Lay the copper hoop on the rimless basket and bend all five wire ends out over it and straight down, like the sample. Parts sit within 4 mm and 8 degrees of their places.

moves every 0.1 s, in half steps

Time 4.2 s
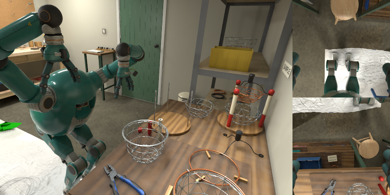C522 R421556413501600500546500589126t500425646i512574647m488574647e356536420 L471592486500600500453500412126t500575645i512426647m488426647e488551557

hold
R500496500 L500496500
R499488501e499488501 L500488500e505502494
R499476501e497476503 L499476501e508500491
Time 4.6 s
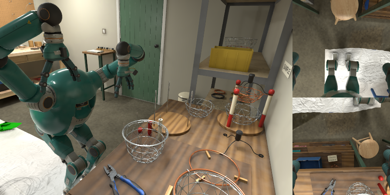C522 R420554413501600500546500589126t500425646i512574647m488574647e356535420 L471590486500600500453500412126t500575645i512426647m488426647e489551557

R499466501e496466504 L499466501e507490493
R499458501e499460507 L500458500e501480493
R500448500499500499500e502456510 L499448499499500499500e500474492
R499450499e502458507 L500450500e498470493
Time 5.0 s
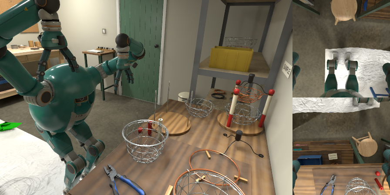C522 R420544413502600499546500589126t500425646i512574647m488574647e356526422 L470580486501600499453500412126t500575645i512426647m488426647e489547555

R499454499e500458506 L500454500e497468494
R500456500e500458506 L500456500e496466496
R499458501e499458504 L500458500e494464497
R499458501e497458503 L499458501e496464499
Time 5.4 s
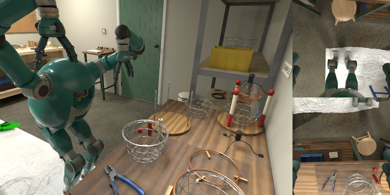C522 R420534413501600499546500589126t500425646i512574647m488574647e356517423 L470570486501600499453500412126t500575645i512426647m488426647e488539554

R499456501e497458503 L499456501e494462497
R500454500e497456503 L500456500e493460499
R499452499500500497500e499454504 L500452500e492458500
R497456500e496458502 L499456501500500497500e490458502
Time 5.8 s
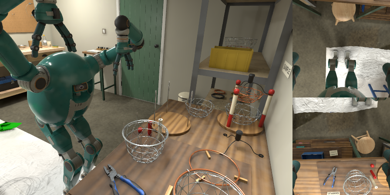C522 R420525413502600499546500589126t500425646i512574647m488574647e356507424 L470561486501600499453500412126t500575645i512426647m488426647e487530554

R499460501e497460500 L499460501e490462502
R499460501e497458503 L499460499e490460502
R499460501e497456503 L500458500e489460503
R500460500e497456503 L500460500e487460505
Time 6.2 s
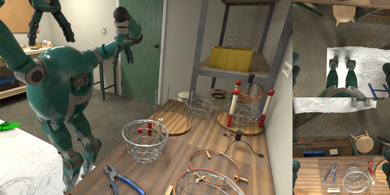C522 R419515413503600499546500589126t500425646i512574647m488574647e355497425 L470550486502600499453500412126t500575645i512426647m488426647e484522555

R500460500e499458501 L500460500e485458505
R501464499e500462500 L500464500e485462505
R503470497e501466499 L501472499e482466505
R506482497500500503500e500470497 L504482498500500503500e482472505
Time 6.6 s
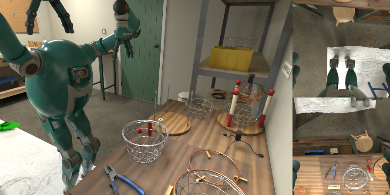C522 R419507413502600499546500589126t500425646i512574647m488574647e355489425 L470543486502600499453500412126t500575645i512426647m488426647e481513556

R506496497e503482497 L504496498
R507506495e503496497 L504506498501500501500
hold
hold
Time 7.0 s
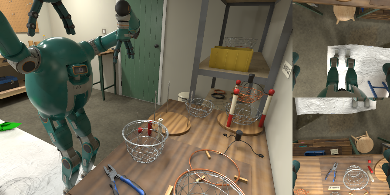C522 R421509412501600499546500589126t500425646i512574647m488574647e356487424 L471544486500600500453500412126t500575645i512426647m488426647e479512556

hold
hold
hold
hold
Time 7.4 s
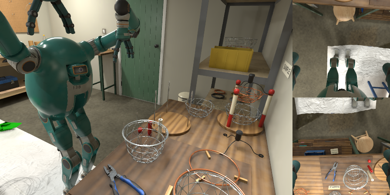C522 R421508412501600499546500589126t500425646i512574647m488574647e356487424 L471544486500600500453500412126t500575645i512426647m488426647e479512556

hold
R499498501
hold
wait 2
R499498499
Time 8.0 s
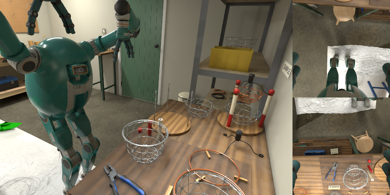C522 R421508412501600499546500589126t500425646i512574647m488574647e356487425 L471544486500600500453500412126t500575645i512426647m488426647e479512556

R496496496500496497500
R491494492500494494500
R487492488500492492500e476500497
R484492485498490490500e470500497
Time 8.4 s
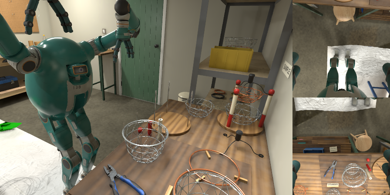C522 R419507411505600499542499591126t500425646i512574647m488574647e353487424 L471544486500600500453500412126t500575645i512426647m488426647e479512556

R482492484497486489500e464502494
R481494480497482486500e460506490
R481494477496480483500e456510489
R478496474495478482500e453514486
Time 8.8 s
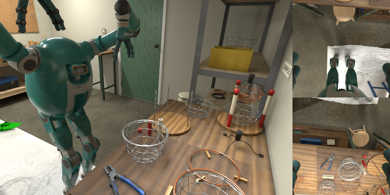C522 R416506407514599498532498595126t500425646i512574647m488574647e345488422 L471544486500600500453500412126t500575645i512426647m488426647e479512556

R478496474495474479500e448518485
R479500475495472479500e450522484
R482508475493470478500e451528479
R488510475492464476500e452534478
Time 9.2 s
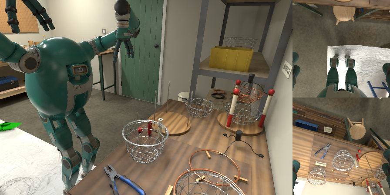C522 R411506401532595498509499600126t500425646i512574647m488574647e333493418 L471544486500600500453500412126t500575645i512426647m488426647e479512556

R492514479490462475500e455540475
R501518484490460475500e461546472
R510520493489456474500e469548472
R518524498488454472500e477554468
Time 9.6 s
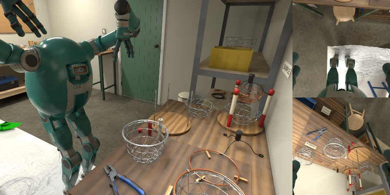C522 R411509397549587504479508597126t500425646i512574647m488574647e325503412 L471543486500600500453500412126t500575645i512426647m488426647e479511556

R524530503486454474500e487560464
R526538507489456479500e500560462
R529550513492458485500e511562461
R535556521491458489500e522562461
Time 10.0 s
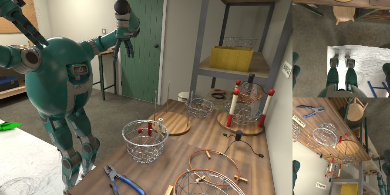C522 R417518399560579515450521584126t500425646i512574647m488574647e324516404 L471543486501600500453500412126t500575645i512426647m488426647e479511556

R544560532491456492500e537558463
R547570541494458500500e548554465
R541580544495462512500e564554466
R539580552492462517500e572544472
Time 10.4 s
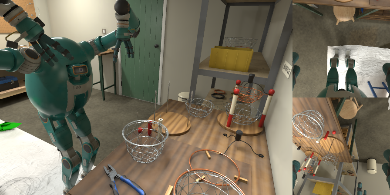C522 R427533407552580529427525563126t500425646i512574647m488574647e335529396 L471543486501600500453500412126t500575645i512426647m488426647e479511556

R541578562489460517500e580536478
R540566566487460518500e586522487
R534558569484460518500e587512494
R530550571481460515500e585506499
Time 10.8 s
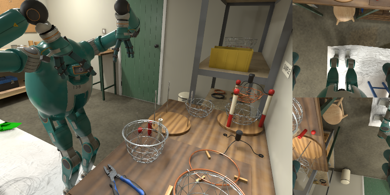C522 R435549422531589533408518535126t500425646i512574647m488574647e353534393 L471543486501600500453500412126t500575645i512426647m488426647e479511556

R527544568478460515500e585500505
R522536564477462514500e580492511
R517528559476466511500e573486515
R512526552476468511500e566484517
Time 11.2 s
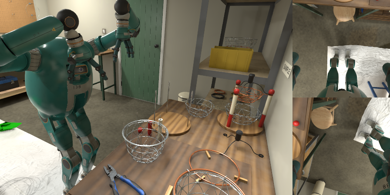C522 R440557436513597523401512505126t500425646i512574647m488574647e371533395 L471543486501600500453500412126t500575645i512426647m488426647e479511556

R509522544478472509500e557482517
R507514537479476508500e546480518
R504512531480478506500e542482520
R502506524485482505500e533484517
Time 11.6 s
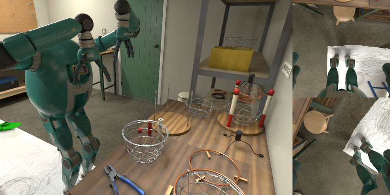C522 R441561444503600508401504484126t500425646i512574647m488574647e382529399 L471543486501600500453500412126t500575645i512426647m488426647e479511556

R502508518487486505500e526488513
R502506513490490502500
R500502508494494500500
R500500503497498500500
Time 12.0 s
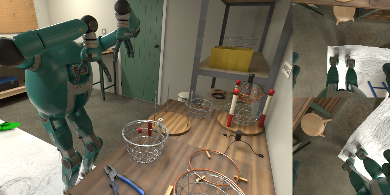C522 R442562447500600501403500476126t500425646i512574647m488574647e387527401 L471544486500600500453500412126t500575645i512426647m488426647e479511556

hold
hold
R500500500
B504499497
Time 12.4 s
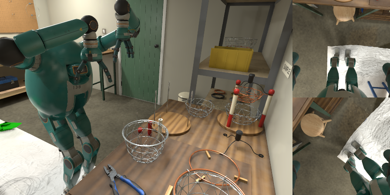C522 R442562447500600500403500476126t500425646i512574647m488574647e387527401 L471544486501600500453500412126t500575645i512426647m488426647e479511556

B513495491
B526490482
B538485473
B547481466
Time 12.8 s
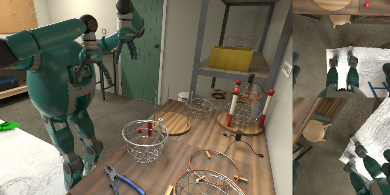C522 R445562432500600500402500482126t500425646i512574647m488574647e387527392 L476543470501600500448500415126t500575645i512426647m488426647e487511542

B553478462
B556477460
B556477460
B553478462
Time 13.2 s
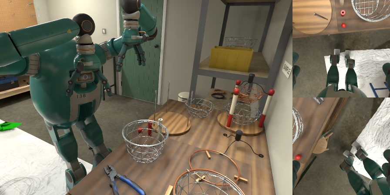C522 R449562403500600500400500494126t500425646i512574647m488574647e387527371 L485544436500600500438500422126t500575645i512426647m488426647e504511508

B546481467
B537485473
B527490480
B514495489
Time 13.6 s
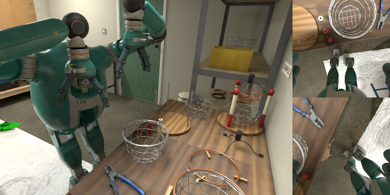C522 R450563384500600500400500502126t500425646i512574647m488574647e385527356 L488544415500600500432501427126t500575645i512426647m488426647e514511482

hold
B500500500
B501499500
B503499498
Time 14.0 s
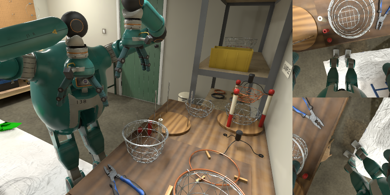C522 R449562385500600500400500502126t500425646i512574647m488574647e385527355 L488543415501600500432500427126t500575645i512426647m488426647e514511480

B504498497
B505498496
B506498496
B507498496
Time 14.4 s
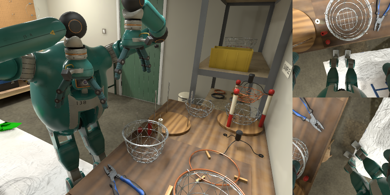C522 R449562382500600500400500503126t500425646i512574647m488574647e384527353 L488543412501600500431500428126t500575645i512426647m488426647e515511477

B507497495
B508497494
B508497494
B509497494
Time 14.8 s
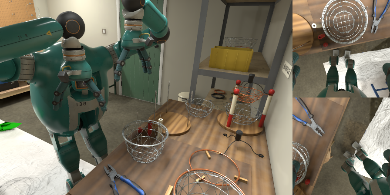C522 R449562378500600500400500505126t500425646i512574647m488574647e384527350 L489544407501600500430500429126t500575645i512426647m488426647e517511472

B509496494
B509496493
B510496493
B510497493
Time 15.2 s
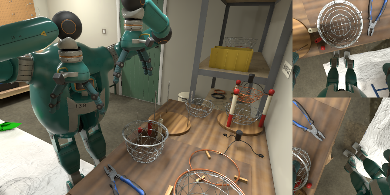C522 R449562373500600500400500507126t500425646i512574647m488574647e383527347 L489543401501600500428500430126t500575645i512426647m488426647e518512466

B510497493
B510496493
B510496493
B509496493
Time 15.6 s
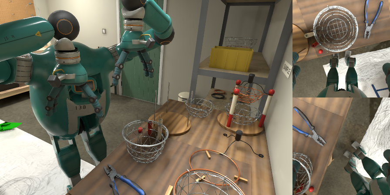C522 R449562367500600500400500509126t500425646i512574647m488574647e382527343 L489544395501600500427500432126t500575645i512426647m488426647e520511459

B509497493
B509497494
B508497495
B508497495
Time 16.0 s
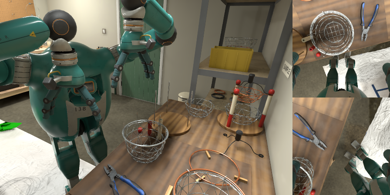C522 R449562363500600500401500511126t500425646i512574647m488574647e381527340 L490544390500600500426500433126t500575645i512426647m488426647e521511453

B507497495
B506498495
B505498496
B505498497
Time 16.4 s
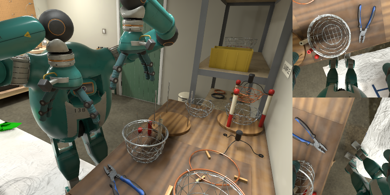C522 R448562360500600500401500512126t500425646i512574647m488574647e381527337 L489544387500600500425500434126t500575645i512426647m488426647e522511449

B504498497
B503499498
hold
hold
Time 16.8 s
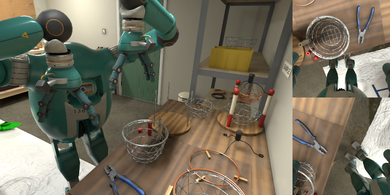C522 R448562359500600500401500513126t500425646i512574647m488574647e380527336 L489544385500600500424500435126t500575645i512426647m488426647e523511447

B500500499
hold
B501500499
B502499499
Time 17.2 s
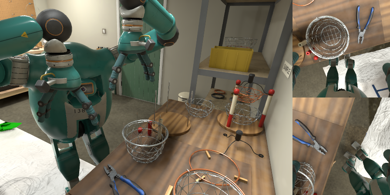C522 R448562359500600500401500513126t500425646i512574647m488574647e380527336 L489543385501600500424500435126t500575645i512426647m488426647e523511447

B502499499
B502499499
B503499498
B503499498
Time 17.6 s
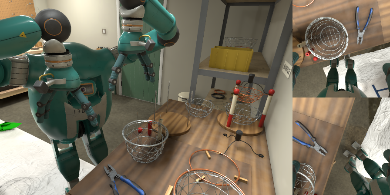C522 R448562357500600500401500514126t500425646i512574647m488574647e380527335 L489543383501600500424500435126t500575645i512426647m488426647e523511445

B503499498
B503499498
B504499497
B504498497
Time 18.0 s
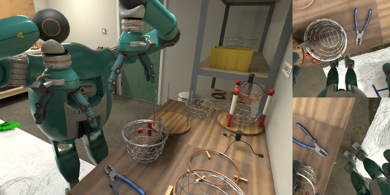C522 R447562356500600500401500514126t500425646i512574647m488574647e380527334 L489543381501600500423500436126t500575645i512426647m488426647e523511443

B504498497
B505498497
B505499497
B505499496
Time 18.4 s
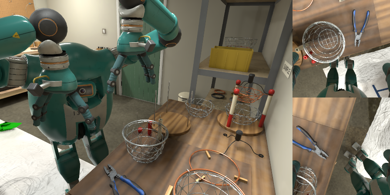C522 R447562353500600500401500515126t500425646i512574647m488574647e379527332 L489543379501600500423500436126t500575645i512426647m488426647e524511440

B505498496
B505498497
B505498497
B500500500
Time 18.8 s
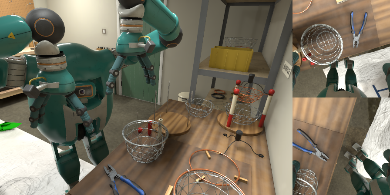C522 R447562351500600500401500516126t500425646i512574647m488574647e379527331 L489544375501600500422500437126t500575645i512426647m488426647e524511437

hold
hold
hold
hold
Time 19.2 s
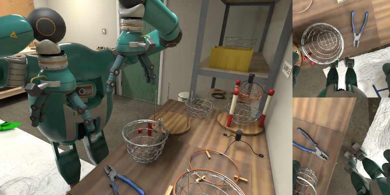C522 R447562352500600500401500516126t500425646i512574647m488574647e379527331 L489543377501600500422500437126t500575645i512426647m488426647e524511437

hold
hold
hold
hold
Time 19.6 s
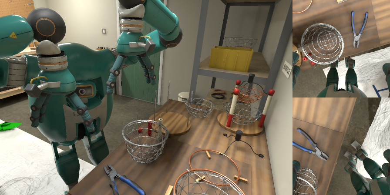C522 R447562352500600500401500516126t500425646i512574647m488574647e379527331 L489543377501600500422500437126t500575645i512426647m488426647e524511437

hold
hold
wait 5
B499500501
B497501502
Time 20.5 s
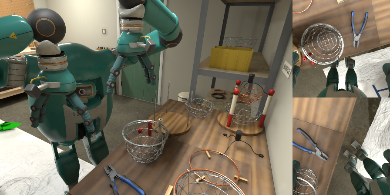C522 R447562352500600500401500516126t500425646i512574647m488574647e379527331 L489544376500600500422500437126t500575645i512426647m488426647e524511438

B495502503
B495502503
B500500500
Lt500503499i500497499m500497499
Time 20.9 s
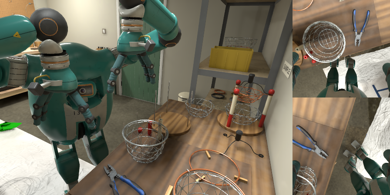C522 R447562354500600500401500515126t500425646i512574647m488574647e379527332 L489543379501600500423500436126t500575645i512426647m488426647e524511440

Lt500511494i500489495m500489495
Lt500520487i500480488m500480488
Lt500522483i500476484m500476484
Lt500517486i500482487m500482487
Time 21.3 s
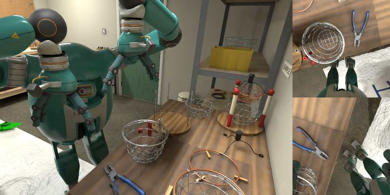C522 R447562353500600500401500515126t500425646i512574647m488574647e379527332 L489543378501600500423500437126t500593634i512408637m488408637e524511439

Lt500509491
Li500496496m500496496
hold
L501500501t500498501i500501500m500501500
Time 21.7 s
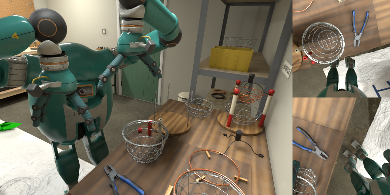C522 R447562353500600500401500515126t500425646i512574647m488574647e379527332 L489544378500600500423500437126t500602626i512399629m488399629e524512439

L521514501500506500500t500490509i500510506m500510506e509500511
L550532499500516500500t500488510i500513508m500513508e519498526
L574546500500522500500t500489509i500513508m500513508e527502536
L586554498500526500500t500488509i500511508m500511508e531518531
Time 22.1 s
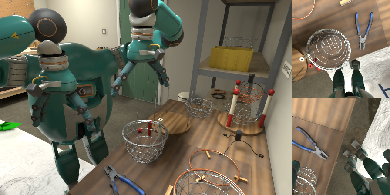C522 R447562353500600500401500515126t500425646i512574647m488574647e379527332 L496548378501600500418501443126t500592634i512409636m488409636e528512444

L592560498500530500500t500489508i500512508m500512508
L595562498500530500500t500489507i500511507m500511507
L593558499500530500500t500488505i500513505m500513505
L592562498500530500500t500490503i500512503m500512503
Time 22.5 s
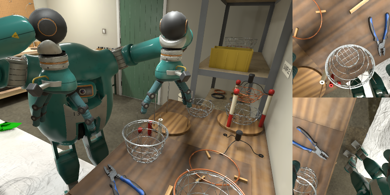C522 R447562353500600500401500515126t500425646i512574647m488574647e379527332 L517561377500600500408500462126t500579643i512423645m488423645e535520449

L591564499500528500500t500493502
L588566499500528500500
L583570498499528499500t500497500i500501500m500501500
L579574497499526499500t500494503i500509502m500509502
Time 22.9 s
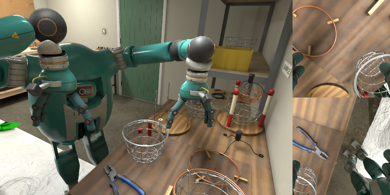C522 R447562353500600500401500515126t500425646i512574647m488574647e379527332 L539578376500600500401500485120t500570646i512433647m488433647e538529451

L575576498500524500500t500499500i500500499m500500499
L569580499500524500500t500494501i500504501m500504501
L562582497499522499500t500502498i500496499m500496499
L557584498499518499500t500502498
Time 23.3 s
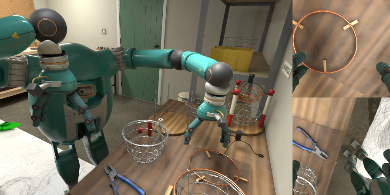C522 R447562353500600500401500515126t500425646i512574647m488574647e379527332 L554595376499600500400499503112t500565647i512436647m488436647e539539449

L550576499499516499500t500503499
L541566500500514497500
L525542499501508499500
L508518500500504500500
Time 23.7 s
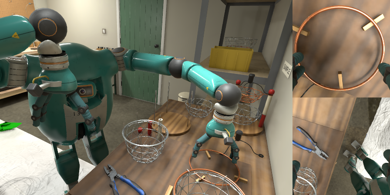C522 R447562353500600500401500515126t500425646i512574647m488574647e379527332 L563609375500600501401500513117t500568646i512434647m488434647e537546446

hold
hold
hold
hold
hold
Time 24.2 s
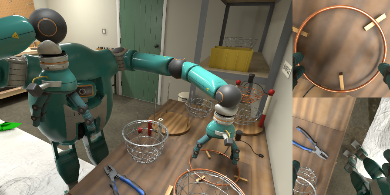C522 R447562353500600500401500515126t500425646i512574647m488574647e379527332 L563609375500600500401500513117t500568646i512434647m488433647e538546446

L500500497
hold
hold
hold
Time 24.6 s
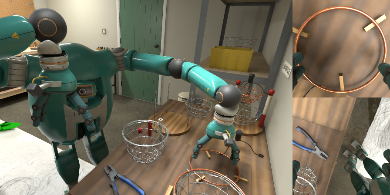C522 R447562353500600500401500515126t500425646i512574647m488574647e379527332 L563609375500600500401500513117t500568646i512434647m488433647e537547445

L498516496
L497532494
L498536496
L501528499t500504500i500496500m500496500
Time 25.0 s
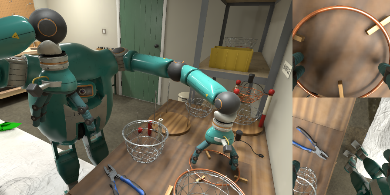C522 R447562353500600500401500515126t500425646i512574647m488574647e379527332 L563615374500600500401500513118t500568646i512433647m488433647e537549444

L500518500t500510498i500489498m500489498
L500508500
Lt500506498
L500502500t500505497
Lt500506497i500495498m500495498
Lt500507497i500494498m500494498
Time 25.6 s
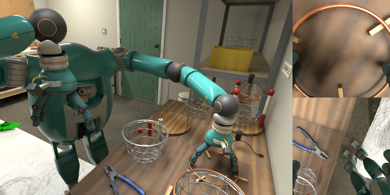C522 R447562353500600500401500515126t500425646i512574647m488574647e379527332 L563617374500600500401500513126t500574645i512426647m488426647e536550444

Lt500508497i500494497m500494497
L500496500t500509496i500493497m500493497
L496472502500502500500t500510495i500492496m500492496
L489438503500506500500t500508497i500493497m500493497
L473410508499516501500
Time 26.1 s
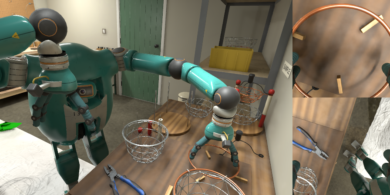C522 R447562353500600500401500515126t500425646i512574647m488574647e379527332 L561608375500600500401500517126t500574645i512426646m488426646e537547446

L458398513499526504500t500507498i500493497m500493497
L448396515500530506500i500492497m500492497
L441398517499534507500t500507497
L433408520498542509500e505450529
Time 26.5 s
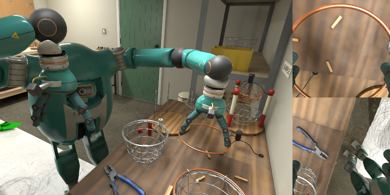C522 R447562353500600500401500515126t500425646i512574647m488574647e379527332 L549586378496600499409496541126t500572647i512425646m488425646e540536452

L425418523496548507500e504456528
L416436526496554507500i500493497m500493497
L409458528496558510500t500509496
L403478528495562512500
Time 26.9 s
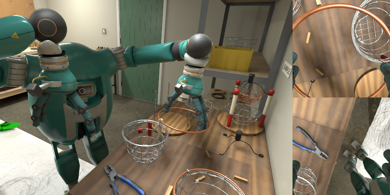C522 R447562353500600500401500515126t500425646i512574647m488574647e379527332 L530573385490599499434494575126t500571647i512424646m488424646e541529458

L402492530491564510500i500494496m500494496
L402500530491564510500t500510495
L405504529491558510500
L419516523493540507500
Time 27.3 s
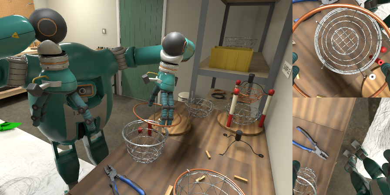C522 R447562353500600500401500515126t500425646i512574647m488574647e379527332 L509574391482598498473498596126t500572646i512425645m488425645e543531462

L438524517496522504500
L466516510
L489506503t500509497
L500500500500500500500t500508497
Li500492497m500492497
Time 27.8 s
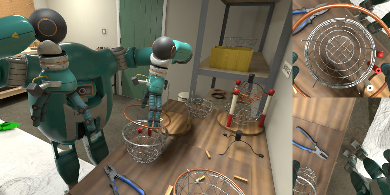C522 R447562353500600500401500515126t500425646i512574647m488574647e379527332 L502577393481598498480499598126t500572646i512425645m488425645e543533462

hold
hold
hold
L504510501501500501500m500493497
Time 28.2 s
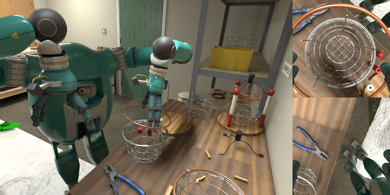C522 R447562353500600500401500515126t500425646i512574647m488574647e379527332 L503577393481598498480499598126t500571646i512424646m488424645e543533462

L506520503503502500500
L504526501e501506501
L500526500t500508497i500494497e501504501
L494516500m500494497
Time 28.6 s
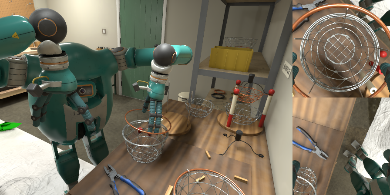C522 R447562353500600500401500515126t500425646i512574647m488574647e379527332 L503582393481598499481497598126t500571646i512424645m488424646e544535462

L490506499
L489502498
L490502499501500496500i500494498
L493504499501500490500
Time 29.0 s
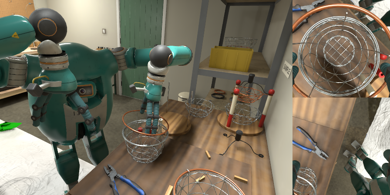C522 R447562353500600500401500515126t500425646i512574647m488574647e379527332 L501583393484599499481497598126t500571646i512424646m488424646e543535461

L493506499502500486500
L493508499502500486500
L496508499501500484500
L496514499502500486500
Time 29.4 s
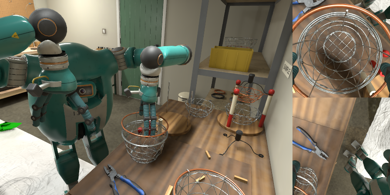C522 R447562353500600500401500515126t500425646i512574647m488574647e379527332 L500585393493600500480498598126t500571646i512424646m488424646e542534457

L494522500502500489500
L497530500501500493500
L500532500i500495497
L497526497500500497500t500509496
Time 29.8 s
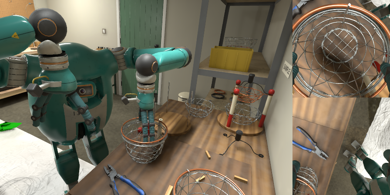C522 R447562353500600500401500515126t500425646i512574647m488574647e379527332 L500591393499600502480498598126t500572646i512424646m488424646e541536455

L495516493
L493508490i500495497m500494498
L490504488
L489506485i500494497
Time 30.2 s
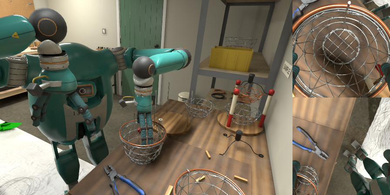C522 R447562353500600500401500515126t500425646i512574647m488574647e379527332 L498592391501600501480499598126t500572646i512425646m488425647e540537452

L489506485t500508497
L493508490t500507497m500493496
Lt500501500i500501500m500501499
Lt500495501i500506502m500505501
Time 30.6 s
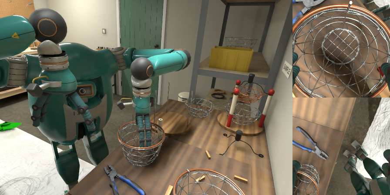C522 R447562353500600500401500515126t500425646i512574647m488574647e379527332 L497593389501600501480499598126t500573646i512426646m488425646e539537450

L500502500t500488504i500512504m500510504
L500498500t500483504i500515504m500515505
L500496500t500505498i500498499m500503500
L500486500m500496498
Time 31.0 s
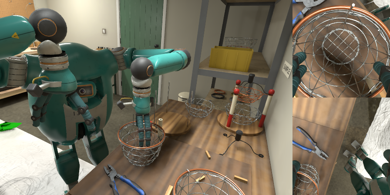C522 R447562353500600500401500515126t500425646i512574647m488574647e379527332 L497592389500600501480499598114t500565648i512434648m488434649e539537450

L500474500
L500462500
L500460500
L500474500
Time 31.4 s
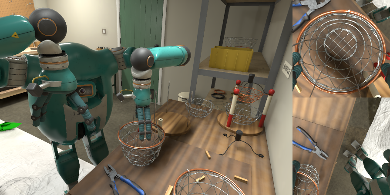C522 R447562353500600500401500515126t500425646i512574647m488574647e379527332 L497585389500600501480499598126t500573645i512429646m488429647e539533450

hold
hold
hold
L500500500e499492501
Le496472504
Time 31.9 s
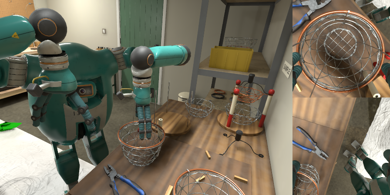C522 R447562353500600500401500515126t500425646i512574647m488574647e379527332 L497585389500600501480499598126t500573645i512429646m488429647e538532450

Le495454509
Le492452506
Le489452506
Le487452505
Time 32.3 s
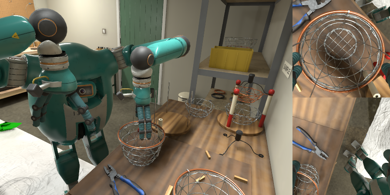C522 R447562353500600500401500515126t500425646i512574647m488574647e379527332 L497585389501600502480499598126t500573645i512429646m488429647e537522451

hold
hold
hold
hold
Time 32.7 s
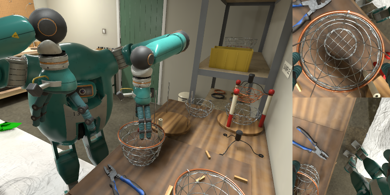C522 R447562353500600500401500515126t500425646i512574647m488574647e379527332 L497585389500600501480499598126t500573645i512429646m488429647e536519452

hold
Lt500499500
Lt500489505i500506503m500506502
Lt500458511i500521508m500517507
Lt500428505i500541510m500545510
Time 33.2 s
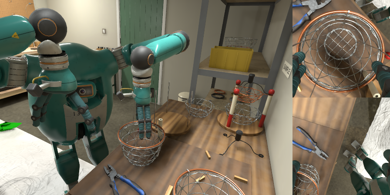C522 R447562353500600500401500515126t500425646i512574647m488574647e379527332 L497585389500600501480499598107t500559651i512435650m488434649e536519452

Lt500409486i500554506m500554506
Lt500424473m500542502
Lt500455476i500524499m500521499
Lt500484490i500503500m500510499
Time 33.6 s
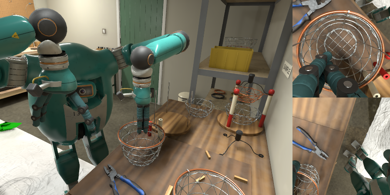C522 R447562353500600500401500515126t500425646i512574647m488574647e379527332 L497585389500600501480499598000t500478643i512476657m488476657e536519452

Lt500489493i500531491m500538488
Lt500494494i500571448m500574443
Lt500505494i500565390m500562386
Lt500509491i500519371m500513370
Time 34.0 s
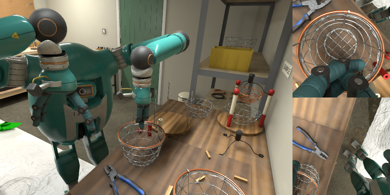C522 R447562353500600500401500515126t500425646i512574647m488574647e379527332 L497585389500600501480499598000t500488647i512524632m488527629e536519452

Lt500506490i500486392m500482392
Lt500505493i500469429m500466432
Li500471454
Lt500502497i500473457m500471457
Lt500504498i500472457m500471457
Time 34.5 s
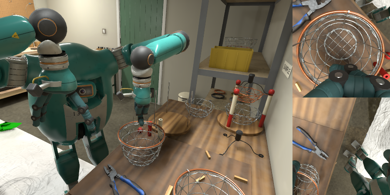C522 R447562353500600500401500515126t500425646i512574647m488574647e379527332 L497585389500600501480499598000t500492634i512534567m488535566e536519452

Rt500512505i500494503m500494503 Li500472458m500471458
Rt500539510i500482507m500482507 Lt500505500i500472459m500471459
Rt500570506i500459510m500459510 Lt500505500m500470460
Rt500590488i500448507m500448507 Lt500505500i500472460
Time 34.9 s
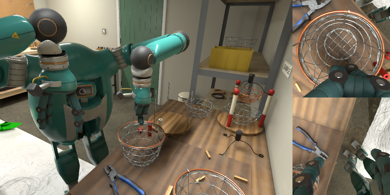C522 R447562353500600500401500515055t500476656i512548656m488548656e379527332 L497585389500600501480499598000t500493630i512533566m488533564e536519452

Rt500578475i500453502m500453502 Lt500505500i500472461m500470462
Lt500506501i500471462
Rt500516490i500494500m500494500
Rt500509494i500467490m500467491 Lt500507502
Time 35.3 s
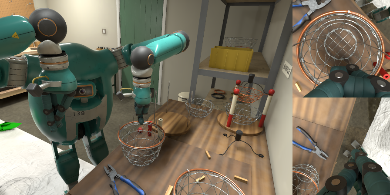C522 R447562353500600500401500515000t500522643i512525658m488525658e379527332 L497585389500600501480499598000t500494629i512533565m488533563e536519452

Rt500506494i500427447m500427448 Lt500507502
Rt500494495i500435389m500434389 Lt500507503
Rt500494489i500484371m500481370 Lt500507503
Rt500497490i500516392m500515390 Lt500504502
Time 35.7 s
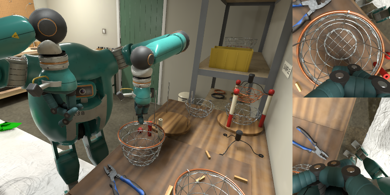C522 R447562353500600500401500515000t500507644i512459594m488458594e379527332 L497585389500600501480499598000t500496629i512533564m488533562e536519452

Rt500499493i500533429m500533427 Lt500507503
Rt500499496i500530454m500530453 Lt500503501i500471464
Rt500499496i500528456m500529455
R501500501t500499496i500530456m500529456 L500500500499500501500
R523510510t500499497m500529457 L501520499498502511500
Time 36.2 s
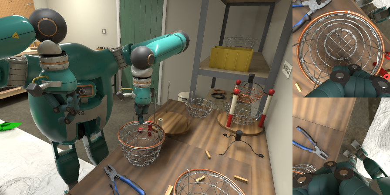C522 R447562353500600500401500515000t500506634i512466567m488465567e379527332 L497585389500600501480499598000t500496629i512533564m488533562e536519452

R555522523t500498498i500530458 L504546498495506526500
R581534533500502500500t500498498i500530459m500529459 L507568498492508539500e531562534
R592536541t500497498i500530459m500529459 L508580497490508543500t500507503e531572537
R597538546t500496499i500531460m500530460 L507596498493506534500t500503501e522576523
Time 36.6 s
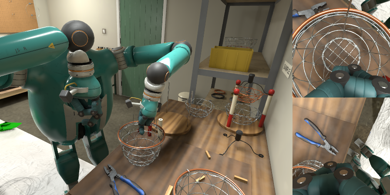C522 R463568360500600500401500516000t500507630i512467566m488467566e395530334 L497598388475597497486499599000t500497629i512533564m488533562e542531458

R597542543500502500500t500495500i500531461 L503608500495502520500e513574509
R597538543t500495500 L500596500e503556500
R595540541499502499500 L499582501499500501500t500502501e500544494
R584534536t500494502m500530462 L499558504
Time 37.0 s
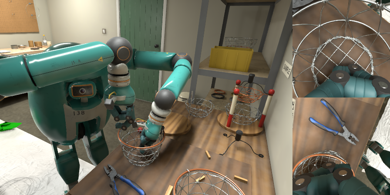C522 R484577369499600500402500518000t500505628i512467564m488467564e416533342 L497618388466594495487500599000t500496629i512533563m488533562e543544458

R568528530t500496501 L499540510
R540514518m500530463 L502520507
L503518506t500508507
Lt500505508
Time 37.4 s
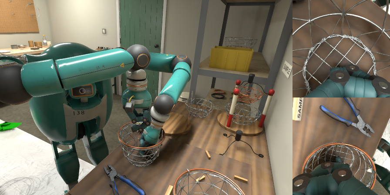C522 R494581373500600500402500518000t500503628i512466563m488466563e425535347 L497622389466594494487501599000t500493625i512533563m488533562e543546459

Lt500509510
Lt500505510
Lt500509512
R503498497 Lt500506511
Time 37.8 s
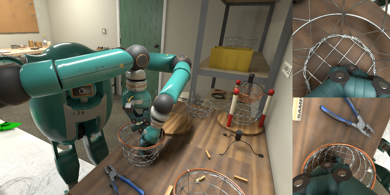C522 R493581373500600500402500518000t500503628i512466563m488466563e425535347 L497621389466594494487501599000t500493627i512532563m488532561e544546459

Lt500508512
R504498498
Lt500508511
Lt500506510
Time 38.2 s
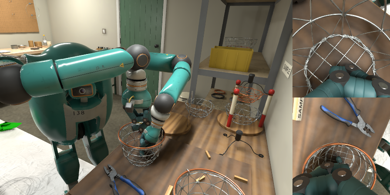C522 R494581373500600500402500518000t500503628i512466563m488466563e425535347 L497621389466594494487502599000t500492629i512532562m488532561e544546460

Li500470464
R504506496 L500524503t500505508
R507524493 Lt500504508i500470465
R507536493 L501526501t500504508
R504532490 Lt500504508
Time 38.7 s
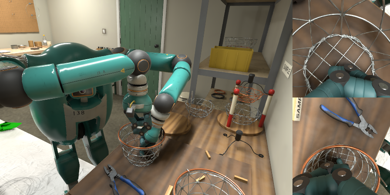C522 R494585373500600500402500518000t500503628i512466563m488466563e425538347 L497621389466594494487502599000t500491629i512532562m488532561e544546460

R501520484 Lt500504508
R499510477 Lt500504508
R497502470 Lt500504508
R497504465500502500500t500498502e487494491 Lt500504508i500475465
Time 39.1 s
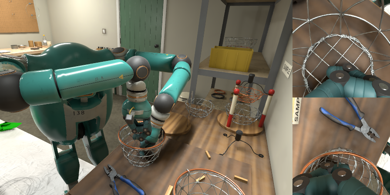C522 R494588370500600500402500517000t500503628i512466563m488466563e424540345 L497621389466594493487502599000t500488628i512531562m488532560e544546460

R496510463t500499503 Li500473467
R496514466t500499504 Lt500506509i500476466m500470465
R497522470t500499504 Lt500507509i500472465
R499528475t500499504 Li500474467
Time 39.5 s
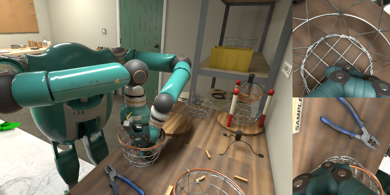C522 R493590365501600500402501518000t500504629i512467563m488467562e422540344 L497621389466594493487502599000t500488627i512531562m488532560e544546460

R498532479t500500504 Li500471466
R499534483 Lt500508509i500473467
R500534489t500500504 Lt500508510i500471466
R501534499t500500504 Li500473467
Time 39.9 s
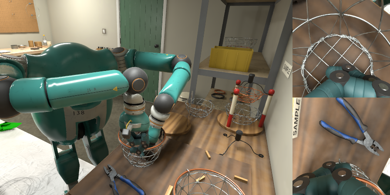C522 R493594362501600500402501518000t500505630i512468562m488468562e421542343 L497621389466594493487502599000t500488628i512531561m488532560e544546460

R500538506t500501504 Lt500508510i500471466
R502536513t500501504 L501524501t500509510i500473467
R504530522 Li500476466
R507520531t500502503 L500524500i500472465
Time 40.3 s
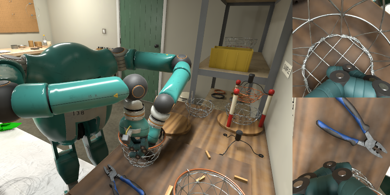C522 R493599363500600500402500519000t500505633i512468562m488468562e421545343 L497621389466594494487502599000t500489628i512531561m488532560e544546460

R507510531 Li500474467
R507504522t500503501 Li500471466
R505500513t500504500 Li500473467
R501494496 L499526504i500471466
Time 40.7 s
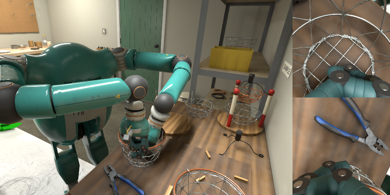C522 R493600365500600500402500519000t500504636i512468561m488468561e422546344 L497621389466594494486502599000t500490629i512531561m488532560e544546460

R497478486501502501500t500505499 L500526506i500473467
R490450491500512500500t500506498i500527467 Li500471466
R479434505500528500500t500502496 L500524506i500473467
R463436526499554501500t500499494e477458490 Li500476466
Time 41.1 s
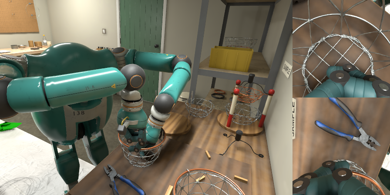C522 R490591364501600500404501529000t500503637i512468561m488468561e419541342 L497621389466594493487502599000t500489628i512531561m488532560e544546460

R455450543499576501500t500498495e477462490 Li500472465
R458466554499584501500t500500494e484472494 Li500474467
R470482559501586501500t500499498i500528467e499482501 Li500471466
R488492563501586501500e515484511 Li500473467
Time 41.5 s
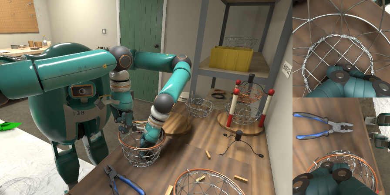C522 R481582376501600499438501578000t500503630i512468561m488468561e416534341 L497621389466594493487502599000t500489628i512531561m488532560e544546460

R502500559501582501500 Li500471466
R508504551501570501500 Li500473467
R510504534500550500500 Lt500509510i500471466
R508504515500524500500 Li500473467
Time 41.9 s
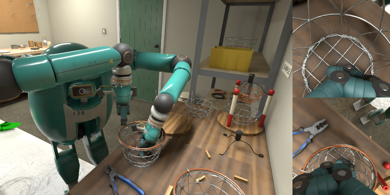C522 R482582386500600500481500598000t500502630i512468561m488468561e421532344 L497621389466594493487502599000t500489628i512531561m488532560e544546460

Li500476466
R503502497 Li500472465
Li500474467
Li500471466
Li500473467
R503504497 Li500471466
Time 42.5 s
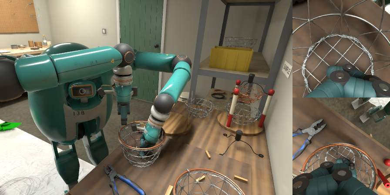C522 R483582387500600500487500599000t500502630i512468561m488468561e422532345 L497621389466594493487502599000t500489628i512531561m488532560e544546460

Li500473467
Li500471466
R501502499 Li500473467
Lt500510510i500476466
Li500472466
R501510499500504500500 Li500474467
R501522499500508500500 Li500471466
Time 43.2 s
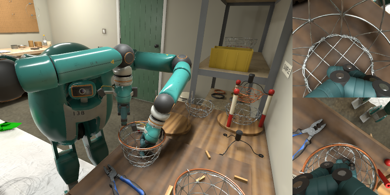C522 R483583387500600500487500599000t500502630i512468561m488468561e422533345 L497621389466594493487502599000t500489628i512531561m488532560e544546460

R499526499 Li500473467
R494524497 Li500471466
R487516496 Li500473467
R479506497 Li500471466
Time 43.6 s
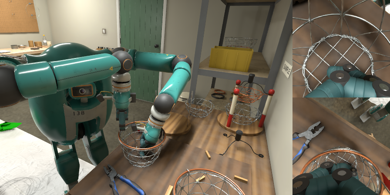C522 R481588387501600500490501600000t500502630i512468561m488468561e420535343 L497621389466594493487502599000t500489628i512531561m488532560e544546460

R474502495 Li500473467
R469508496t500500501 Li500476466
R470514494t500500502 Li500472466
R472518496t500501502 Lt500509510i500474467
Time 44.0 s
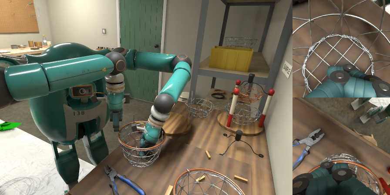C522 R476589387501600499490501600000t500502631i512468561m488468561e416536341 L497621389466594493487502599000t500489628i512531561m488532560e544546459

R476524497t500501503 Li500471466
R481528497 Li500473467
R487532496t500501502 Li500471466
R493534496t500502502 Li500473467
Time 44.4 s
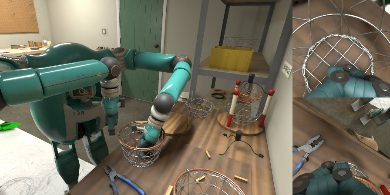C522 R472592387501600499490501599000t500503632i512468561m488468561e414539339 L497621389466594493487502599000t500489628i512531561m488532560e544546460

R500532497 Li500471466
R507534498t500502503e506512503 Li500473467
R514532499t500499504 Li500476466
R521526501t500501504 L497524506i500472466
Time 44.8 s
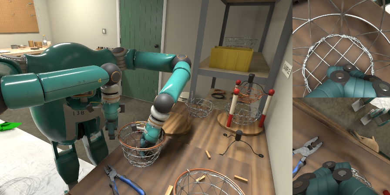C522 R472598387501600499490501600000t500505633i512469561m488468561e415540340 L497621389467594493486502599000t500489628i512531561m488532560e544546460

R527520500t500500504i500529466 Li500474467
R531512499i500527467 L496524504i500471466
R527506497i500529466 Li500473467
R517502499t500504500i500525466 L496524504504502501500i500471466
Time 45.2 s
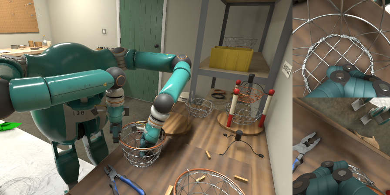C522 R476600387500600499491501600000t500501638i512469561m488468560e417542341 L497621389467594493486502599000t500489628i512531561m488532560e544546460

R501496499t500505499i500527467 L497524506i500473467
R484486496t500506498 Lt500510510i500471466
R483462504501508501500t500507497 Li500473467
R493438513501520501500t500503495i500529466 L500524506i500476466
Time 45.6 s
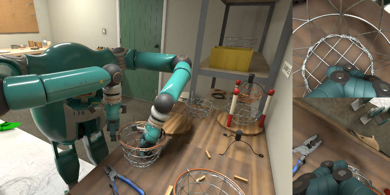C522 R473596387501600500493500600000t500501639i512469561m488468560e415540340 L497621389466594493487502599000t500489628i512531561m488532560e544546460

R511434535499542501500t500500494i500527467 Li500472466
R525444553499566501500t500498495i500529466 Li500474467
R539458558500580500500t500501494e551458542 Lt500510510i500471466
R549474550500586500500t500503495e553464546 Li500473467
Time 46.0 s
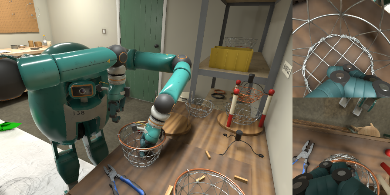C522 R478583397501600499536500593000t500500632i512469560m488468560e423531346 L497621389466594493487502599000t500489628i512531561m488532560e544546459

R560488536501588501500t500500499e550476546 Li500471466
R565496521500586500500 Li500473467
R558500510500574500500t500499501 Li500471466
R547506502500560500500 Li500473467
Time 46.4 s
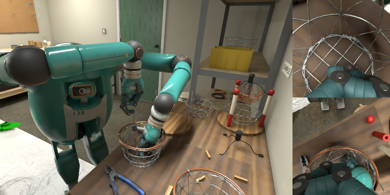C522 R490581403500600500584501555000t500501631i512469560m488468560e433527356 L497621389466594493487502599000t500489628i512531561m488532560e544546459

R530506497499538499500 Li500476466
Li500472466
R503500497501502499500 Li500474467
Li500471466
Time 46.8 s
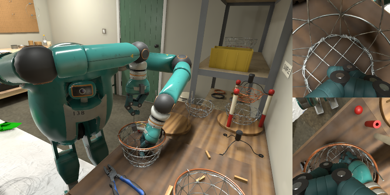C522 R494582403500600499592500539000t500501631i512469560m488468560e435527357 L497621389466594493487502599000t500489628i512531561m488532560e544546459

R501502499 Li500473467
R503512500 Li500471466
R503524503 Li500473467
R502528504 Lt500509510i500471466
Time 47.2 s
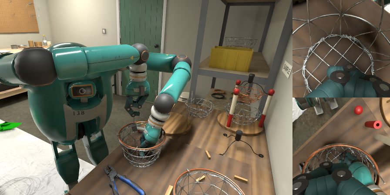C522 R494583403500600500592500540000t500501631i512469560m488468560e435528357 L497621389466594493487502599000t500489628i512531561m488532560e544546460

R500524506 Li500473467
R496516513 Li500476466
R491508522 Li500472466
R490504526 Li500474467
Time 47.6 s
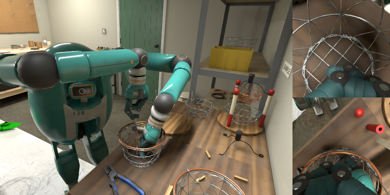C522 R493588406500600500592500539000t500501631i512469560m488468560e436530358 L497621389466594494487502599000t500489628i512531561m488532560e544546460

R487508529t500501501 Li500471466
R488514527 Li500473467
R490518526t500502502 Li500471466
R491522522t500502502e507502507 Li500473467
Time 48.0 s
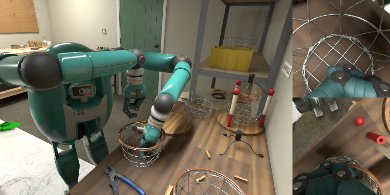C522 R491589410500600500592500539000t500502631i512469560m488468560e437531359 L497621389466594494487502599000t500489628i512531561m488532560e544546460

R494526519t500503502 Li500471466
R496530513t500503502 Li500473468
R499534507 Li500476466
R500534500t500503501 L499524507i500472466
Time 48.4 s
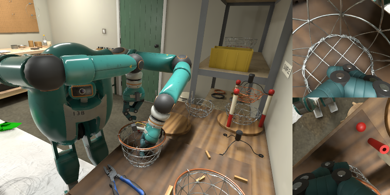C522 R490594414500600500592500540000t500503633i512469560m488468560e438532360 L497621389466594493487502599000t500489628i512531561m488532560e544546460

R502532491t500503502 Li500474467
R506530484t500503502 L499524510i500471466
R509526478t500501503 L498524511i500473468
R510520471t500504501i500527468 L499524513i500471466
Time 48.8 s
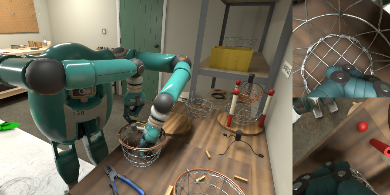C522 R490598413500600500592500540000t500504635i512469560m488468559e438535359 L497621389466594493487503599000t500488627i512531560m488532560e544546460

R511514467t500502502i500529467 L498522514t500511511i500473468
R510510471t500503501i500527468 Li500476467
R509506481t500504500i500525467 Lt500513512i500471467
R501496499i500528467 L500522508i500473468
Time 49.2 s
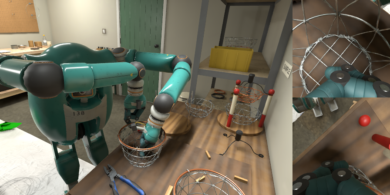C522 R491600410500600500592500540000t500502638i512469560m488469559e438536358 L497621389467594493487503599000t500487627i512531560m488532560e544546460

R495488514t500506498i500526468 L500520506t500514512i500474468
R494474516t500507497i500529467 L501486501t500514512i500471467
R495460512500502500500t500502495i500527468 L500442500506502500500i500472467
R496454499501510499500t500499494i500529467 L498396496i500474468e496444502
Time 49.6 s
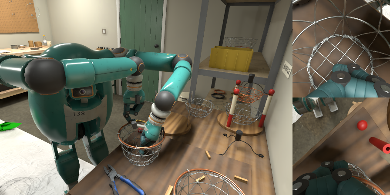C522 R490595413500600500592500539000t500501637i512469560m488468559e438533359 L497616389466594496488500599000t500498637i512531560m488532559e544544460

R494458489503520497500i500527468 L500370494501502501500t500504498i500471467e493430505
R492466485504528496500t500499496i500529467 L505372491506492500500t500500494e492434503
R494470480505530494500i500527469 L515386489510478498500t500499494m500469466e489442498
R498470476505536494500t500500498i500529467 L531422487518454495500t500498493e488450495
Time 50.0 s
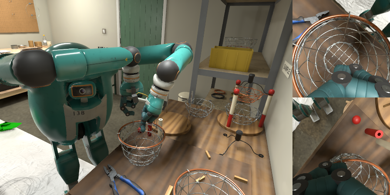C522 R489586410504600502598495521000t500500631i512469559m488468559e433528356 L499589388468595496481497598000t500498632i512532559m488532559e542529461

R499470472507544493500 L545464484524430492500t500501499e487462491
R506484464511558491500 L550492484526418489500t500507502
R519492455515572489500 L550492481525414488500t500503502
R528506449521582489500 L552500482522412488500
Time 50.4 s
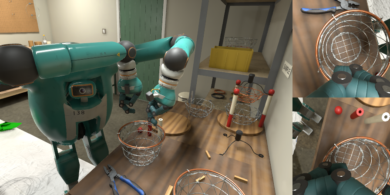C522 R490581403512599505598489485000t500500630i512469559m488468559e426526350 L508583385476597497436486575000t500498630i512532559m488532559e540522458

R530508446524586489500e465510467 L553496481519412488500
R530510446527588492500e465512470 L552494482516412488500e487476485
R530518449529586495500e468522473 L550496484515412487500e485474484
R524548459524568495500 L539492484512414487500e484476488
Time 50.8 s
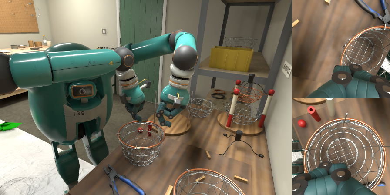C522 R498583390526596513562494422000t500500630i512469559m488468559e419529344 L521581380487599498401488509000t500498630i512532559m488532559e537517455

R514592473517544496500 L524500489511416488500e485482486
R507614487510522498500 L500502494507422490500
R503622497504508498500 L479504499505428491500
R500616503 L462506503504430493500
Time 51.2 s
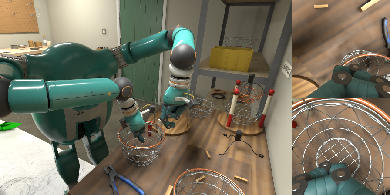C522 R500606386531594515543500410000t500500630i512469559m488468559e417543341 L522581379496600500413496451000t500498630i512532559m488532559e534513453

R497598503t500499499 L452504505503432494500
R496570504 L454504506501438496500
R495548509 L459506506501446496500e484476494
R496524507t500500501e503508503 L475504504501464499500e487482493
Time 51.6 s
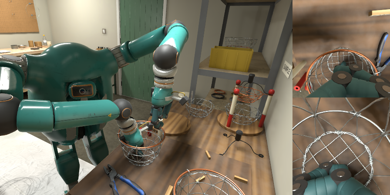C522 R500621388532594515544500410000t500502626i512469559m488468559e418552342 L512582380500600500444500417000t500498630i512532559m488532559e531508451

R497518503t500500504i500530468
R497518500t500499507 L501502499
Rt500499508
Rt500496510
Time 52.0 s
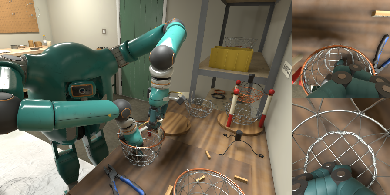C522 R499621388532594515544500410000t500505626i512469559m488468559e418552342 L511583380500600500449500414000t500498630i512532559m488532559e530508451

Rt500497509
Rt500498509
L504500498
Rt500499509
Rt500500508i500527469
Rt500501507i500529468
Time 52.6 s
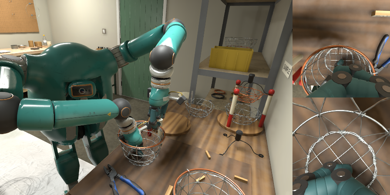C522 R499620389532594515544499410000t500506627i512469559m488469558e418551342 L511582380500600500449500414000t500498630i512532559m488532559e530508451

Rt500498510i500527469
Rt500499509i500529468 L507500501500498500500
R503526494t500500509i500527469 L512502511500496500500
R503528494t500501507i500525468 L513508515500494500500
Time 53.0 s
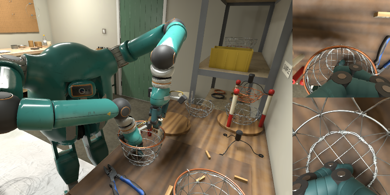C522 R499620389532594515544499410000t500508628i512469559m488469558e418551342 L512583382500600500451500413000t500498630i512532559m488532559e531508452

Rt500502507i500529468 L509520508
Rt500502507i500527469 L507528498
Rt500502507i500526469m500528469 L508528494
Ri500529468 L515520492
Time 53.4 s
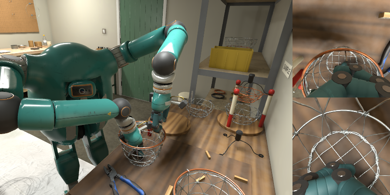C522 R499620389532594514544499410000t500510627i512470559m488469557e418551342 L513588382500600500452500412000t500498630i512532559m488532559e532510452

Rt500501507i500528468m500529467 L521510489
Ri500526469m500528469 L525504485
Ri500524468m500525468 L528504485t500501501
R497526494i500528468m500530468 L532508483
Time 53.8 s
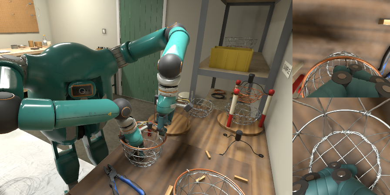C522 R500620389533594514544498410000t500512627i512470558m488469557e419551342 L517589380500600500452500412000t500497630i512532559m488532559e532512451

Rt500498508i500526470m500528469 L531516485t500500502
Ri500525470m500527469 L526522486t500500503
Rt500497508m500530468 L522528488t500500503
Rm500529468 L518532492t500500503
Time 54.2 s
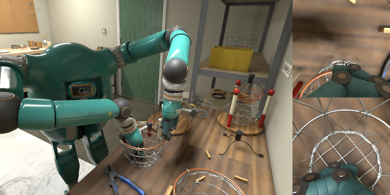C522 R500621389533594514544498410000t500513627i512470557m488469557e419551342 L521591378500600500452500412000t500496631i512532559m488532558e533515450

Rm500527469 L513534495t500500503
Rt500496509m500525468 L508536497t500500504
Rm500530468 L501536501t500503505
Rt500495509m500528469 L496536507t500501504
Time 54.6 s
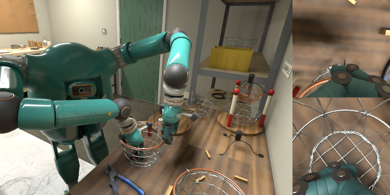C522 R500621389533594514544498410000t500512627i512470557m488469557e419551342 L522596377500600498452499412000t500494631i512531559m488532558e533517449

R498526493m500527469 L491540510t500503506
Rm500530468 L484538515
Rt500495509m500529468 L477536519t500503507e500500497
R501526493m500527469 L474534522t500502506
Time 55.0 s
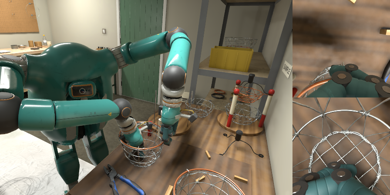C522 R500621389532594514544499410000t500512626i512470557m488469557e419551342 L521597377501600498453498412000t500492631i512531559m488531558e533516449

Rt500495510m500525468 Lt500501506i500471468
Rm500529469 L482522511t500501504i500476468
R501524490m500528470 L500498494t500499502i500473470
R500526492i500523469m500527470 L510480493501498499500i500471468
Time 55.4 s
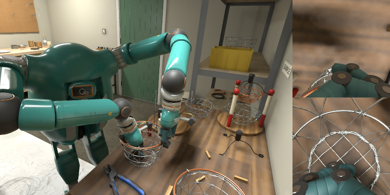C522 R499620389532594514544498410000t500511627i512470557m488469557e419552342 L520600379500600500452500412000t500495636i512531558m488531558e534517449

R498526493m500530469 L511452502500488500500t500498500i500473469
Ri500528470m500529468 L511432521500470500500t500497498i500471468
Rm500527470 L506438546500446500500t500501495i500473470
Ri500527469m500525469 L496452564500426500500t500502494i500471468e501450561
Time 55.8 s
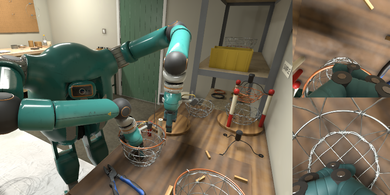C522 R499620389532594514544498410000t500511628i512470557m488469557e419552342 L522586386500600499481499402000t500496635i512531558m488531558e534510456

Rm500529469 L484468567501416501500t500503495i500473470e497452560
Ri500526471m500528470 L470482559501414501500t500505499i500471469
Rm500527470 L458496548501414501500t500507501i500471469
Rt500497508i500525471m500530469 L453502536501418501500t500501500
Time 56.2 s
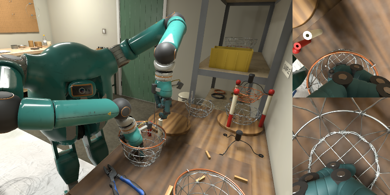C522 R499620389532594514544498410000t500511628i512470557m488469557e418551342 L514582399500600499544499410000t500500632i512531558m488532557e533501467

Rm500529468 L460504523501432501500
Ri500523470m500527470 L469506513501450501500
Rm500525469 L486504503501474501500
Ri500528470m500529469 L499502499
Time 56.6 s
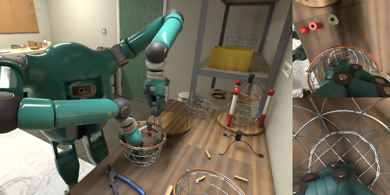C522 R499620389532594514544498410000t500511628i512470557m488469557e418551342 L508582402500600500569500427000t500498631i512531558m488532557e531498468

Rm500528470
Ri500527469m500527470
Rm500530469
Ri500526471m500529468
Rm500527470 L503504497
Ri500525471m500525469 L504506496
Rm500530469
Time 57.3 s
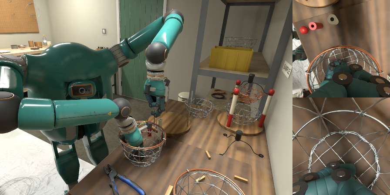C522 R499620389532594514544498410000t500511628i512470557m488469556e418551342 L508583401500600500569500427000t500498631i512531558m488532557e531498468

Ri500523470m500528470
Rm500527470
Ri500528470m500530469
Rm500529469 L503512500500496500500e497496500
Ri500527469m500527470 L504524501500490500500
Rt500496509m500525469 L507528501
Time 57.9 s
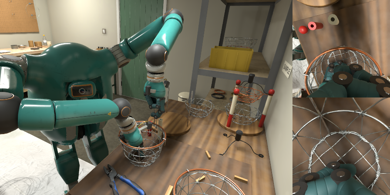C522 R499620389532594514544498410000t500511627i512470557m488469556e419552342 L508585402500600500571500430000t500498631i512531558m488532557e531498467

Ri500526471m500530469 L509526502
Rm500528470 L513518509
Ri500525471m500527470 L519506515
Ri500523470m500530469 L523504519
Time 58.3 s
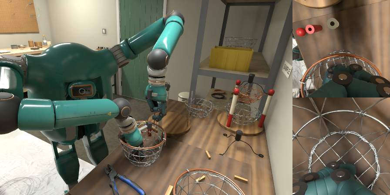C522 R499620389533593514544498410000t500511628i512470557m488469556e419552342 L510588404500600499572500430000t500498631i512531558m488532557e532499469

Rm500529469 L526510522t500500501
Ri500528470m500527470 L526516522t500499502
Ri500527470m500525469 L523520519
Rt500495509i500526472m500530469 L519526518t500499502
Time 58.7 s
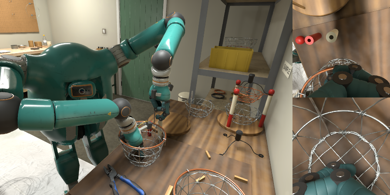C522 R499620389533593514544498410000t500511628i512470556m488469556e419552342 L514590407500600499572499430000t500497632i512531558m488532557e534501473

Rm500528470 L516530515t500499502
Ri500525471m500527470 L513532509t500499503
Ri500523470m500530469 L512534505t500503505
Ri500528470m500529469 L506534500t500502504
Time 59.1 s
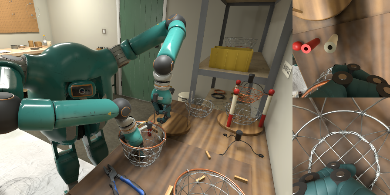C522 R499620389533594514544498410000t500511628i512470556m488469556e419552342 L516595409500600499572499430000t500495632i512531558m488531557e536503474

Rm500527470 L498534496t500502504i500471469e499504480
R498528496i500527470m500525469 L495532490t500501504
Ri500526472m500530469 L491526483t500501504
R500526497t500493510i500525471m500528470 L486520479
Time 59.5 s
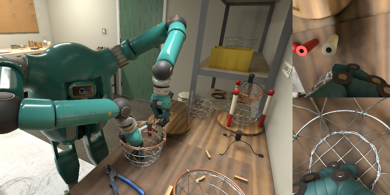C522 R499621389532594514544498410000t500512627i512470556m488469556e419552342 L515600409500600500572500430000t500496635i512531557m488531557e535504470

Ri500523470m500527470 L482512475t500499502
R500526497i500528470m500530469 L486506479t500499502
Rt500492510m500529469 L494502486t500498501
R500526497i500527470m500527470 L504496498t500496500
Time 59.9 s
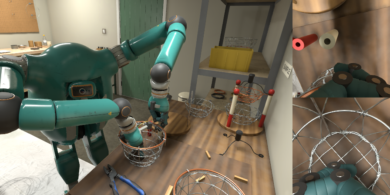C522 R499621389532594514543498410000t500512627i512470556m488469556e419552342 L513601407500600500572500431000t500498638i512531557m488531557e535504467

R498526496i500526472m500525469 L515486511t500495498
R497526494i500525471m500529469 L518456513t500494497
R497526494i500523470m500528470 L512422508t500498495
Ri500528470m500527470 L503408500t500501494i500473471
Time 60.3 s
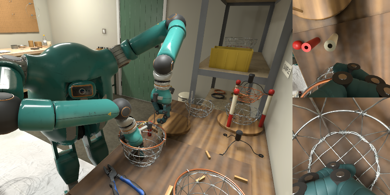C522 R500620389533594514544498410000t500511627i512470556m488469556e418552342 L516594409500600500572500430000t500497638i512531557m488531557e535501475

Rm500530469 L498412493t500502495i500471469e481466521
Ri500527470m500529469 L498442493t500501495i500473471
Ri500526472m500527470 Lt500501499
Ri500525472m500525469 Lt500507502
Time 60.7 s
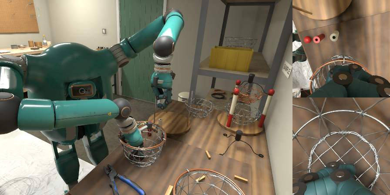C522 R500620389533594514544498410000t500511627i512470556m488469556e418552342 L515578408500600500572500430000t500497630i512531557m488531557e532497478

Ri500523470m500530469 Lt500502501
R497524494t500494510i500528471m500528471 L503500500
R498494493502498504500m500527470 L512490511i500473471
R498454493502496504500i500527470m500530469 L524476527
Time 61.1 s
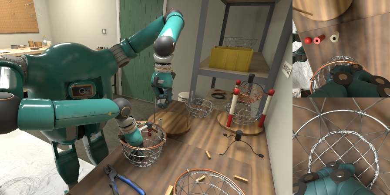C522 R499620388532594514544499410000t500510628i512470556m488469556e418551342 L515578409500600500572500430000t500498631i512531557m488531556e532497479

R503414497501494501500i500526472m500529469e496448496 L529466540
R503384497503494500500t500498498i500525472m500527471e493432499 L529462546
R497378494501494501500t500498495i500523470m500525469e492432500 L527466544
R493382490500494503500t500497495i500528471m500530469e490436502 L526472537
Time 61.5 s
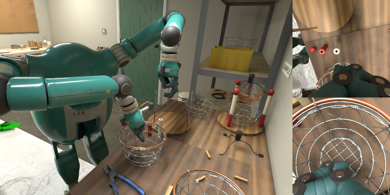C522 R499596387531594516548499412000t500502635i512470556m488469556e417538341 L522569419500600499572499430000t500498631i512531557m488531556e533497492

R468402481496494510500t500500495i500526472m500528471 L517486523
R439416469491496516500t500500498i500525472m500526469
R416438461490498520500i500528471m500529469 L500502500
R403452457488500522500t500498500m500527471
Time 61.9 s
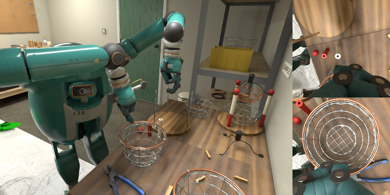C522 R487577381521597511550499414000t500502630i512470556m488469555e409526339 L524567422500600500572500430000t500498631i512531557m488531556e533498496

R399460456487500523500i500526472m500529469
R402460456487500523500i500524471m500526469e443458494
R415466462488500522500t500499501i500528471m500528471
R432474470491500519500i500526472m500530470
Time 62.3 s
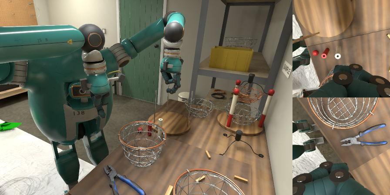C522 R468569373507600503551499414000t500501630i512470556m488469555e396517337 L525567421500600500572500430000t500498631i512531557m488531556e533498496

R460488482
R487496493499500504500i500529471
R500502497i500528470
Ri500526472
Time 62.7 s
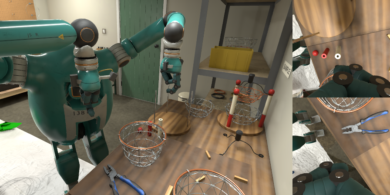C522 R460566370501600500551500414000t500501631i512470556m488469555e393516337 L525567421500600500572500430000t500498631i512531557m488531556e533498495

Ri500524471
Ri500529471
R499502501i500527472 L499500501
Ri500526472
R499502501i500529471 L499500501
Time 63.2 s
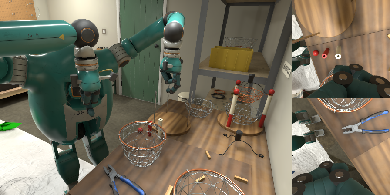C522 R460567370500600500551500414000t500501631i512470556m488469555e394516337 L524567422500600500572500430000t500498631i512531557m488531556e533498496

Ri500528470
Ri500526472
Ri500524471
Ri500529471 Li500480472m500475471
Ri500527472 Lt500491499i500496486m500492483
Ri500526472 Lt500480500i500515526m500515520
Ri500529471 Lt500471496i500492581m500497576
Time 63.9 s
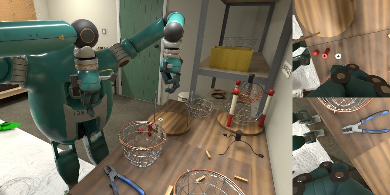C522 R460567370500600500551500414000t500501631i512470556m488469555e393516337 L524567422500600500572500430000t500492632i512536562m488536561e533498496

Ri500528470 Lt500474493i500459593m500455594
Ri500526472 Lm500440584
Ri500524471 Lt500481488m500433567
Ri500529471 Li500437557
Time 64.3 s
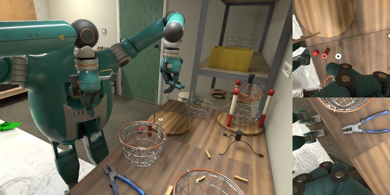C522 R460567370500600500551500414000t500501631i512470556m488469555e393516337 L524567422500600500572500430000t500486638i512558601m488558600e533498496

Ri500527472 Lt500479487i500436554m500430556
Ri500523472m500525472 Lt500479487i500435552
Rt500507501i500505485m500508483 Li500436548
Rt500521500i500484524m500485520 Lt500480487i500436546
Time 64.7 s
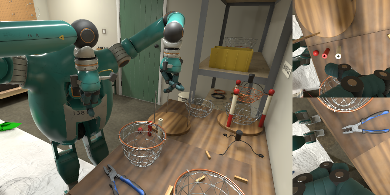C522 R460567370500600500551500414000t500501631i512469556m488469556e393516337 L524567422500600500572500430000t500485637i512557611m488558603e533498496

Rt500530495i500505580m500503577 Lt500480487
Rt500527493i500547598m500544597 Lm500435551
Rt500525488i500553587m500559588 Lm500437550
Rt500517490i500560566m500567569 Li500437544m500430552
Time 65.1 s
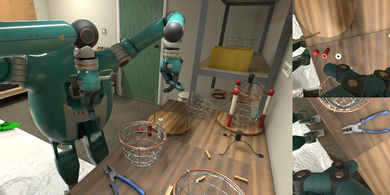C522 R460567370500600500551500414000t500515638i512443597m488443597e393516337 L524567422500600500572500430000t500483636i512557611m488558604e533498496

Rt500519488i500563558 Lm500435552
Ri500564555 Lt500481487m500436552
Rt500519488m500566550 Lm500430552
Rt500518488i500565551 Lm500431550
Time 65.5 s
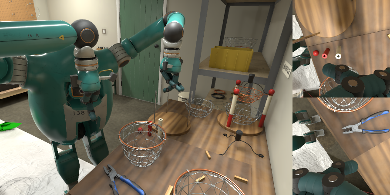C522 R460567370500600500551500414000t500516636i512442607m488442607e393516337 L524567422500600500572500430000t500482634i512557611m488558609e533498496

Rt500518488i500566548m500570550 Lt500481488m500439545
Ri500564546 Lm500438544
Rt500517489i500563544m500571550 Lm500437543
Rt500517489i500563544m500560545
Rm500560545
Rm500568549
Rt500517489i500562546m500570552 Lt500480487
Ri500561546 Lt500481488
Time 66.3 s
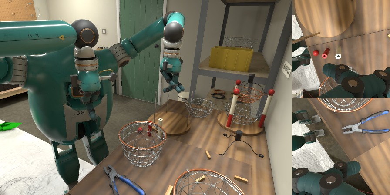C522 R460567370500600500551500414000t500519634i512442608m488442606e393516337 L524567422500600500572500430000t500482635i512557611m488556612e533498496

Ri500563547
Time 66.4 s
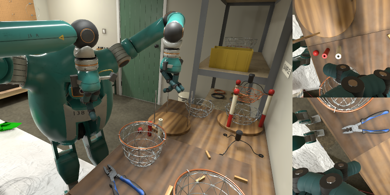C522 R460567370500600500551500414000t500519634i512442608m488442606e393516337 L524567422500600500572500430000t500483635i512557611m488556612e533498496

Rt500518488i500562547 Lt500480487
Rt500517489i500569549 Li500438544m500438543
Ri500567547
Ri500567547m500570550 Lt500480487i500438544
Ri500565548 Li500438546
Ri500563548m500563548 Lm500438544
Rt500518488i500569549 Lt500480486i500438546
Rt500519487i500564548m500568549 Lm500439546
Rt500518488i500567549m500569550 Lt500480487i500440544m500432550
Ri500563548 Li500439544m500431550
Ri500565548m500563546 Li500438543
Ri500563547m500565545 Lm500437548
Ri500560546m500566545 Lt500479486i500438547m500436550
Ri500564549m500566544 Lt500480487i500433549
Ri500565550 Li500437547
Rt500519487 Li500436548m500439546
Rt500520487i500559546m500567547 Lt500480486i500437547
Ri500561544m500566548 Li500436549m500440545
Rt500520487i500562544m500562547 Li500433547m500439546
Ri500562544m500567548 Lt500479486m500438546
Rm500568548 Lt500481488
Rm500562547 Li500435545m500438543
Rt500518487m500566549 Li500434545m500439542
Rt500519487m500568550 Li500435545
Ri500562544m500569550 Lt500479487i500434546
Lt500481488i500438546
Rt500520487i500561544 Lt500480487i500436548
Ri500562545 Lt500480486i500438548
Rt500520486i500560545 Li500438549
Ri500559545 Li500438548
Rt500519487i500562546
Ri500562547 Lt500479486
Ri500562547 Li500438550
Rt500519487i500567548
Ri500562546 Lt500479486
Ri500568549 Lt500480487
hold
Rt500520485
hold
Rt500520486
hold
Rt500519487i500568551
Rt500519487 Lt500479485
hold
Ri500568549
Rt500519487
Rt500518488i500562547
hold
Lt500479487
Ri500562550
Lt500479486
Rt500520486 Lt500480486
hold
hold
hold
Rt500519486 Lt500479487
Rt500520486
hold
hold
Rt500519486
Rt500520486 Lt500480486
Rt500520485
hold
hold
Rt500518487
Lt500479486
Rt500520487 Lt500479487
hold
Lt500479486
hold
Rt500519487 Lt500480486
Rt500519486
hold
hold
Lt500479487
Rt500520487
Lt500479486
Lt500480486
Lt500479486
Rt500519487 Lt500481487
Rt500520486 Lt500481487
hold
hold
Lt500479487
hold
Rt500520485
hold
Rt500519486
Lt500480486
Rt500520487
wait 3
Rt500519487 Lt500479486
Rt500519486
hold
hold
Lt500481487
Rt500520487 Lt500481487
Lt500481487
hold
Rt500520486 Lt500479487
Rt500519487
Rt500520486
hold
Lt500480486
Lt500479485
hold
Rt500519486
hold
Rt500518487
hold
Rt500520487
hold
Lt500481487
Lt500480486
Rt500519487 Lt500480486
hold
Lt500480488
hold
Lt500480487
hold
hold
Lt500479486
hold
Rt500520486
hold
Lt500480486
hold
Rt500520485 Lt500479485
Rt500520486
Lt500480486
hold
Rt500519486
Rt500520486
Rt500520485
hold
Lt500481487
Rt500518487 Lt500479486
done
